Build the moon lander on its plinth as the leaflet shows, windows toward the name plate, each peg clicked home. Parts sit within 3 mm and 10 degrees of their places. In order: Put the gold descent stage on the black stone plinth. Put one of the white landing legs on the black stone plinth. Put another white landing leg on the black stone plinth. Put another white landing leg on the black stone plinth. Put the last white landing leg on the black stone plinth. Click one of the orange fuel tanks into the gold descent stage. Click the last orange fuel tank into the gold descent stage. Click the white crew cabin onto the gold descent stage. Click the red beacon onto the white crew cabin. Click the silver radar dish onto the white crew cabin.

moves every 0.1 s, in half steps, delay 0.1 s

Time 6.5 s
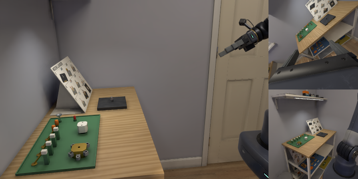C518 R596540484413549501518531594110e622467416

hold
B500497500
B501490500
R498500501 B503479501
B504468501
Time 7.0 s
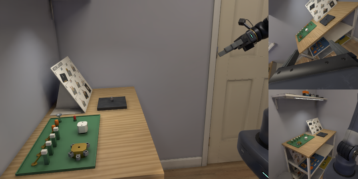C518 R596540486413549501518530594110e622467418

B505459501
B505452501
B506445501
B507440501
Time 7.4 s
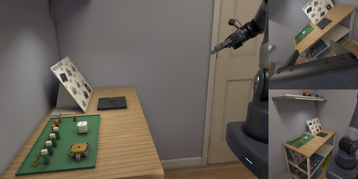C518 R591540508413549500517531594110e617467441

B508436501
R498500501 B508434502
B507434502
B507435501
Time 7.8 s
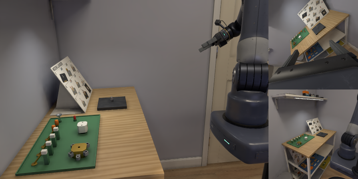C518 R584540537413549500517531594110e611467469

B507438501
B507443501
B506450501
B505458501
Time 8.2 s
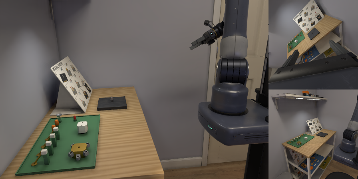C518 R579540559413549499517531594110e607467489

B504466501
B503476501
B501486500
hold
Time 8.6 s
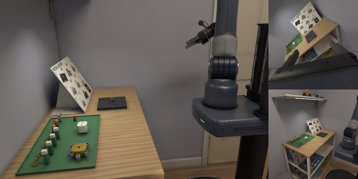C518 R576540573413549499516531594110e603467504

hold
hold
hold
R471504501505486493475
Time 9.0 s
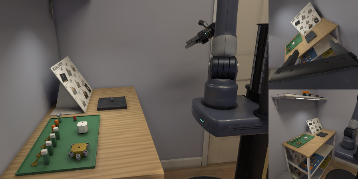C518 R576540573413549499517531594110e603467505

R442506501508474485500
R431508502511468481500
R434510498511468483500
R436512494512468485500
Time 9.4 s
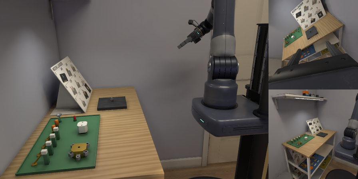C518 R565542573420559486501524597085e600467507

R436512494513468486500
R436512493513470486500
R436514490514470488500
R437514487516468487500
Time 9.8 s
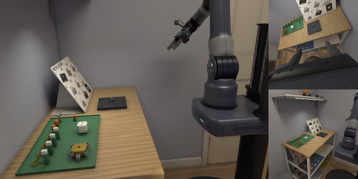C518 R551545572432569475479515597085e595468510

R437516487516468487500
R438516485515468490500
R437516483516468492500
R438516480516468492500
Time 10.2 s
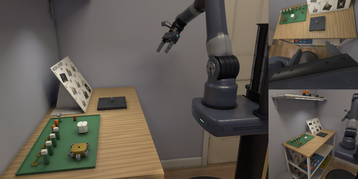C518 R537548569446578468457507590085e588469512

R437518478517468494500
R439518477517468494500
R438518476517468494500
R439518473518468495500
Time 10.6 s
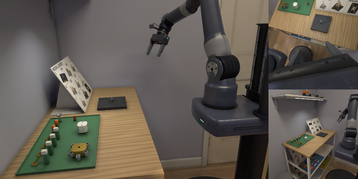C518 R524552565459585466436499577085e581471513

R438520471516468496500
R439518468516468496500
R440518466516468496500
R439520464517466498500
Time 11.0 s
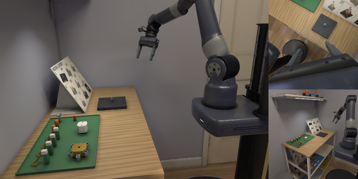C518 R510557558470590468418494557085e574472513

R440520461518466500500
R440520459518468500500
R440520459516468501500
R440522454516466501500
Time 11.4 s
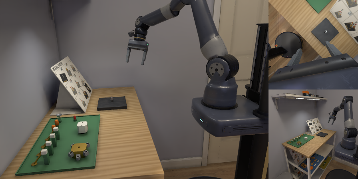C518 R496562550479594474407489534085e566474511

R441522451516466501500
R443520451515468503500
R444520448515468503500
R446522442515466503500
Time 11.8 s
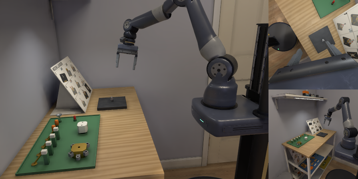C518 R481567538485597481401485503085e556477507

R445522441515466503500
R447520437515468503500
R448522434514466506500
R449522432514466506500
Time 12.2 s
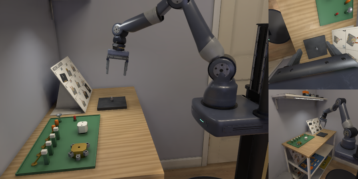C518 R471572526486598488403484479085e550479502

R452522428514466506500
R454522424514466506500
R456522424513466507500
R457524421513466507500
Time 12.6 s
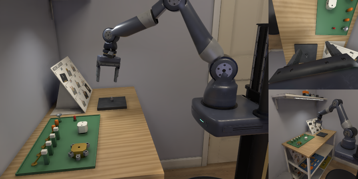C518 R458578508484599496415484450085e542482493

R460522417513466507500
R464524413513466507500
R466522412512466510500
R469522410510466511500
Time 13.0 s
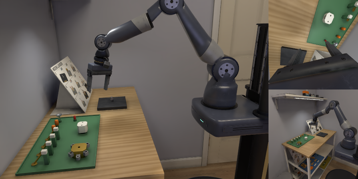C518 R450583492480598500430486430085e537485487

R472522406510466511500
R477524402511466508500
R480524400511466508500
R485524400510466511500
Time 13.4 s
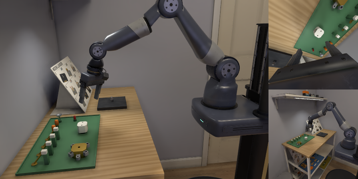C518 R443589468473596502454489412085e532490474

R488524398508466512500
R493524398508466512500
R496522396508466512500
R500524394507466510500
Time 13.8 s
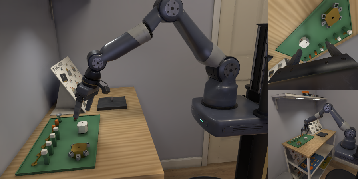C518 R441594448465594501477493403085e531492466

R504524394507466510500
R510524396507466510500
R512520401505470511500
R512516427505478509500
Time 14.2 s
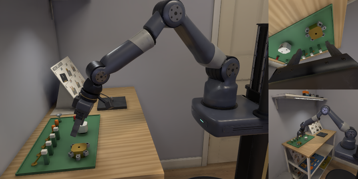C518 R442600422458591496505499400085e530498452

R509508457503486505500
R505502484
hold
hold
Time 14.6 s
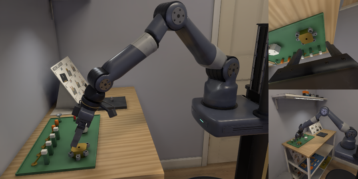C518 R443602416456590495512500401085e531499449

hold
hold
R504496503
R505496504
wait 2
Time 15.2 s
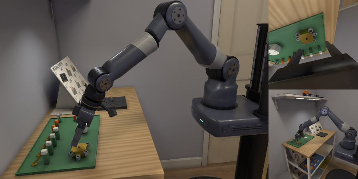C518 R443601416456590495511500401085e531499449

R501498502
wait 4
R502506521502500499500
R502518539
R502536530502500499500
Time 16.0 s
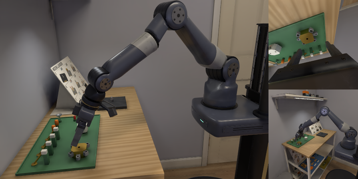C518 R443602418457590496511501401085e531499450

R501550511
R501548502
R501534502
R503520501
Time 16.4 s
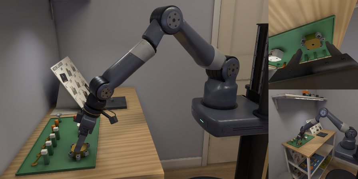C518 R443612422457590496511501401085e527503450

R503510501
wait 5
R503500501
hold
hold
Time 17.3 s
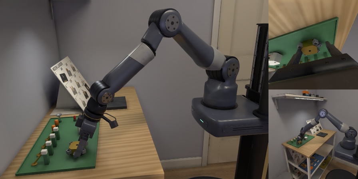C518 R443615422457590496511502401085e526505449

hold
R503482501
R499464503500504500500
R493458513500508500500
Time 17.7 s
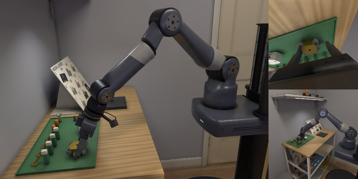C518 R443611422457590497510502401085e527503450

R486464521500508500485
R488486520498506501500
R493508513498506501500
R499512507
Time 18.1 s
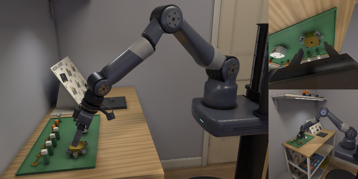C518 R440609425457590499505501400070e527503451

hold
hold
hold
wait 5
R501508502
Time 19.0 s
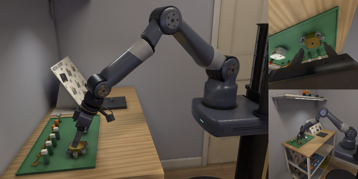C518 R440609425457590499505501400070e527503451

R501518502500502500500
R503522501
R503520501
R502512504
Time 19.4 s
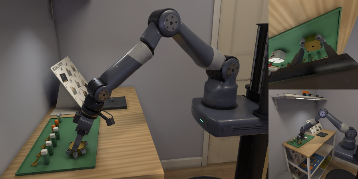C518 R440613425457590499504501400070e526505451

R502506504
hold
R503500501
hold
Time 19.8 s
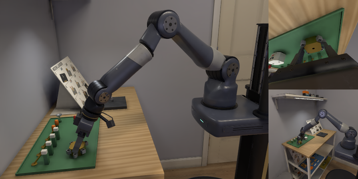C518 R440615425457590499504501400070e525506450

hold
R501498502500500500475
hold
hold
hold
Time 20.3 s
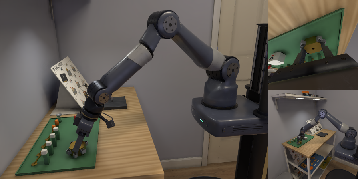C518 R440615425457590500504501400054e525506450

hold
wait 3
R501480502
R503458505
R506434515
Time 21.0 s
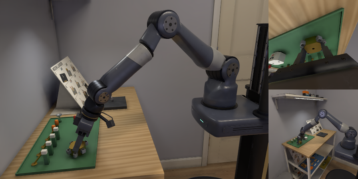C518 R440614425457590500504501400053e525506450

R507416530
R510418558500498500500
R513436583
R515460600
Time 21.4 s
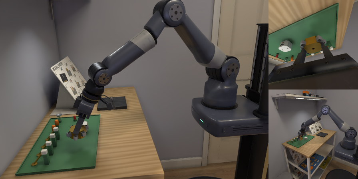C518 R442596434457590499505501400053e533492459

R517480608
R519492612500498500500
R517496613
R517498613
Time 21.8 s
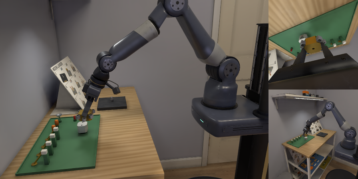C518 R446593458457590498506501400053e536486472

R519500612
R518498610501498502500
R518498610
R519498612
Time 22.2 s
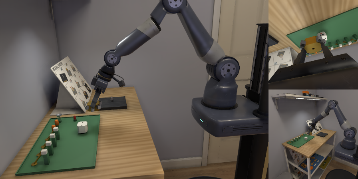C518 R449593479457590498507500400053e538484480

R517498613500498500500
R519498612
R519500612
R518498610
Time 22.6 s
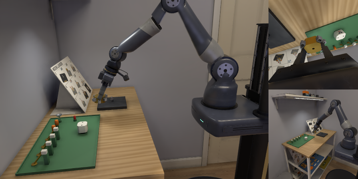C518 R453592503457590496508500400053e540483492

R518498610
R519500612501498502500
R518500610
R517504604502498499500
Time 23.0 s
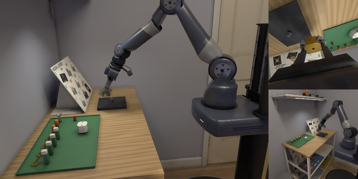C518 R458593531456590496509500400053e542486507

R515506591
R512512568
R509512540
R504508516
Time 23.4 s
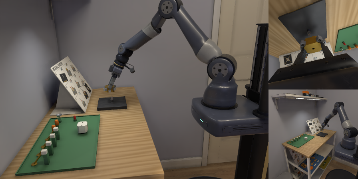C518 R460594547457590496510500401053e542489514

hold
hold
R502498499
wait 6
R501498497
hold
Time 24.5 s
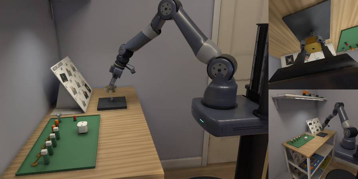C518 R461596549457590496510500400053e541490515

hold
hold
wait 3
R504512498
R507526496500498500500
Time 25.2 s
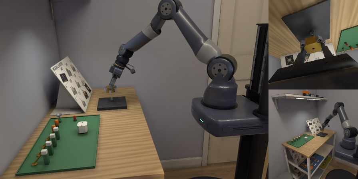C518 R460596549457590496510500400053e541490515

R508532494
R506528495
R504518495
R504510498
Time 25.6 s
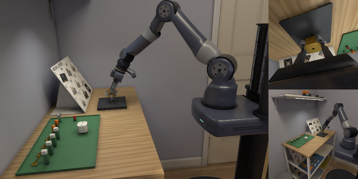C518 R462602548457590495511500401053e539492516

R502506499
R502504499
R502504499
R502504499
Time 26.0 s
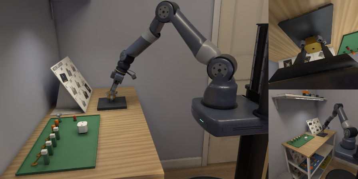C518 R462604548457590495511500401053e539493517

hold
hold
hold
R500504500
R500508500
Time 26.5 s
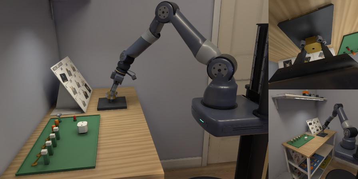C518 R462605548457590495511500401053e538493517

R503510501
R503508501
R503510501
R502510499500500500510
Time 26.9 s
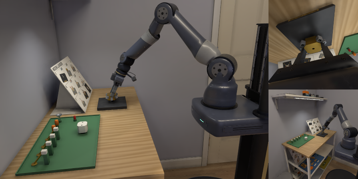C518 R462607548457590495511500401053e538494518

R502504499500500500509
hold
hold
hold
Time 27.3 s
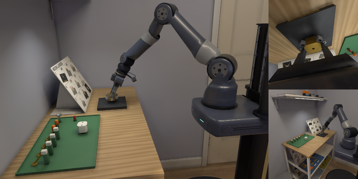C518 R462608548457590495511500401057e537495518

hold
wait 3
R499478494
R495460482
R486460451
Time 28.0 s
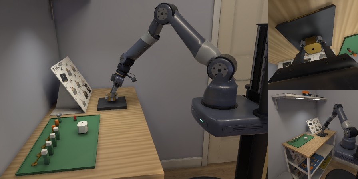C518 R461606547457590495511500401062e538494517

R476472418500498500468
R471484400
R469492397
R467496393
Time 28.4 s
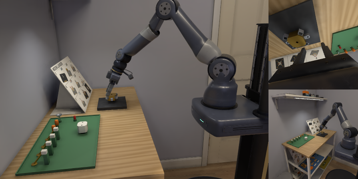C518 R456600529457590495512500401046e537489505

R468498395499500503500
R468498395
R468498395
R468500395
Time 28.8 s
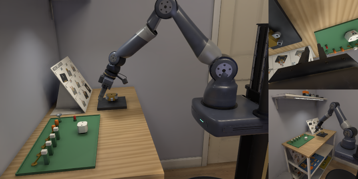C518 R449600509456590495511500401030e534489496

R468498395
R469498397
R469498397
R468498395
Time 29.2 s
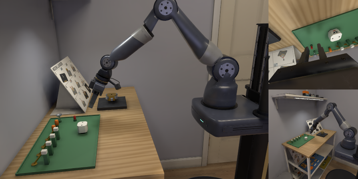C518 R442600486456590496511501401030e531491484

R468498395499500503500
R469498397
R470498398
R471498396
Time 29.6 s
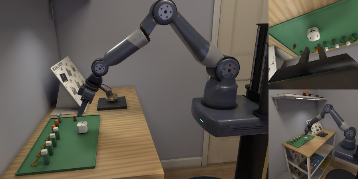C518 R434600463455589496511501401030e527495473

R469498397498498501500
R469498397
R469498397
R469498397
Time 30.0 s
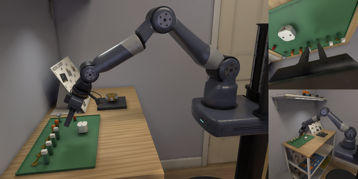C518 R426600437455589496512501401030e522506458

R470498398
R470504403
R474508414
R483512441
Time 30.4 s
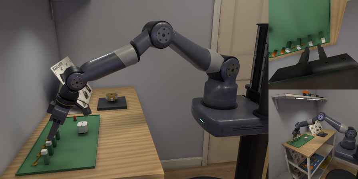C518 R419601417455589496511501401030e519517449

R492512466499498503500
R495508487
hold
hold
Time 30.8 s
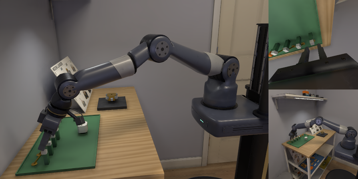C518 R416603408455589496512501401030e517527444

hold
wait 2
R502496504
hold
hold
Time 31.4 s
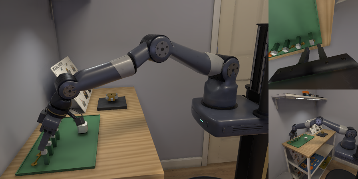C518 R416603408454589495512501401030e517526444

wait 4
R500508504500502500500
R500518504
R500522504
R501518502
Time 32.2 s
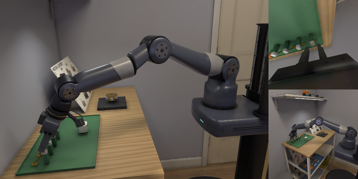C518 R416606409454589496511501401030e517528444

R501512502
R501506502
hold
hold
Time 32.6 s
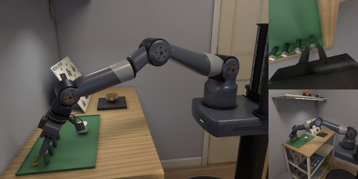C518 R416609409454589496511501401030e516530444

R503498501500500500477
hold
hold
hold
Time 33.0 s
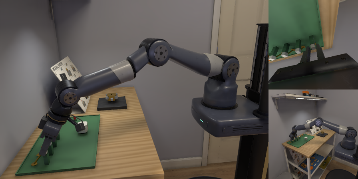C518 R416609408454589496511501401018e516530444

hold
hold
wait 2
R502480504
R502462504500498500500
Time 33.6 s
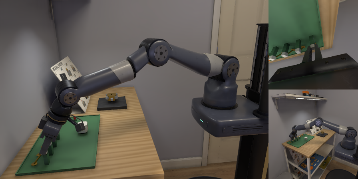C518 R416609409455589496511501401013e516530444

R505440511500484500500
R509428522501472502500
R517432541500466500500
R523450558500462500500
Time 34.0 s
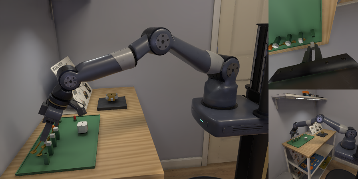C518 R418594413456589488529501404013e519516450

R529466570500462500500
R531480578500464500500
R531490578500464500500
R532496580500462500500
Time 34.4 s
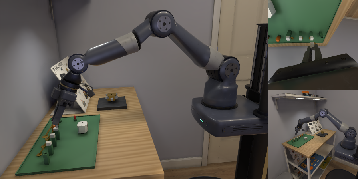C518 R423590427460589477552501414013e522506459

R532498580500462500500
R532498580500462500500
R532498580502462499500
R532498580502462499500
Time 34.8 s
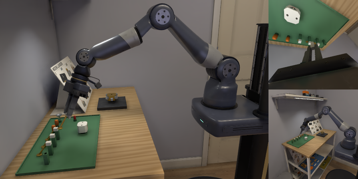C518 R430589444468589466574501433013e524499471

R535500581500462500500
R535498581500462500500
R534498579502462499500
R532498580502462499500
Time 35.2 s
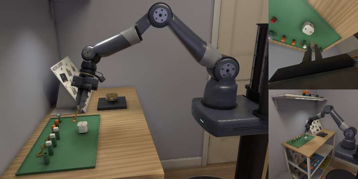C518 R439589464481589458592500460013e525498484

R535500581500462500500
R535500581500462500500
R535500581500462500500
R534500579500462500500
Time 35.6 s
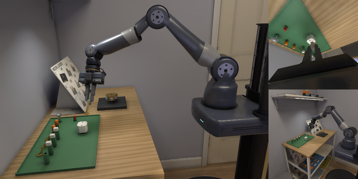C518 R445589479493589454599500484013e524499492

R535498581502462499500
R536498583502464499500
R536500583500464500500
R536500583500462500500
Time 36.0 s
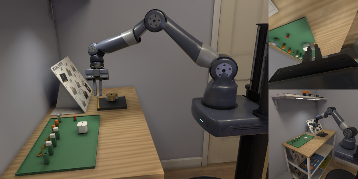C518 R452589497506589454599500513013e523502501

R535500581500462500500
R535498581502462499500
R534500584502462499500
R533502582500464500500
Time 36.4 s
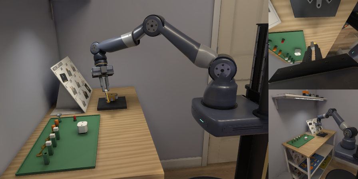C518 R460589515519589458591499541013e523508509

R535506581500464500500
R535512581502462499500
R532524576502462499500
R527538565500464500500
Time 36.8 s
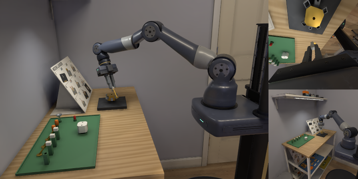C518 R467592533531588464576499565013e522514517

R517540543500472500500
R510534520503482501500
R505520506503490501500
hold
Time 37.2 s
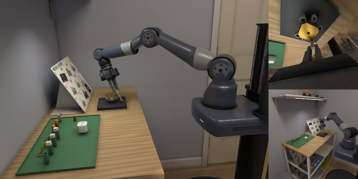C518 R470600542537588471563499578013e520522520

hold
hold
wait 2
R503498496
hold
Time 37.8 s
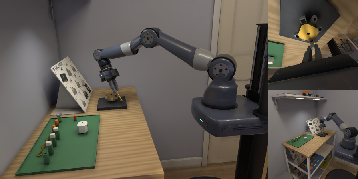C518 R470600541537588471563499578013e520522520

R501498497
hold
hold
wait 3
R503502501
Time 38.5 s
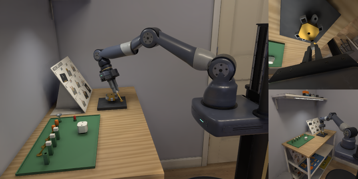C518 R470600541537588471563499578013e520522520

R503506501
R503506501
R503506501
R503508501
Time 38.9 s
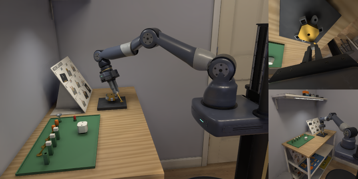C518 R470601541537588471563499578013e520523520

R502508499
R502508499
R502508499500502500500
hold
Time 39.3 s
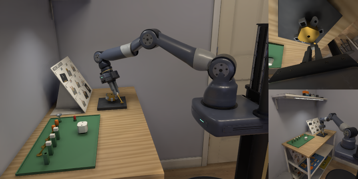C518 R471603541537588471563499578013e519524521

hold
hold
R502502499
R502506499
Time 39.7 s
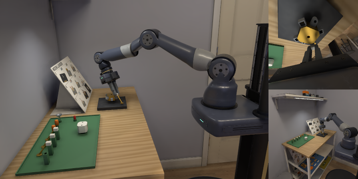C518 R470604541537588471563499577013e519524521

R502506499
R502504499500500500510
R502502499500500500509
hold
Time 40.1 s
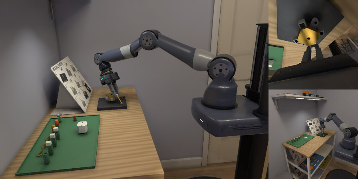C518 R470605541537588471563499577023e519525521

hold
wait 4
R499478494500506500500
R495458482500514500500
R485460458501524502500
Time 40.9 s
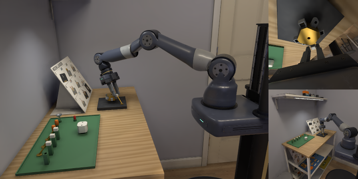C518 R470602540536588469566499575022e520522520

R476474436498534501508
R470484428498538501500
R470490428500538500500
R471494425500538500500
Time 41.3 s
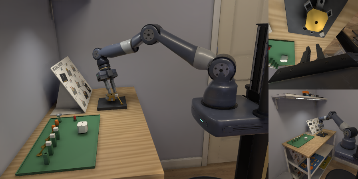C518 R465598529528588462581499559022e520517516

R469496426500540500500
R469498426498540501500
R469498426498538501500
R468496429501538502500
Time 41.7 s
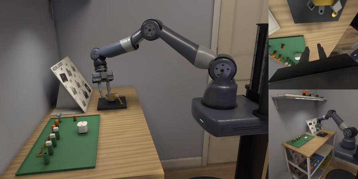C518 R458597513516588456594499533030e520512510

R468498429501538502500
R470498428498538501500
R470498428498540501500
R468496429500538500500
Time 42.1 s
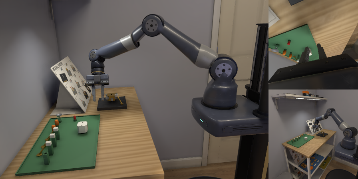C518 R450598497503589454600499504030e521507502

R469496431500538500500
R469498431501538502500
R470498432501538502500
R469498431498538501500
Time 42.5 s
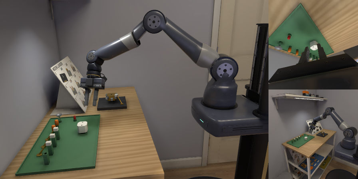C518 R443597481489589456597500475030e521503494

R469496431498538501500
R471496431500538500500
R471498431500540500500
R469498431500540500500
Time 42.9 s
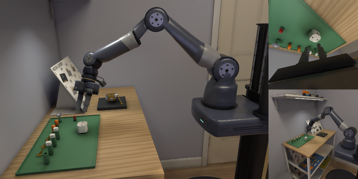C518 R435597466477589461586500448030e522501485

R470498432501538502500
R471498434499538503500
R471498434498538501500
R470498432500538500500
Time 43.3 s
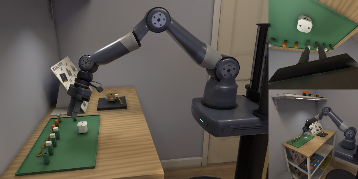C518 R428597451465589470566501425030e521502474

R472498433500538500500
R472500433500540500500
R473502435498540501500
R473508435498538501500
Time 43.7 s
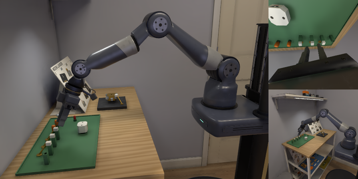C518 R420598434458589484538501408030e519510460

R476514440500536500500
R482520455500530500500
R489522474498522501500
R495514491498512501500
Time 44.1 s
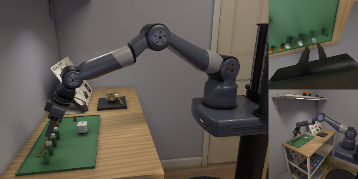C518 R415601423455589494516501401030e517518453

hold
hold
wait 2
R502498504
R503498505
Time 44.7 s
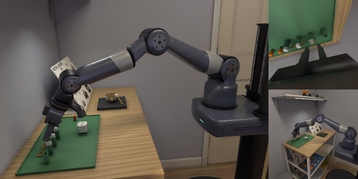C518 R414603422454589496511501401030e516521451

hold
hold
R501498502
hold
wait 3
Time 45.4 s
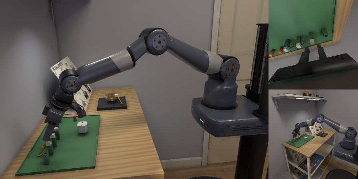C518 R414603422454589496511501401030e516521452

hold
R503508501
R503518501
R501522502
R501520502
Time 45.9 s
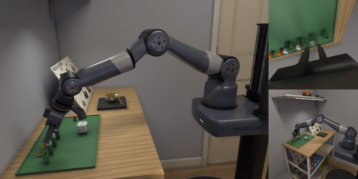C518 R415606422454589496511501401030e516522451

R502514504
R504508503
hold
hold
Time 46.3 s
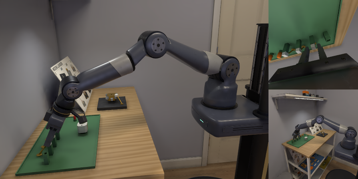C518 R415609422454589496511501401030e515524451

R501498502500500500478
hold
hold
hold
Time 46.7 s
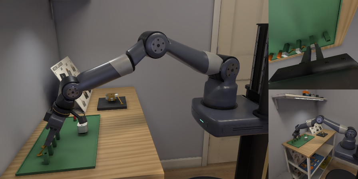C518 R415609422454589496511501401014e515524451

hold
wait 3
R501482502
R502462504500502500500
R505438511500516500500
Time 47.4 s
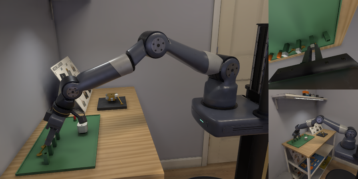C518 R414608422454589496511501401013e515523451

R508424520500530500500
R514426540500536500500
R521440559500536500500
R527456574500538500500
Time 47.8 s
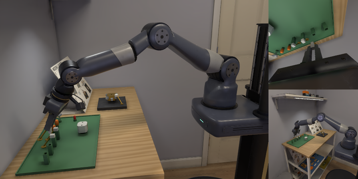C518 R417592429454589506489501401013e520512453

R530472584502538499500
R531486587502538499500
R531494587500538500500
R533498586500538500500
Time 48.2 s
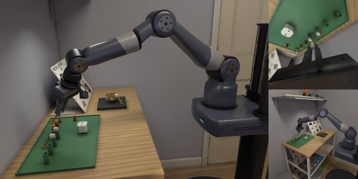C518 R422587444457589518464501407013e523505457

R533500586502538499500
R533498586502538499500
R532498585500536500500
R533498586500536500500
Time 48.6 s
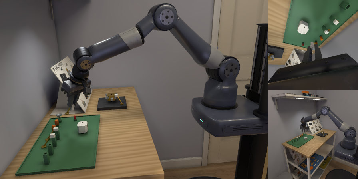C518 R429587463464588530439502421013e525499463

R535500585500538500500
R535498585500538500500
R535498585500538500500
R533498586500538500500
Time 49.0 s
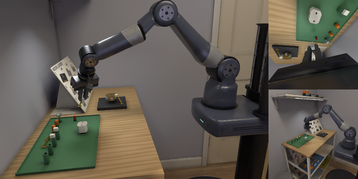C518 R437587484475588539417501444013e527495472

R534498584500538500500
R537498585502538499500
R537498585502538499500
R534500584500538500500
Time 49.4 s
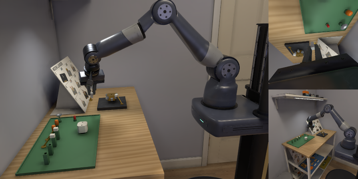C518 R444587500485588545406501467013e527494477

R536500583500536500500
R536498583500538500500
R536498583500538500500
R535500581500536500500
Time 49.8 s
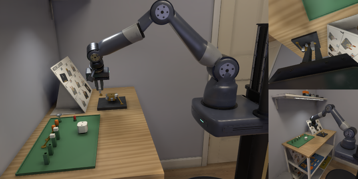C518 R452587518498588547400501495013e527495485

R536498583500536500500
R535498581500538500500
R535502581500538500500
R537508580502538499500
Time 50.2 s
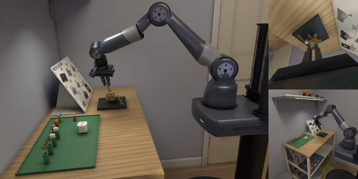C518 R459587536512588545403501523013e526497494

R535516577502538499500
R530532568500536500500
R527546556500534500500
R517546534500528500500
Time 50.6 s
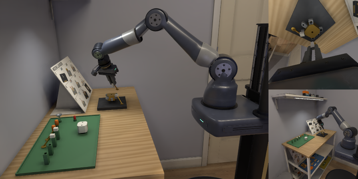C518 R466591552524588540413501550013e524503504

R509536513501520502500
R504520503
hold
R502498499500500500500
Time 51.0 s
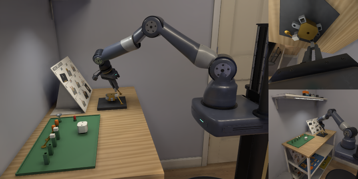C518 R468600557530588536422501563013e521509509

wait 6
R502498499
R503498496
hold
hold
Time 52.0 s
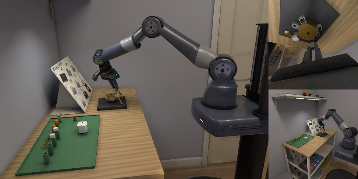C518 R469599557530588536422501563013e521509508

hold
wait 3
R501504502
R501508502501498497500
R503508501
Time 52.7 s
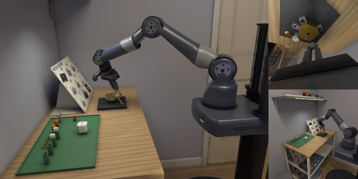C518 R468600557531588537422501563013e521510508

R502506499
R502506499
R502508499
R502508499
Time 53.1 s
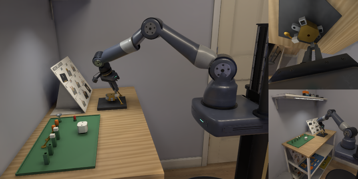C518 R468602557531588537422501562013e520511508

R502508499
hold
hold
hold
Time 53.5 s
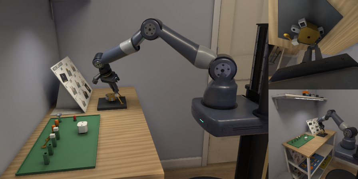C518 R468604557531588537422502562013e520512509

R503500501
R503504501
R502506499
R502506499501500502510
R502502499501500502509
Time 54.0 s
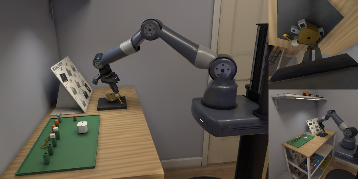C518 R468605557531588537422501562013e520512509

hold
hold
hold
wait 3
R499478494500492500500
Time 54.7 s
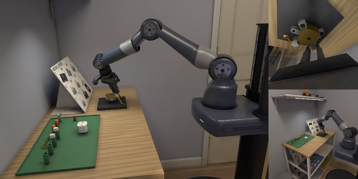C518 R468605557530588537422501562022e520512509

R494460485500484500500
R483462464500474500500
R474476446500466500508
R471484434500464500500
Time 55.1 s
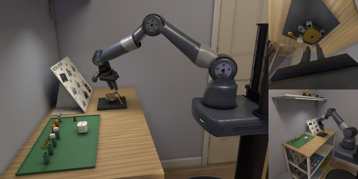C518 R465599551525588541413501550023e522507505

R470490432500462500500
R470496432500462500500
R470498432500462500500
R469498431498462501500
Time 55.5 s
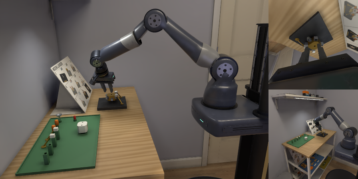C518 R458597536512588547403501523030e522502496

R469498431498462501500
R470498432500462500500
R469498431500462500500
R469498431500462500500
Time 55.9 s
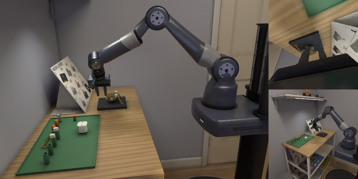C518 R451597521498588548400502493030e523500488

R469498431498462501500
R469498431498462501500
R469498431500462500500
R471498430500462500500
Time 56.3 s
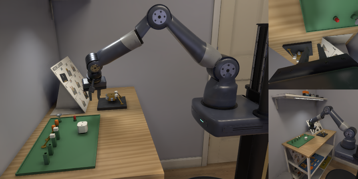C518 R443597506485588545407502464030e523499481

R471498430498462501500
R470498428498462501500
R468498429500462500500
R470498428500460500500
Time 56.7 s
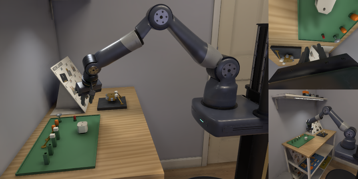C518 R435597488472588537423502436030e523500473

R471498430498460501500
R471498430498462501500
R470498428500462500500
R471498425500462500500
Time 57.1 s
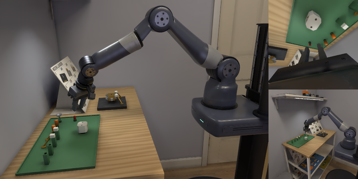C518 R429597474463589529442502419030e523501469

R471498427498462501500
R471498427498462501500
R472498429498462501500
R471500427498460501500
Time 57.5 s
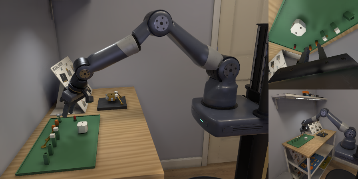C518 R422597457457589516468502405030e521505464

R472502429500460500500
R472508429500462500500
R474514432498464501500
R482522451498470501500
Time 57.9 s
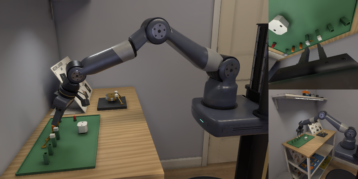C518 R414600440454589501500502400030e517514459

R492522471498478501500
R498514487498488501500
hold
hold
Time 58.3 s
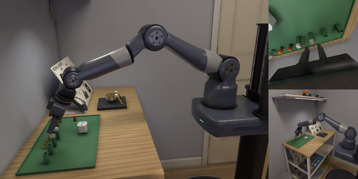C518 R413603435454589496511501401030e515518458

hold
hold
R502498504
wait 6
R502508504
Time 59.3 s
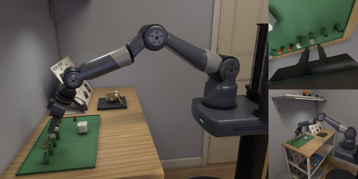C518 R413603436454589496511501401030e515518459

R502518504
R501522502
R501520502
R503514501
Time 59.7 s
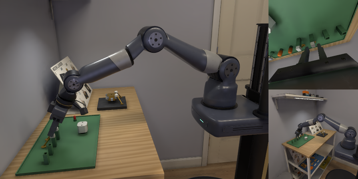C518 R413607436455589496511501401030e515519458

R503506501
hold
R501500502
R501498502500498500478
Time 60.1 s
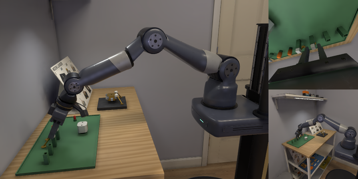C518 R413609436454589496511501401030e514520458

hold
hold
hold
hold
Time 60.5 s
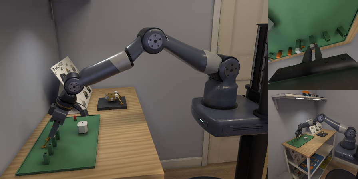C518 R413609436455589495512501401013e514520458

hold
R501498502500502500494
hold
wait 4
R504482503
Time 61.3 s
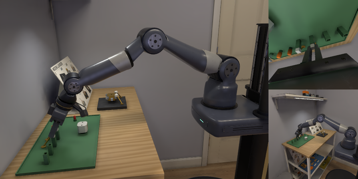C518 R413609436455589496511501401013e514521458

R504462503501498502500
R505436509501492502500
R510420520500488500500
R519420546499484498500
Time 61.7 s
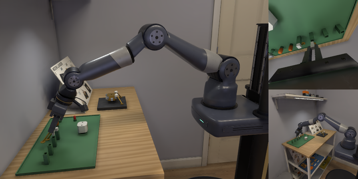C518 R413599437454589494515501401013e517513461

R528432571499482498500
R534456588500482500500
R537478593500482500500
R539492597500482500500
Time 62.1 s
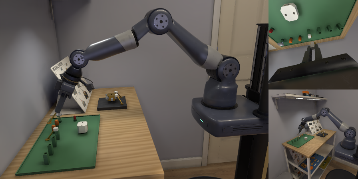C518 R419587450455589489526501404013e522502469

R539496602500480500500
R539498602500480500500
R541498601500482500500
R541498601502482499500
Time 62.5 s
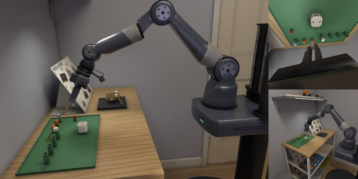C518 R427586471458589482540500408013e527495481

R540500599502482499500
R539500597500482500500
R541498601500482500500
R540498599500482500500
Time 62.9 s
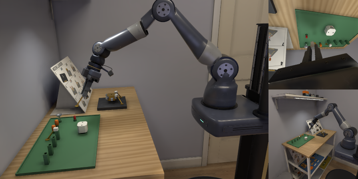C518 R436587493461589476552500415013e531492493

R541498601502480499500
R540500599502480499500
R540500599499482498500
R541508598499482498500
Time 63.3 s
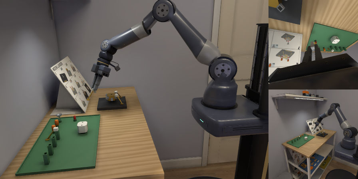C518 R446586518466589470566500425013e534493508

R540518594500482500500
R533536582500484500500
R526550563502484499500
R517548536502488499500
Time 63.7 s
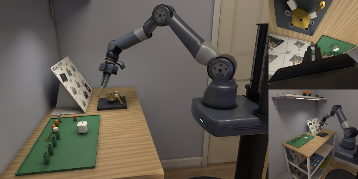C518 R453591535470589465574499433013e534498517

R509538513501492502500
R504520503
hold
hold
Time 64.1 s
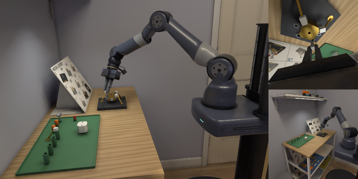C518 R455599540472589463579499438013e532503522

hold
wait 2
R500498496
hold
hold
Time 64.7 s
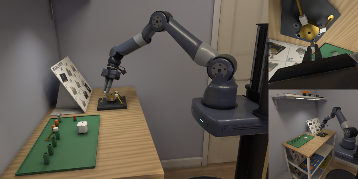C518 R455599540472589464578499438013e532503522

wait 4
R504506498500498500500
R504512495
R504512495498498501500
R504508498
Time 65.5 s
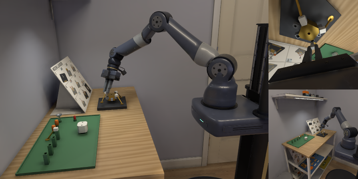C518 R455601539472589463579499439013e532504522

R503506501
R503506501
R502508499
R502508499
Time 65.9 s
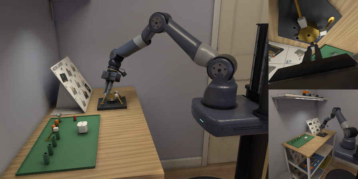C518 R455603539472588462579499439013e531505522

hold
hold
hold
R502502499
R502504499
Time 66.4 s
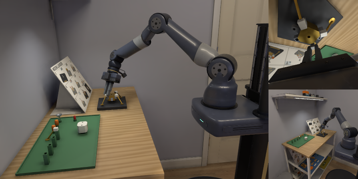C518 R455604539472588462579499439013e531505522

R502506499
R502506499500500500510
R502502499500500500509
hold
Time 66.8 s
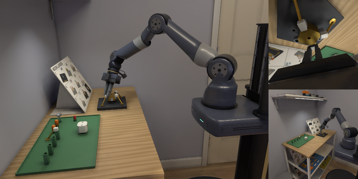C518 R455606539472588462579499439022e530506523

hold
hold
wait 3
R500480496501502502500
R494462485501506502500
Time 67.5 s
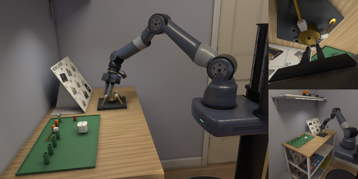C518 R455605539472588462579499439022e530506523

R483462457500512500500
R469472431500518500508
R461482415500522500500
R458490409500522500500
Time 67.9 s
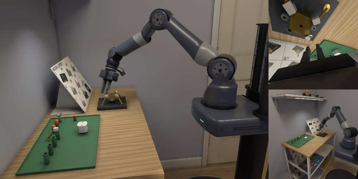C518 R450598528468589466572500431029e531499513

R457496407500522500500
R460498408500522500500
R460496408500522500500
R460496408500522500500
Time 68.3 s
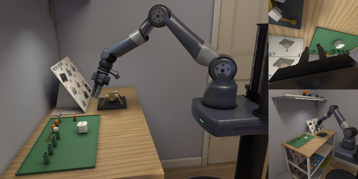C518 R440598508463589473559500420030e528497501

R457498407500522500500
R458498409500522500500
R461498410498522501500
R460498408499522503500
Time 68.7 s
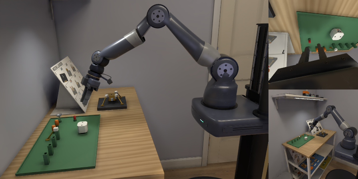C518 R431598491460589479547500412030e525498492

R461498410501524502500
R461498410500524500500
R460500408500522500500
R461502410500522500500
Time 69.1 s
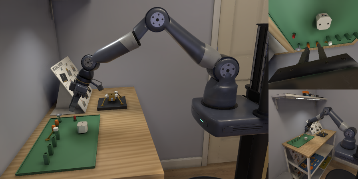C518 R420598468456589488528501404030e520505476

R464508417498520501500
R470516428498518501500
R481522454500514500500
R490520476500510500500
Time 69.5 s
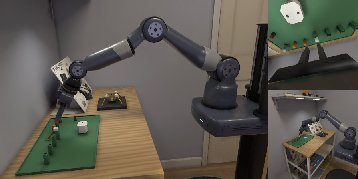C518 R413600453455589494515501401030e516512468

R495512491
hold
hold
hold
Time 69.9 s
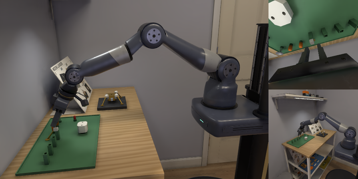C518 R411603449455589496511501401030e514516465

hold
hold
R503498505
hold
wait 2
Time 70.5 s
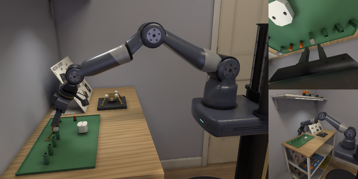C518 R412603450454589496511501401030e515516466

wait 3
R503508501
R503518501
R503524501
R503520501
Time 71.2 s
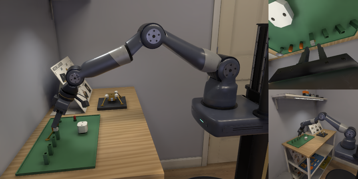C518 R412606450455589496511501401030e514518465

R503512501
R501506502
R501504502
hold
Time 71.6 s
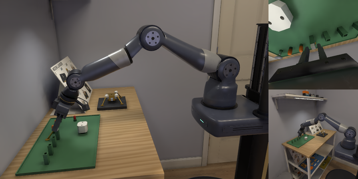C518 R412609449455589496511501401030e513519465

hold
R503496501498500501478
hold
hold
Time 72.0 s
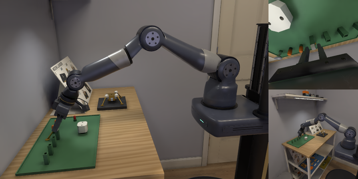C518 R412609449454589496511501401029e513519465

hold
hold
hold
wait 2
R501484502
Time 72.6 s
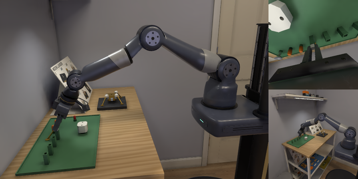C518 R412609449454589495511501401013e513518465

R502464504
R505438509500506500500
R509422522500512500500
R518422545500516500500
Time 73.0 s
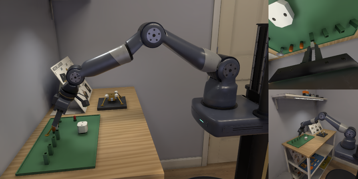C518 R412602450454589496509501400013e515514466

R527434569500518500500
R534456588500518500500
R538476595500518500500
R539490602502518499500
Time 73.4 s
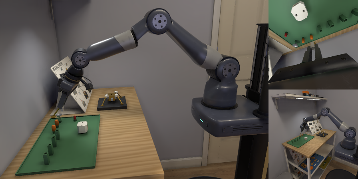C518 R417588464454589502497501400013e522502472

R539496602502518499500
R538500600500518500500
R541500601500518500500
R541498601500518500500
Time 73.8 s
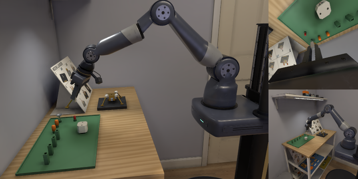C518 R427587488455589509481501402013e528493483

R541498601500520500500
R541498601500520500500
R540498599500518500500
R540498599502518499500
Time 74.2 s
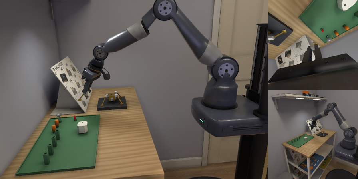C518 R434587508456589515469500405013e532490489

R541498601502518499500
R541498601500518500500
R541500601500518500500
R541508601500518500500
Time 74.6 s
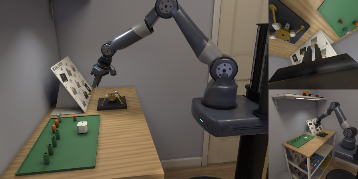C518 R444587532459589521455500411013e536488500

R538518595500518500500
R532536580502518499500
R527550565503516501500
R517548538501512502500
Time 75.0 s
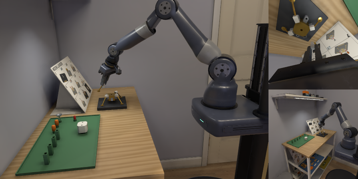C518 R452593551462589527444501417013e536492508

R507536514500508500500
R504518503
R502504499
hold
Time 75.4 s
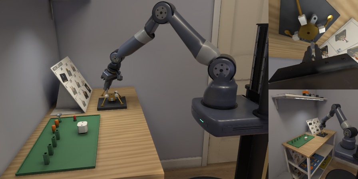C518 R453600555464589529440501420013e534494510

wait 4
R501498497
hold
hold
hold
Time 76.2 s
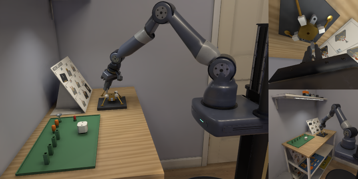C518 R453600555464589529440501420013e534494510

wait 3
R503502501500502500500
R504506503
R503508501
R503508501
R502508499
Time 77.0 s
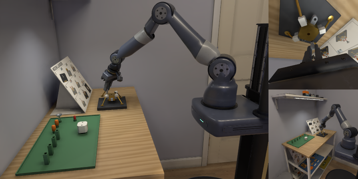C518 R453601555464589529439501421013e533495510

R502508499
R502508499
R502506499
hold
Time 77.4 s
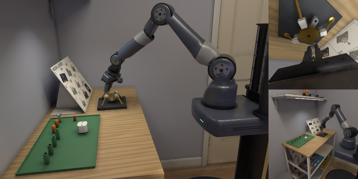C518 R453603555464589529439501421013e532496510

R502500499
hold
hold
R501502502
R501504502
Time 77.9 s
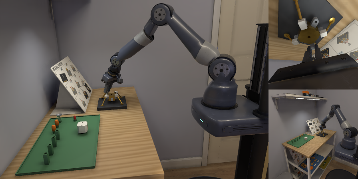C518 R453604555464589529439501421013e532496510

R502506499
R502506499500500500510
R502504499500500500509
hold
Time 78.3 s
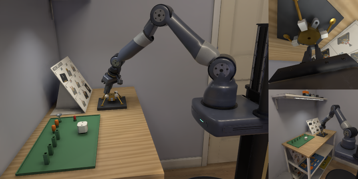C518 R453605555464589529439501421019e532497511

R502498499
hold
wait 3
R500478496500498500500
R494460485500496500500
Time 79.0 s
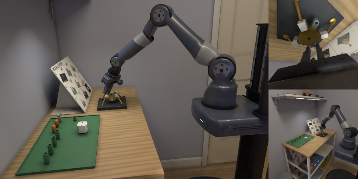C518 R453604554464589529439501420022e532496510

R478460457500490500500
R461472428500486500512
R452484412500484500500
R452492406500482500500
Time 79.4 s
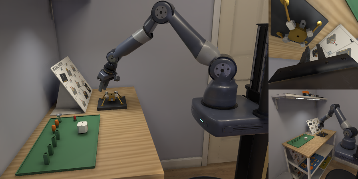C518 R447598543462589526446501416030e532494506

R451496404500482500500
R452498406500482500500
R450500407500482500500
R450498407499484503500
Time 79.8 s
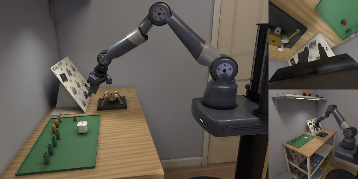C518 R435597523459589521458502409034e528496497

R452498406498484501500
R451498404500482500500
R452500406500482500500
R452498406498482501500
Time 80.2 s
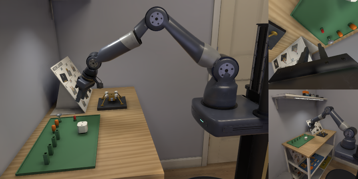C518 R424598502457589515470502405034e522501488

R452498406498482501500
R452498408501482502500
R452502406501482502500
R453508409498482501500
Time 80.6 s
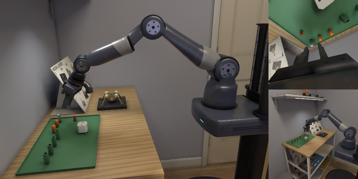C518 R412598481455589510483502402034e517509479

R458522418498484501500
R465534432500486500500
R479536459500488500500
R492532484498492501500
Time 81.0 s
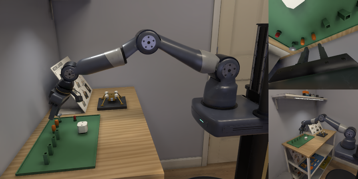C518 R403604465455589504494502400034e511523471

R498516496
R500504500
R501498502501500502500
hold
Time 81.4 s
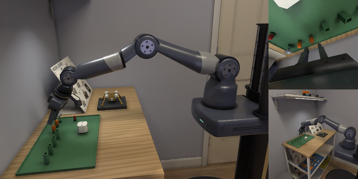C518 R403607464454589502497501400034e509527471

hold
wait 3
R504498503
hold
hold
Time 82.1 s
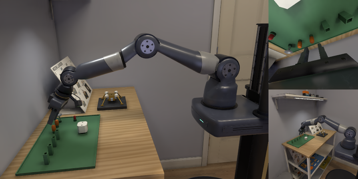C518 R403607464454589503497501400034e509526471

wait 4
R503510501
R503522501
R501528502
R500524500
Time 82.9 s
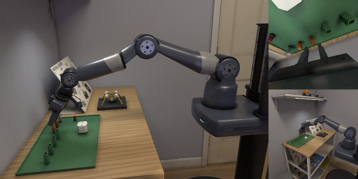C518 R403610464454589503497501400034e509528471

R503516501
R503508501
hold
hold
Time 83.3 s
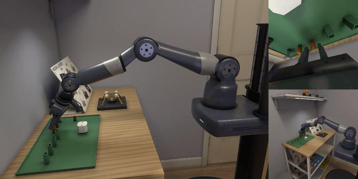C518 R403614464454589503497501400034e508530471

R501498502500500500475
hold
hold
hold
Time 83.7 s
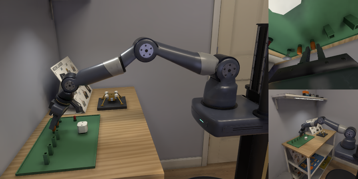C518 R403614464454589503497501400020e508530471

hold
hold
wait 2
R503482501
R504462503
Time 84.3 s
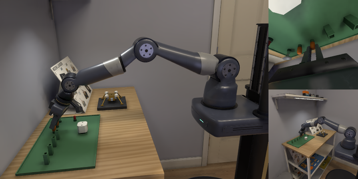C518 R403614464454589503497501400017e508530471

R509436509
R516420519
R533420542
R550438562
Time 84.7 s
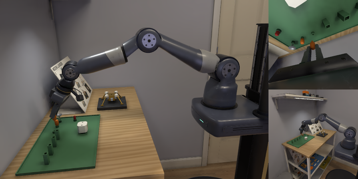C518 R405599467454589503497501400017e511521472

R560460577
R565480583
R567494587
R566498585
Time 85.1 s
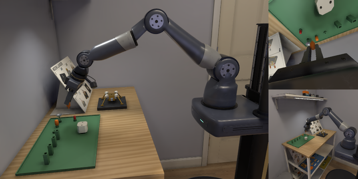C518 R418592483454589502497501400017e520503480

R567498587
R570498588
R569500586
R567500587
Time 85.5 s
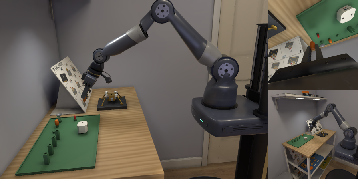C518 R433592502454589502497501400017e529493489

R567498587
R569498586500498500500
R569502586
R566506585
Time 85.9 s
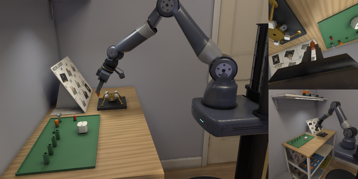C518 R450592523454589501498500400017e539486501

R561516579
R554524566
R536530544
R518528522
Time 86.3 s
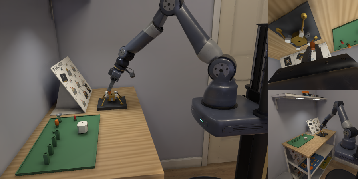C518 R461596537454589501498500400017e542486507

R508518507
R503506501
hold
hold
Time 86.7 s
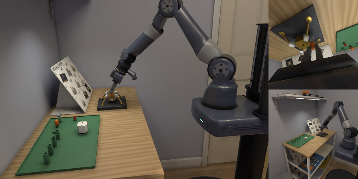C518 R462600538454589501498500400017e541487509

hold
hold
hold
R501498497
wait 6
R500502500
R499508498500502500500
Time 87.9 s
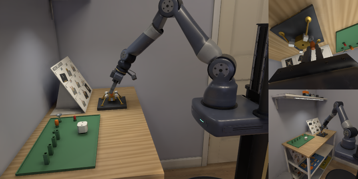C518 R462600538454589501498500400017e541487509

R501508497
R502506499
R502506499
R502506499
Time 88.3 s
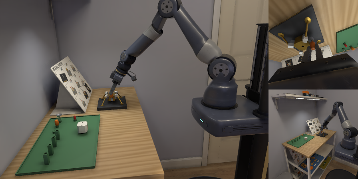C518 R462602538454589501497500400017e540488509

R502506499
R501504502
hold
R502500499
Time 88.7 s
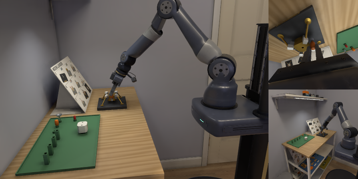C518 R462603538454589502497500400017e540489510

hold
hold
R502502499
R502506499
R502508499
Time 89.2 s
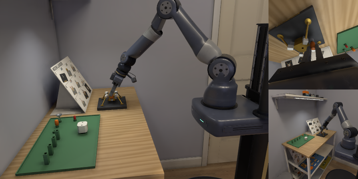C518 R462604538454589502497500400017e539489510

R500508500
R500510500
R503512501
R503516501
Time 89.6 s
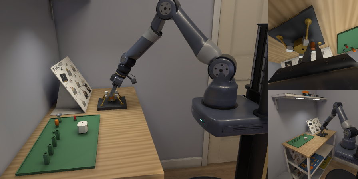C518 R462605538454589502497500400017e539490510

R503518501
R501518502501500497500
R501516502
R501510502
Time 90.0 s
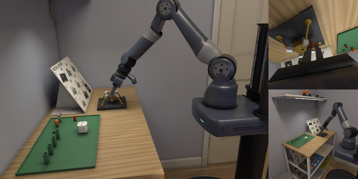C518 R462605537453588502498501400017e538490510

R501504502
R501498502
R501492502
R503490501
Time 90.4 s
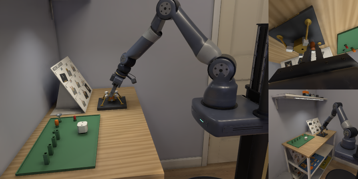C518 R461605538454589502498501400017e539490510

R503492501
hold
R500496500
hold
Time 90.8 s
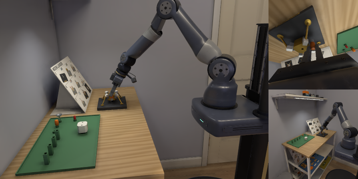C518 R462604538454589501497500400017e539489510

hold
R503498501
hold
hold
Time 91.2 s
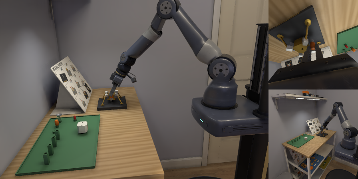C518 R461604538454589502497500400017e539489510

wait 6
R503504501
R503506501500500500510
R503504501500500500509
hold
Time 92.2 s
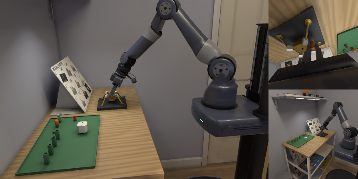C518 R462605538454589501498500400026e539489510

hold
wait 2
R499480498
R495460494
R474458471
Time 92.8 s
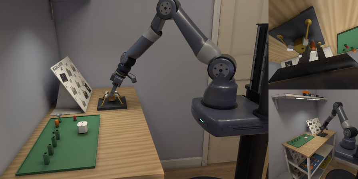C518 R462603538454589502497500400026e539489510

R450466447500500500508
R436478432
R431490427
R431496427
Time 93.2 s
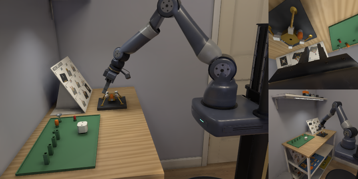C518 R452596528454589502497501400034e538488503

R428498427
R431498427
R431498427
R431498427
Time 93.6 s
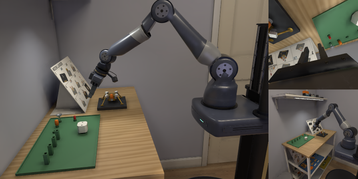C518 R436596512455589502497501400034e529494495

R430498426
R430498426
R431500427
R431506427
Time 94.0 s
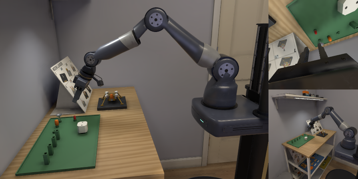C518 R420596496455589503497501400034e521503487

R435514430
R444528439
R455542451
R473542473
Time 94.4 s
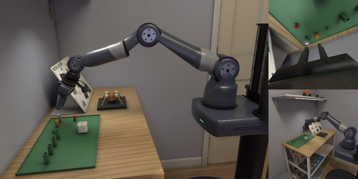C518 R405600481455589503497502400034e512519480

R490532489
R499516498
hold
hold
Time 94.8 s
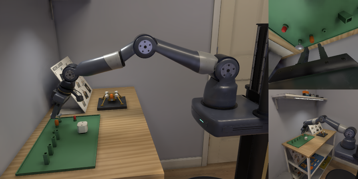C518 R401607477454589503497501400034e508528478

hold
hold
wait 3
R501510502
R503522501
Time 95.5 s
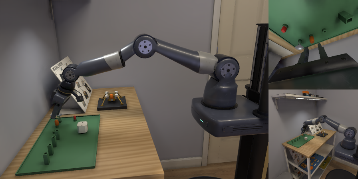C518 R401608477454589503497501400034e508528478

R503528501500502500500
R503526501
R503518501
R501508502
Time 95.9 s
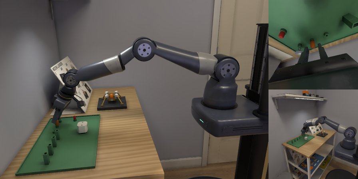C518 R401613477454589503496501400034e508531478

hold
hold
R503498501498500501476
hold
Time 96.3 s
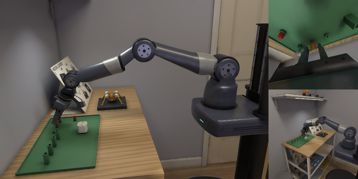C518 R401614478454589503496501400034e507531478

hold
hold
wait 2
R502498499500500500492
hold
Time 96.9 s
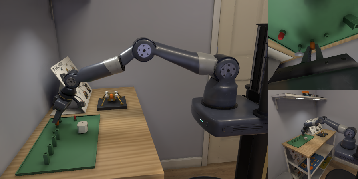C518 R401614477454589502496501400017e507531478

hold
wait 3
R501482502
R504464503
R506438508
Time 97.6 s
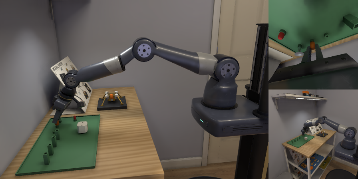C518 R401613477454589502496501400017e508531478

R512422514
R525420532
R538428552
R550448571
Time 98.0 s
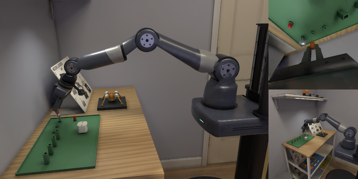C518 R405596483454589502496501400017e514514482

R557470581
R560488586
R560496586
R562498585
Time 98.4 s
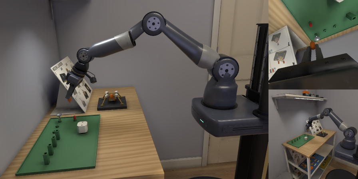C518 R416591498454589502496500400017e520504488

R563498587
R560498586
R560500586502500499500
R562500585
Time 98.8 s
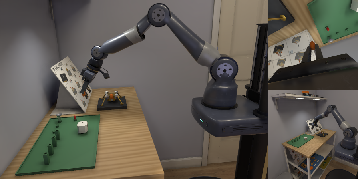C518 R429590516454589502496500400017e528496497

R563498587
R563498587
R562498585
R562504585
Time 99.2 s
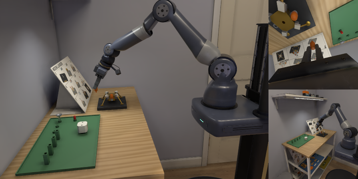C518 R442590535454589502497501400017e535492506

R558510583
R555522575
R545534562
R529538539
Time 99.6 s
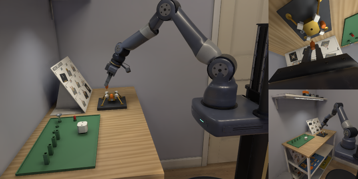C518 R456594555454589502497500400017e540492517

R513530516
R505518504
R503504501
hold
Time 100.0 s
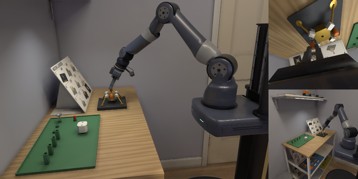C518 R459600558454589502497500400017e539494519

hold
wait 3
R504504498
R504508500
R504508500
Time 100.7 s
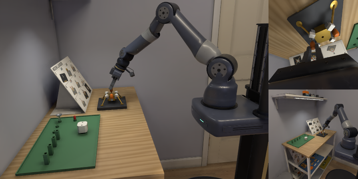C518 R459601558454589502497500400017e539494519

R504506498
R502506499
R502506499
R502504499
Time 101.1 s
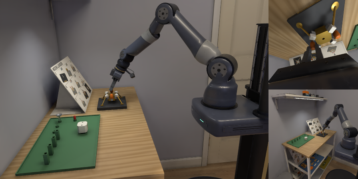C518 R460602558454589502497500400017e539495520

R502504499
hold
hold
hold
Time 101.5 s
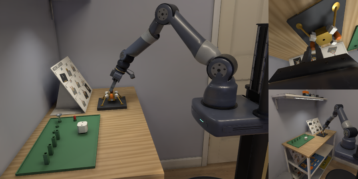C518 R460603558454589502497500400017e539495520

R502502499
R502506499
R500508500
R500508500
R502508499
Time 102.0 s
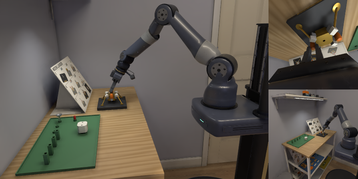C518 R459605558454589502497500400017e538496521

R502512499
R502516499
R502518499
R502518499
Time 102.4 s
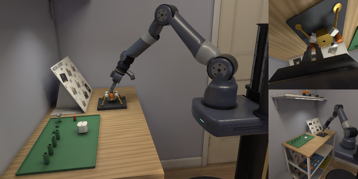C518 R460605558453588502497500400017e538496521

R501516497
R501510497
R501502497
R501496497
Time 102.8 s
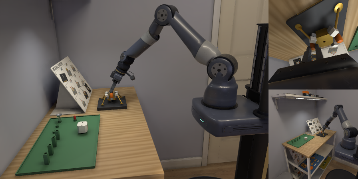C518 R459605558453588502496500400017e538496521

R501492497
R501490497
R502490499
hold
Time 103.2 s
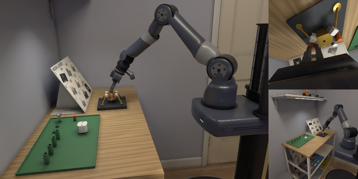C518 R459604558454589502497501400017e538495520

R502496499
hold
hold
hold
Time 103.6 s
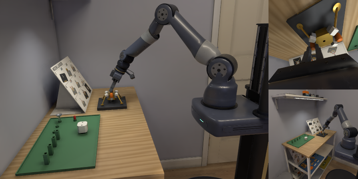C518 R459604558454589502497501400017e538495520

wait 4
R502502499
R502504499500500500510
R502504499500500500509
hold
hold
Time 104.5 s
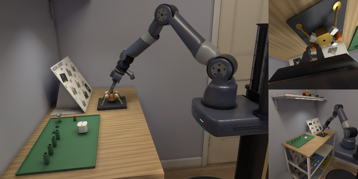C518 R459604558454589502497501400025e538496520

R502498499
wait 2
R501478497
R499460489
R492458459500498500500
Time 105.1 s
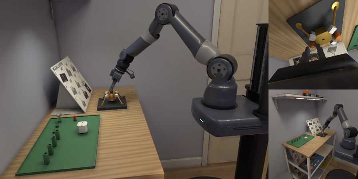C518 R459601558454589502496501400026e539495520

R486468429500496500536
R480480409500496500500
R478490401499496498500
R477496399499496498500
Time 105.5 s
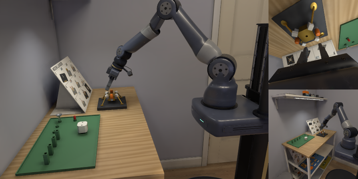C518 R456596542455589501499501400043e540489512

R478496401500496500500
R478498401500496500500
R480500400499496498500
R477498399499496498500
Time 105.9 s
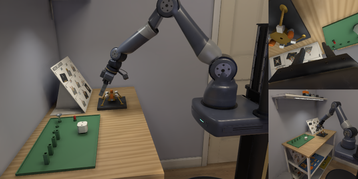C518 R450596520455590500502501400062e537487501

R477498399500494500500
R477498399500494500500
R478498401499496498500
R478498401499496498500
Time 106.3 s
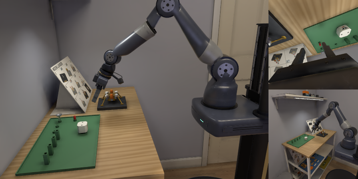C518 R445596498456590499505501400062e535487491

R478500401499496498500
R479506403500496500500
R480514405500494500500
R484526416
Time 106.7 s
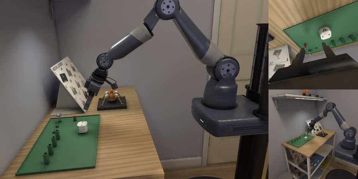C518 R439597476457590498508502400062e531490480

R486538433499496498500
R492540459
R498532483498498501500
R500516496
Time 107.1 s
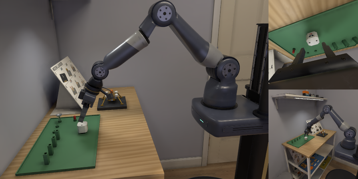C518 R436605463458591496511501401062e525497473

hold
R501498502
hold
hold
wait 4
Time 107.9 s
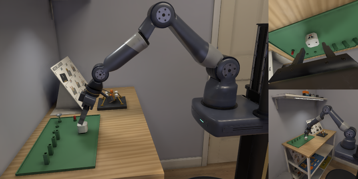C518 R436606463458591496511501401062e525498473

R503508501
R503520501
R502524499
R502522499
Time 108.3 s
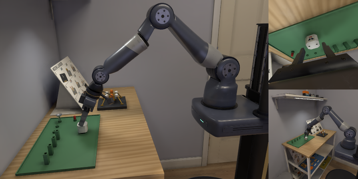C518 R436609463458591496511501401062e524499472

R503516501
R503508501
hold
hold
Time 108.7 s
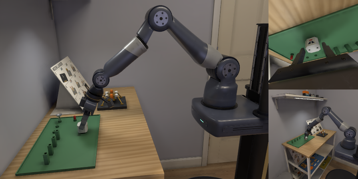C518 R437612463458591496511501401062e523501472

R501498502500500500475
hold
hold
hold
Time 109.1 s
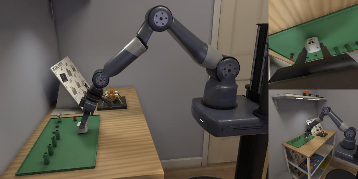C518 R436612463458591496511501401046e522501472

hold
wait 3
R503484501
R503466501
R504440507
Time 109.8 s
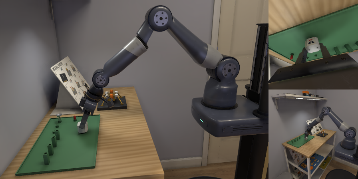C518 R436610463458591496511501401046e524499472

R506422515
R512418537
R519426560
R524448582
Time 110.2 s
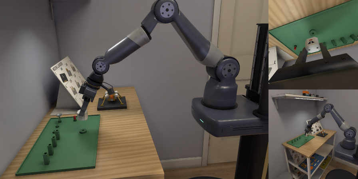C518 R438596467458591496511501401046e530492475

R527468592
R530486597
R529494600
R529498600
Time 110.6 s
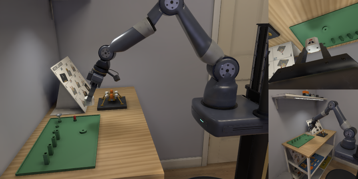C518 R444589489458591496511500401046e537485487

R531500599
R531500599
R529498600
R529498600
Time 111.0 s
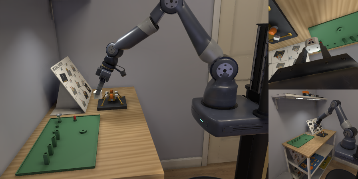C518 R450589508458591495511500401046e540484494

R531498599
R530500597
R529502595501500502500
R527508592
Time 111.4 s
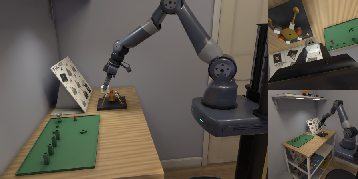C518 R457589532458591495511500401046e543485507

R523512580
R517518554
R511520530
R504510512
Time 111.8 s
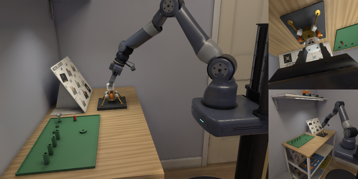C518 R461592546457590495512500401046e543487513

hold
hold
hold
hold
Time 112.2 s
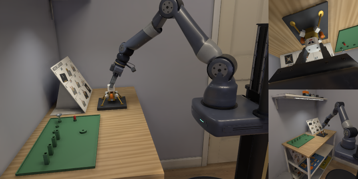C518 R461593548457590495511500401046e543488514

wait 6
R502512499
R502522499500502500500
R502518499
R502508499
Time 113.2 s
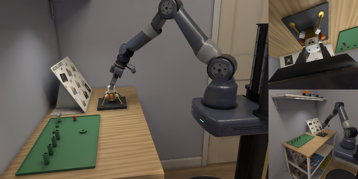C518 R462596548458590495511500401046e542489515

R502506499
R502506499
R503504501
R503504501
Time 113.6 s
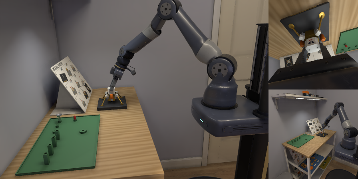C518 R461598548457590495511500401046e541490515

hold
hold
hold
R502504499
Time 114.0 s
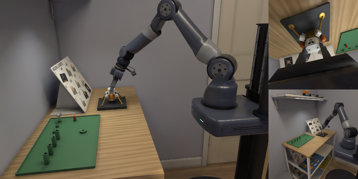C518 R462599548457590495511500401046e541490515

R502508499
R502510499
R502512499
R502516499
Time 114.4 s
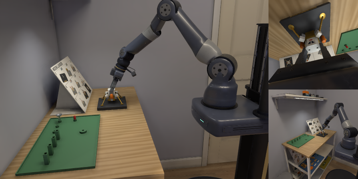C518 R462599548457590496511500401046e540491516

R502520499501500497500
R502522499
R502520499
R502514499
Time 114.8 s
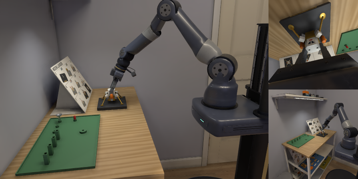C518 R461600548457590496511500401046e540491516

R502508499
R502502499
R502498499
R502494499
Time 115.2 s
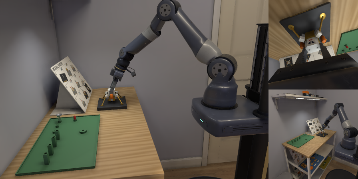C518 R461600548458591496511500401046e540491516

R502492499
hold
hold
hold
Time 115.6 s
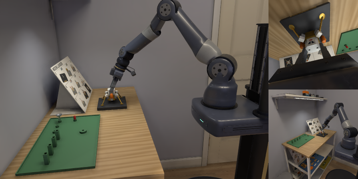C518 R461599548458591496511500401046e540491515

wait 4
R502502499
R503506501500500500510
R502504499500500500508
hold
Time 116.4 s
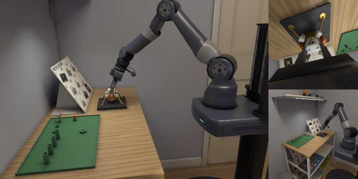C518 R461600548458591496511500401052e540491516

R502498499
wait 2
R498480496500502500500
R495462489
R475462465499506503500
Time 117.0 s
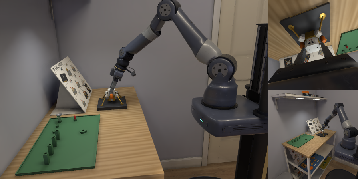C518 R461598548458591496510500400054e541490515

R455472440499510503475
R445482423500510500500
R441490420500512500500
R440496418500512500500
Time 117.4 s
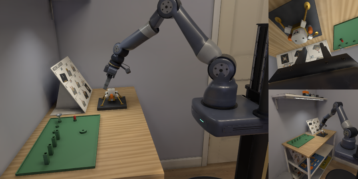C518 R453592536457590499504500400043e539488508

R440498418501512502500
R440498418499512503500
R440500418499510503500
R440500418499510503500
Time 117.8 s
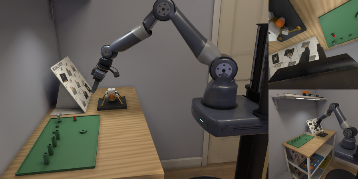C518 R439592519457590503494501400029e532492498

R443506419500512500500
R445520425500512500500
R448538430499512503500
R462556448499510503500
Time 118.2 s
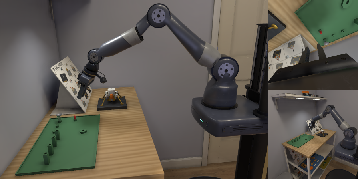C518 R425594501457590508486501401029e524499488

R475566465501510502500
R489556483501508502500
R497540495498504501500
R500518500498502501500
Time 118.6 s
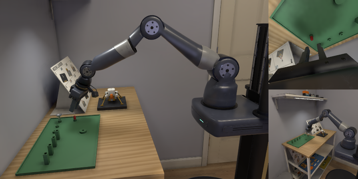C518 R419607493457590511478502402029e516510483

hold
hold
R503498501
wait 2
R502498504
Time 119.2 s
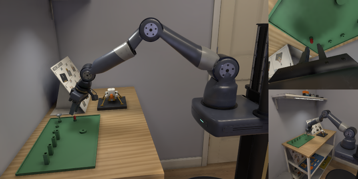C518 R419610493457589511477501403029e515511483

hold
hold
hold
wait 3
R504510500
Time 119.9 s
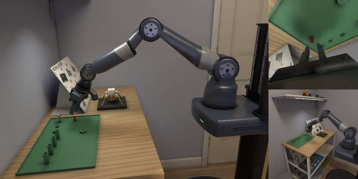C518 R419610493457589511477501403029e515511484

R504522500
R503528501
R503524501
R503518501
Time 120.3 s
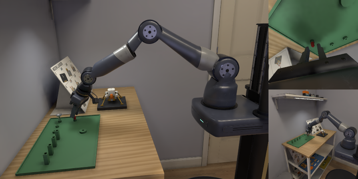C518 R419615493457590511477501403029e514513484

R503508501
R501502502
hold
R502498499500500500478
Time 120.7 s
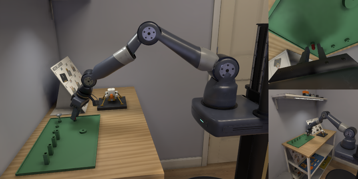C518 R419617493457589511477501403029e514515484

hold
hold
R501498502
hold
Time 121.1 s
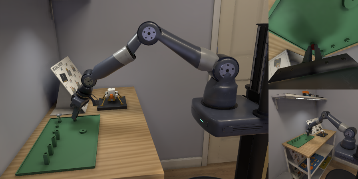C518 R419617493457589511477501403011e514515484

hold
R503498501501500502496
hold
hold
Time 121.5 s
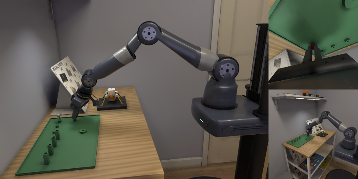C518 R419617493456589511477501403011e514515484

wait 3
R500480500
R501460502
R505432506
R512412514
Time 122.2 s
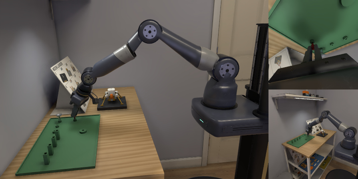C518 R419612493456589511477501403011e515512483

R524406530
R536414549
R549436569
R558462583499502498500
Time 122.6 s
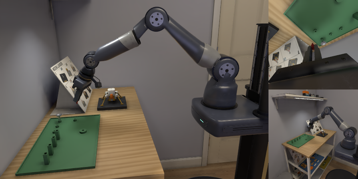C518 R424593500456589511477501403011e523499487

R562482590
R565494592
R568498593
R566498594
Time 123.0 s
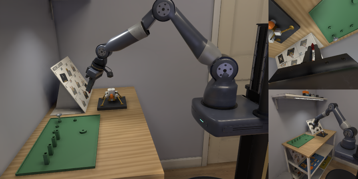C518 R437588518457589511477501403011e532491495

R565500592501502502500
R565502591
R562502585
R556506579
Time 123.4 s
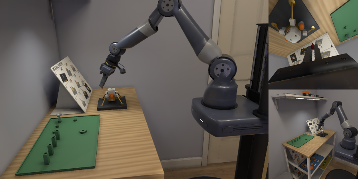C518 R451589538456589511476500403011e540486504

R541512558
R525514535
R512508514
hold
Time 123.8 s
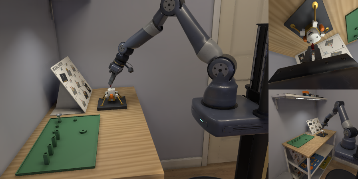C518 R461591552456589511476500403011e544486511

R502500499
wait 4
R501498497
hold
hold
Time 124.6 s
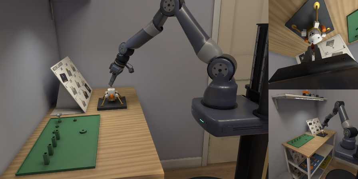C518 R461591552456589511476500403011e544486511

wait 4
R503504501
R503508501
R502508499
R502506499
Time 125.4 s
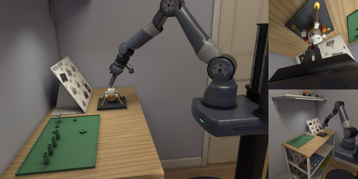C518 R461592552456589511476500403011e543486511

R502504499
R502504499
R502504499
R500504500
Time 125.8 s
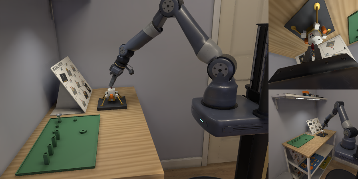C518 R461594551456589511476500403011e543487512

hold
R503500501
hold
hold
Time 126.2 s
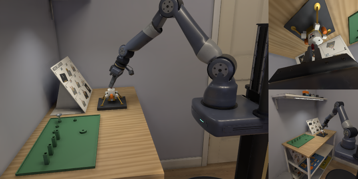C518 R461595552456589511476500403011e542487512

R502504499
R502508499
R502510499
R502512499
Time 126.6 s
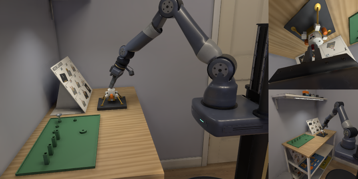C518 R461596552456589511476500403011e542488512

R502516499
R503520496
R503520496
hold
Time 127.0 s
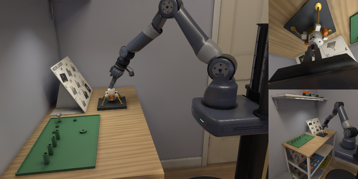C518 R461596552455588512476501403011e542488512

R503510496
R503504496
R501500497
R502494499
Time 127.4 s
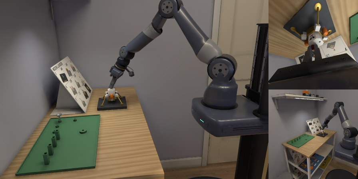C518 R461596552455589511476500403011e542488512

R502492499
R502490499
hold
hold
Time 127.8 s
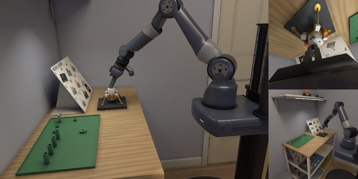C518 R461595552456589511476500403011e542488512

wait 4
R502502499
R502508499500500500510
R502506499500500500509
hold
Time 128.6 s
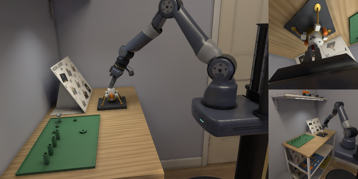C518 R461596552456589511476501403017e541488512

hold
hold
hold
R501478497
R495458491
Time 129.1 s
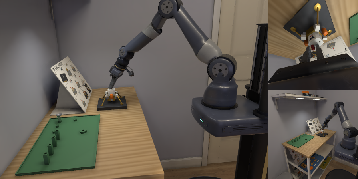C518 R461596551456589511476500403020e542488512

R472456467
R446466442500498500528
R431480427
R427490423
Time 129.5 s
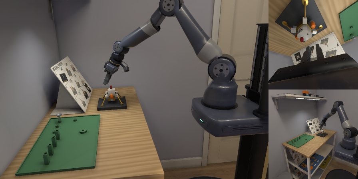C518 R452588543456589511477501403025e542486507

R426496421
R426498421500498500500
R428498422
R428498422
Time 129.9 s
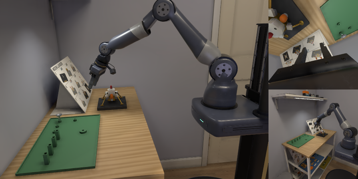C518 R435587526457589511477501403048e533491500

R427498423499498503500
R428500425
R429502424
R428506422
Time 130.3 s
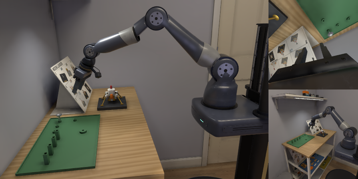C518 R419587509456589511478501403048e523500492

R431522427501498502500
R437542434
R454562450
R470572468
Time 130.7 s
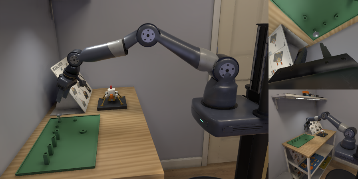C518 R404594494456589511478502402048e513517484

R486562485499498503500
R495544496
R500522500
hold
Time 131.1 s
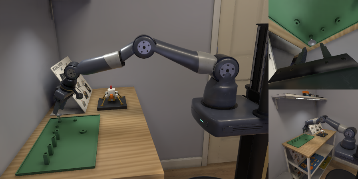C518 R401607491455589511479501402048e508529482

hold
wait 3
R504498503
hold
hold
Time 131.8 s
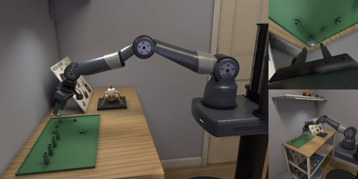C518 R401607491455589511479501402048e508529482

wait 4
R501508502
R501516502
R501520502
R501516502
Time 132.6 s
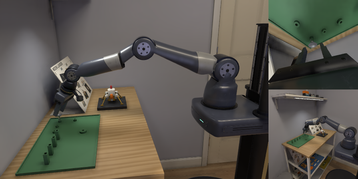C518 R401610491455589511479501402048e508530482

R501512502
R503506501
R503502501
hold
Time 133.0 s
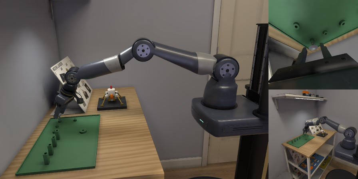C518 R401612491455589511479501402048e507532483

R503500501500500500475
hold
hold
hold
hold
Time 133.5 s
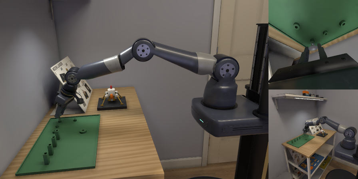C518 R401612491455589511479501402031e507532483

hold
R502498499500500500492
hold
hold
R501498502
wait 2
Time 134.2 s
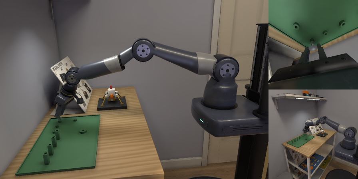C518 R401612491455589511479501402030e507532482

hold
R503482501500500500490
R503464501
R505438502
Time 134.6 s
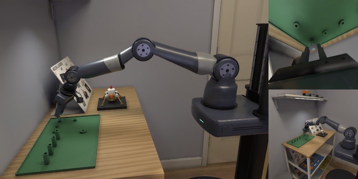C518 R401610491455589511479501402030e507531483

R507420505
R516406514
R528406524
R544418538
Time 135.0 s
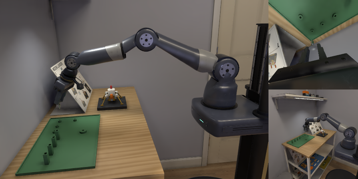C518 R403592493455588511479501402030e511521483

R557436549
R567458560
R574478565499502498500
R579492570
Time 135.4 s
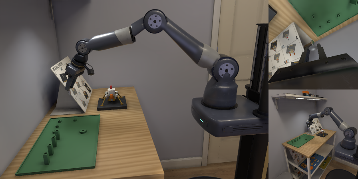C518 R418580506455589511479501402030e524499490

R579498570
R579498570500500500500
R579498570
R578498568
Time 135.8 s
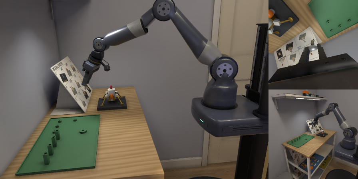C518 R435580521455589510479500402030e534489496

R579500570
R579502570
R579506570
R570512563
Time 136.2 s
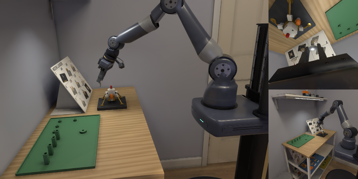C518 R452581536455589510479500402030e544483503

R561522554
R541526535502502499500
R521524519
R509516504
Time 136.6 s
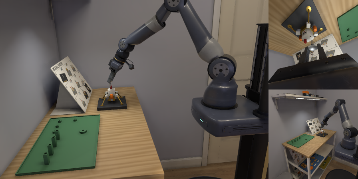C518 R461586545455589510478501402030e547482507

hold
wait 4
R500500500
hold
hold
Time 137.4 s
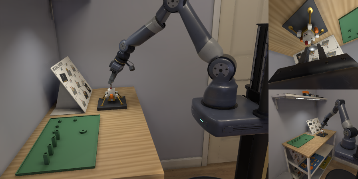C518 R462587545455589511478501402030e546482507

R502498499
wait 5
R502504499500498500500
R502508499501498497500
R503508501
R502506499
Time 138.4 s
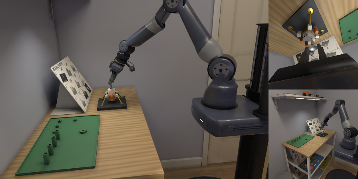C518 R462588545456589510479501402030e546483507

R502506499
R502506499
R503504501
R503504501
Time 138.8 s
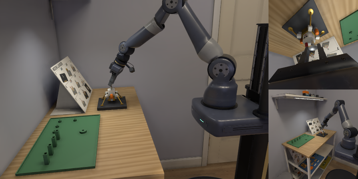C518 R462590545456589511479501402030e545483507

hold
hold
hold
R502504499
R502508499
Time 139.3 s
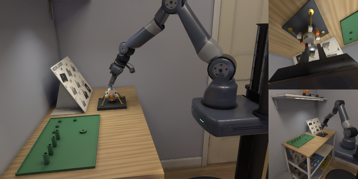C518 R462590545456589511479501402030e545484508

R500510500
R502512499
R502516499
R502520499
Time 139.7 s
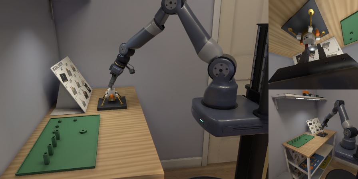C518 R462591545456589511479501402030e544484508

R503522501
R503518501
R503514501
R502508499
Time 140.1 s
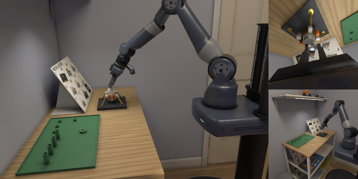C518 R462592545455589511479501402030e544484508

R502502499
R502496499
R502494499
R502492499
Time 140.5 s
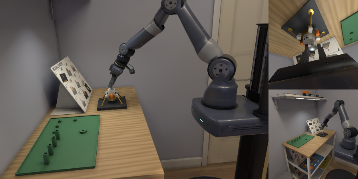C518 R462591545456589511479501402030e544484508

hold
hold
hold
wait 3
R502502499
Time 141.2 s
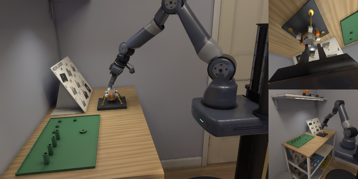C518 R462591545456589511479501402030e545484508

R502504499500500500510
R502504499
hold
hold
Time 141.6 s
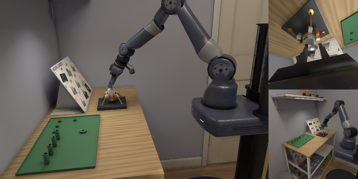C518 R462592544456589511479502402040e544484508

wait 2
R503482501
R503460501
R505438497
R511426495
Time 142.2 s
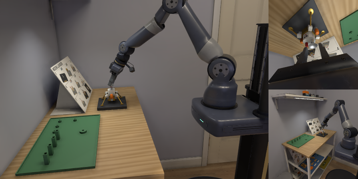C518 R462588545456589511479502402040e546483507

R526424489
R545432482
R558458477
R561486475
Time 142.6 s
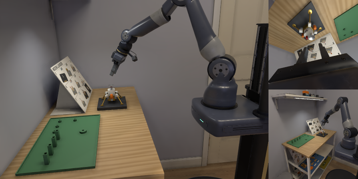C518 R467572542456589511479502402040e556475502

R549498482
R530500489
R515502494
hold
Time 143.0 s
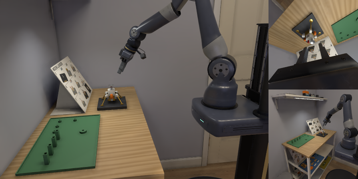C518 R478571538456589511479502402040e565470498

hold
hold
hold
hold
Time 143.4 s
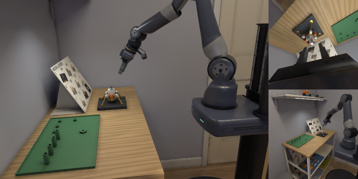C518 R478571538456589511479502402040e565470498

hold
hold
hold
hold
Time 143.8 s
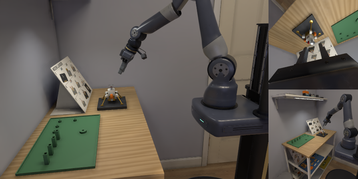C518 R478571538456589511479502402040e565470498

done
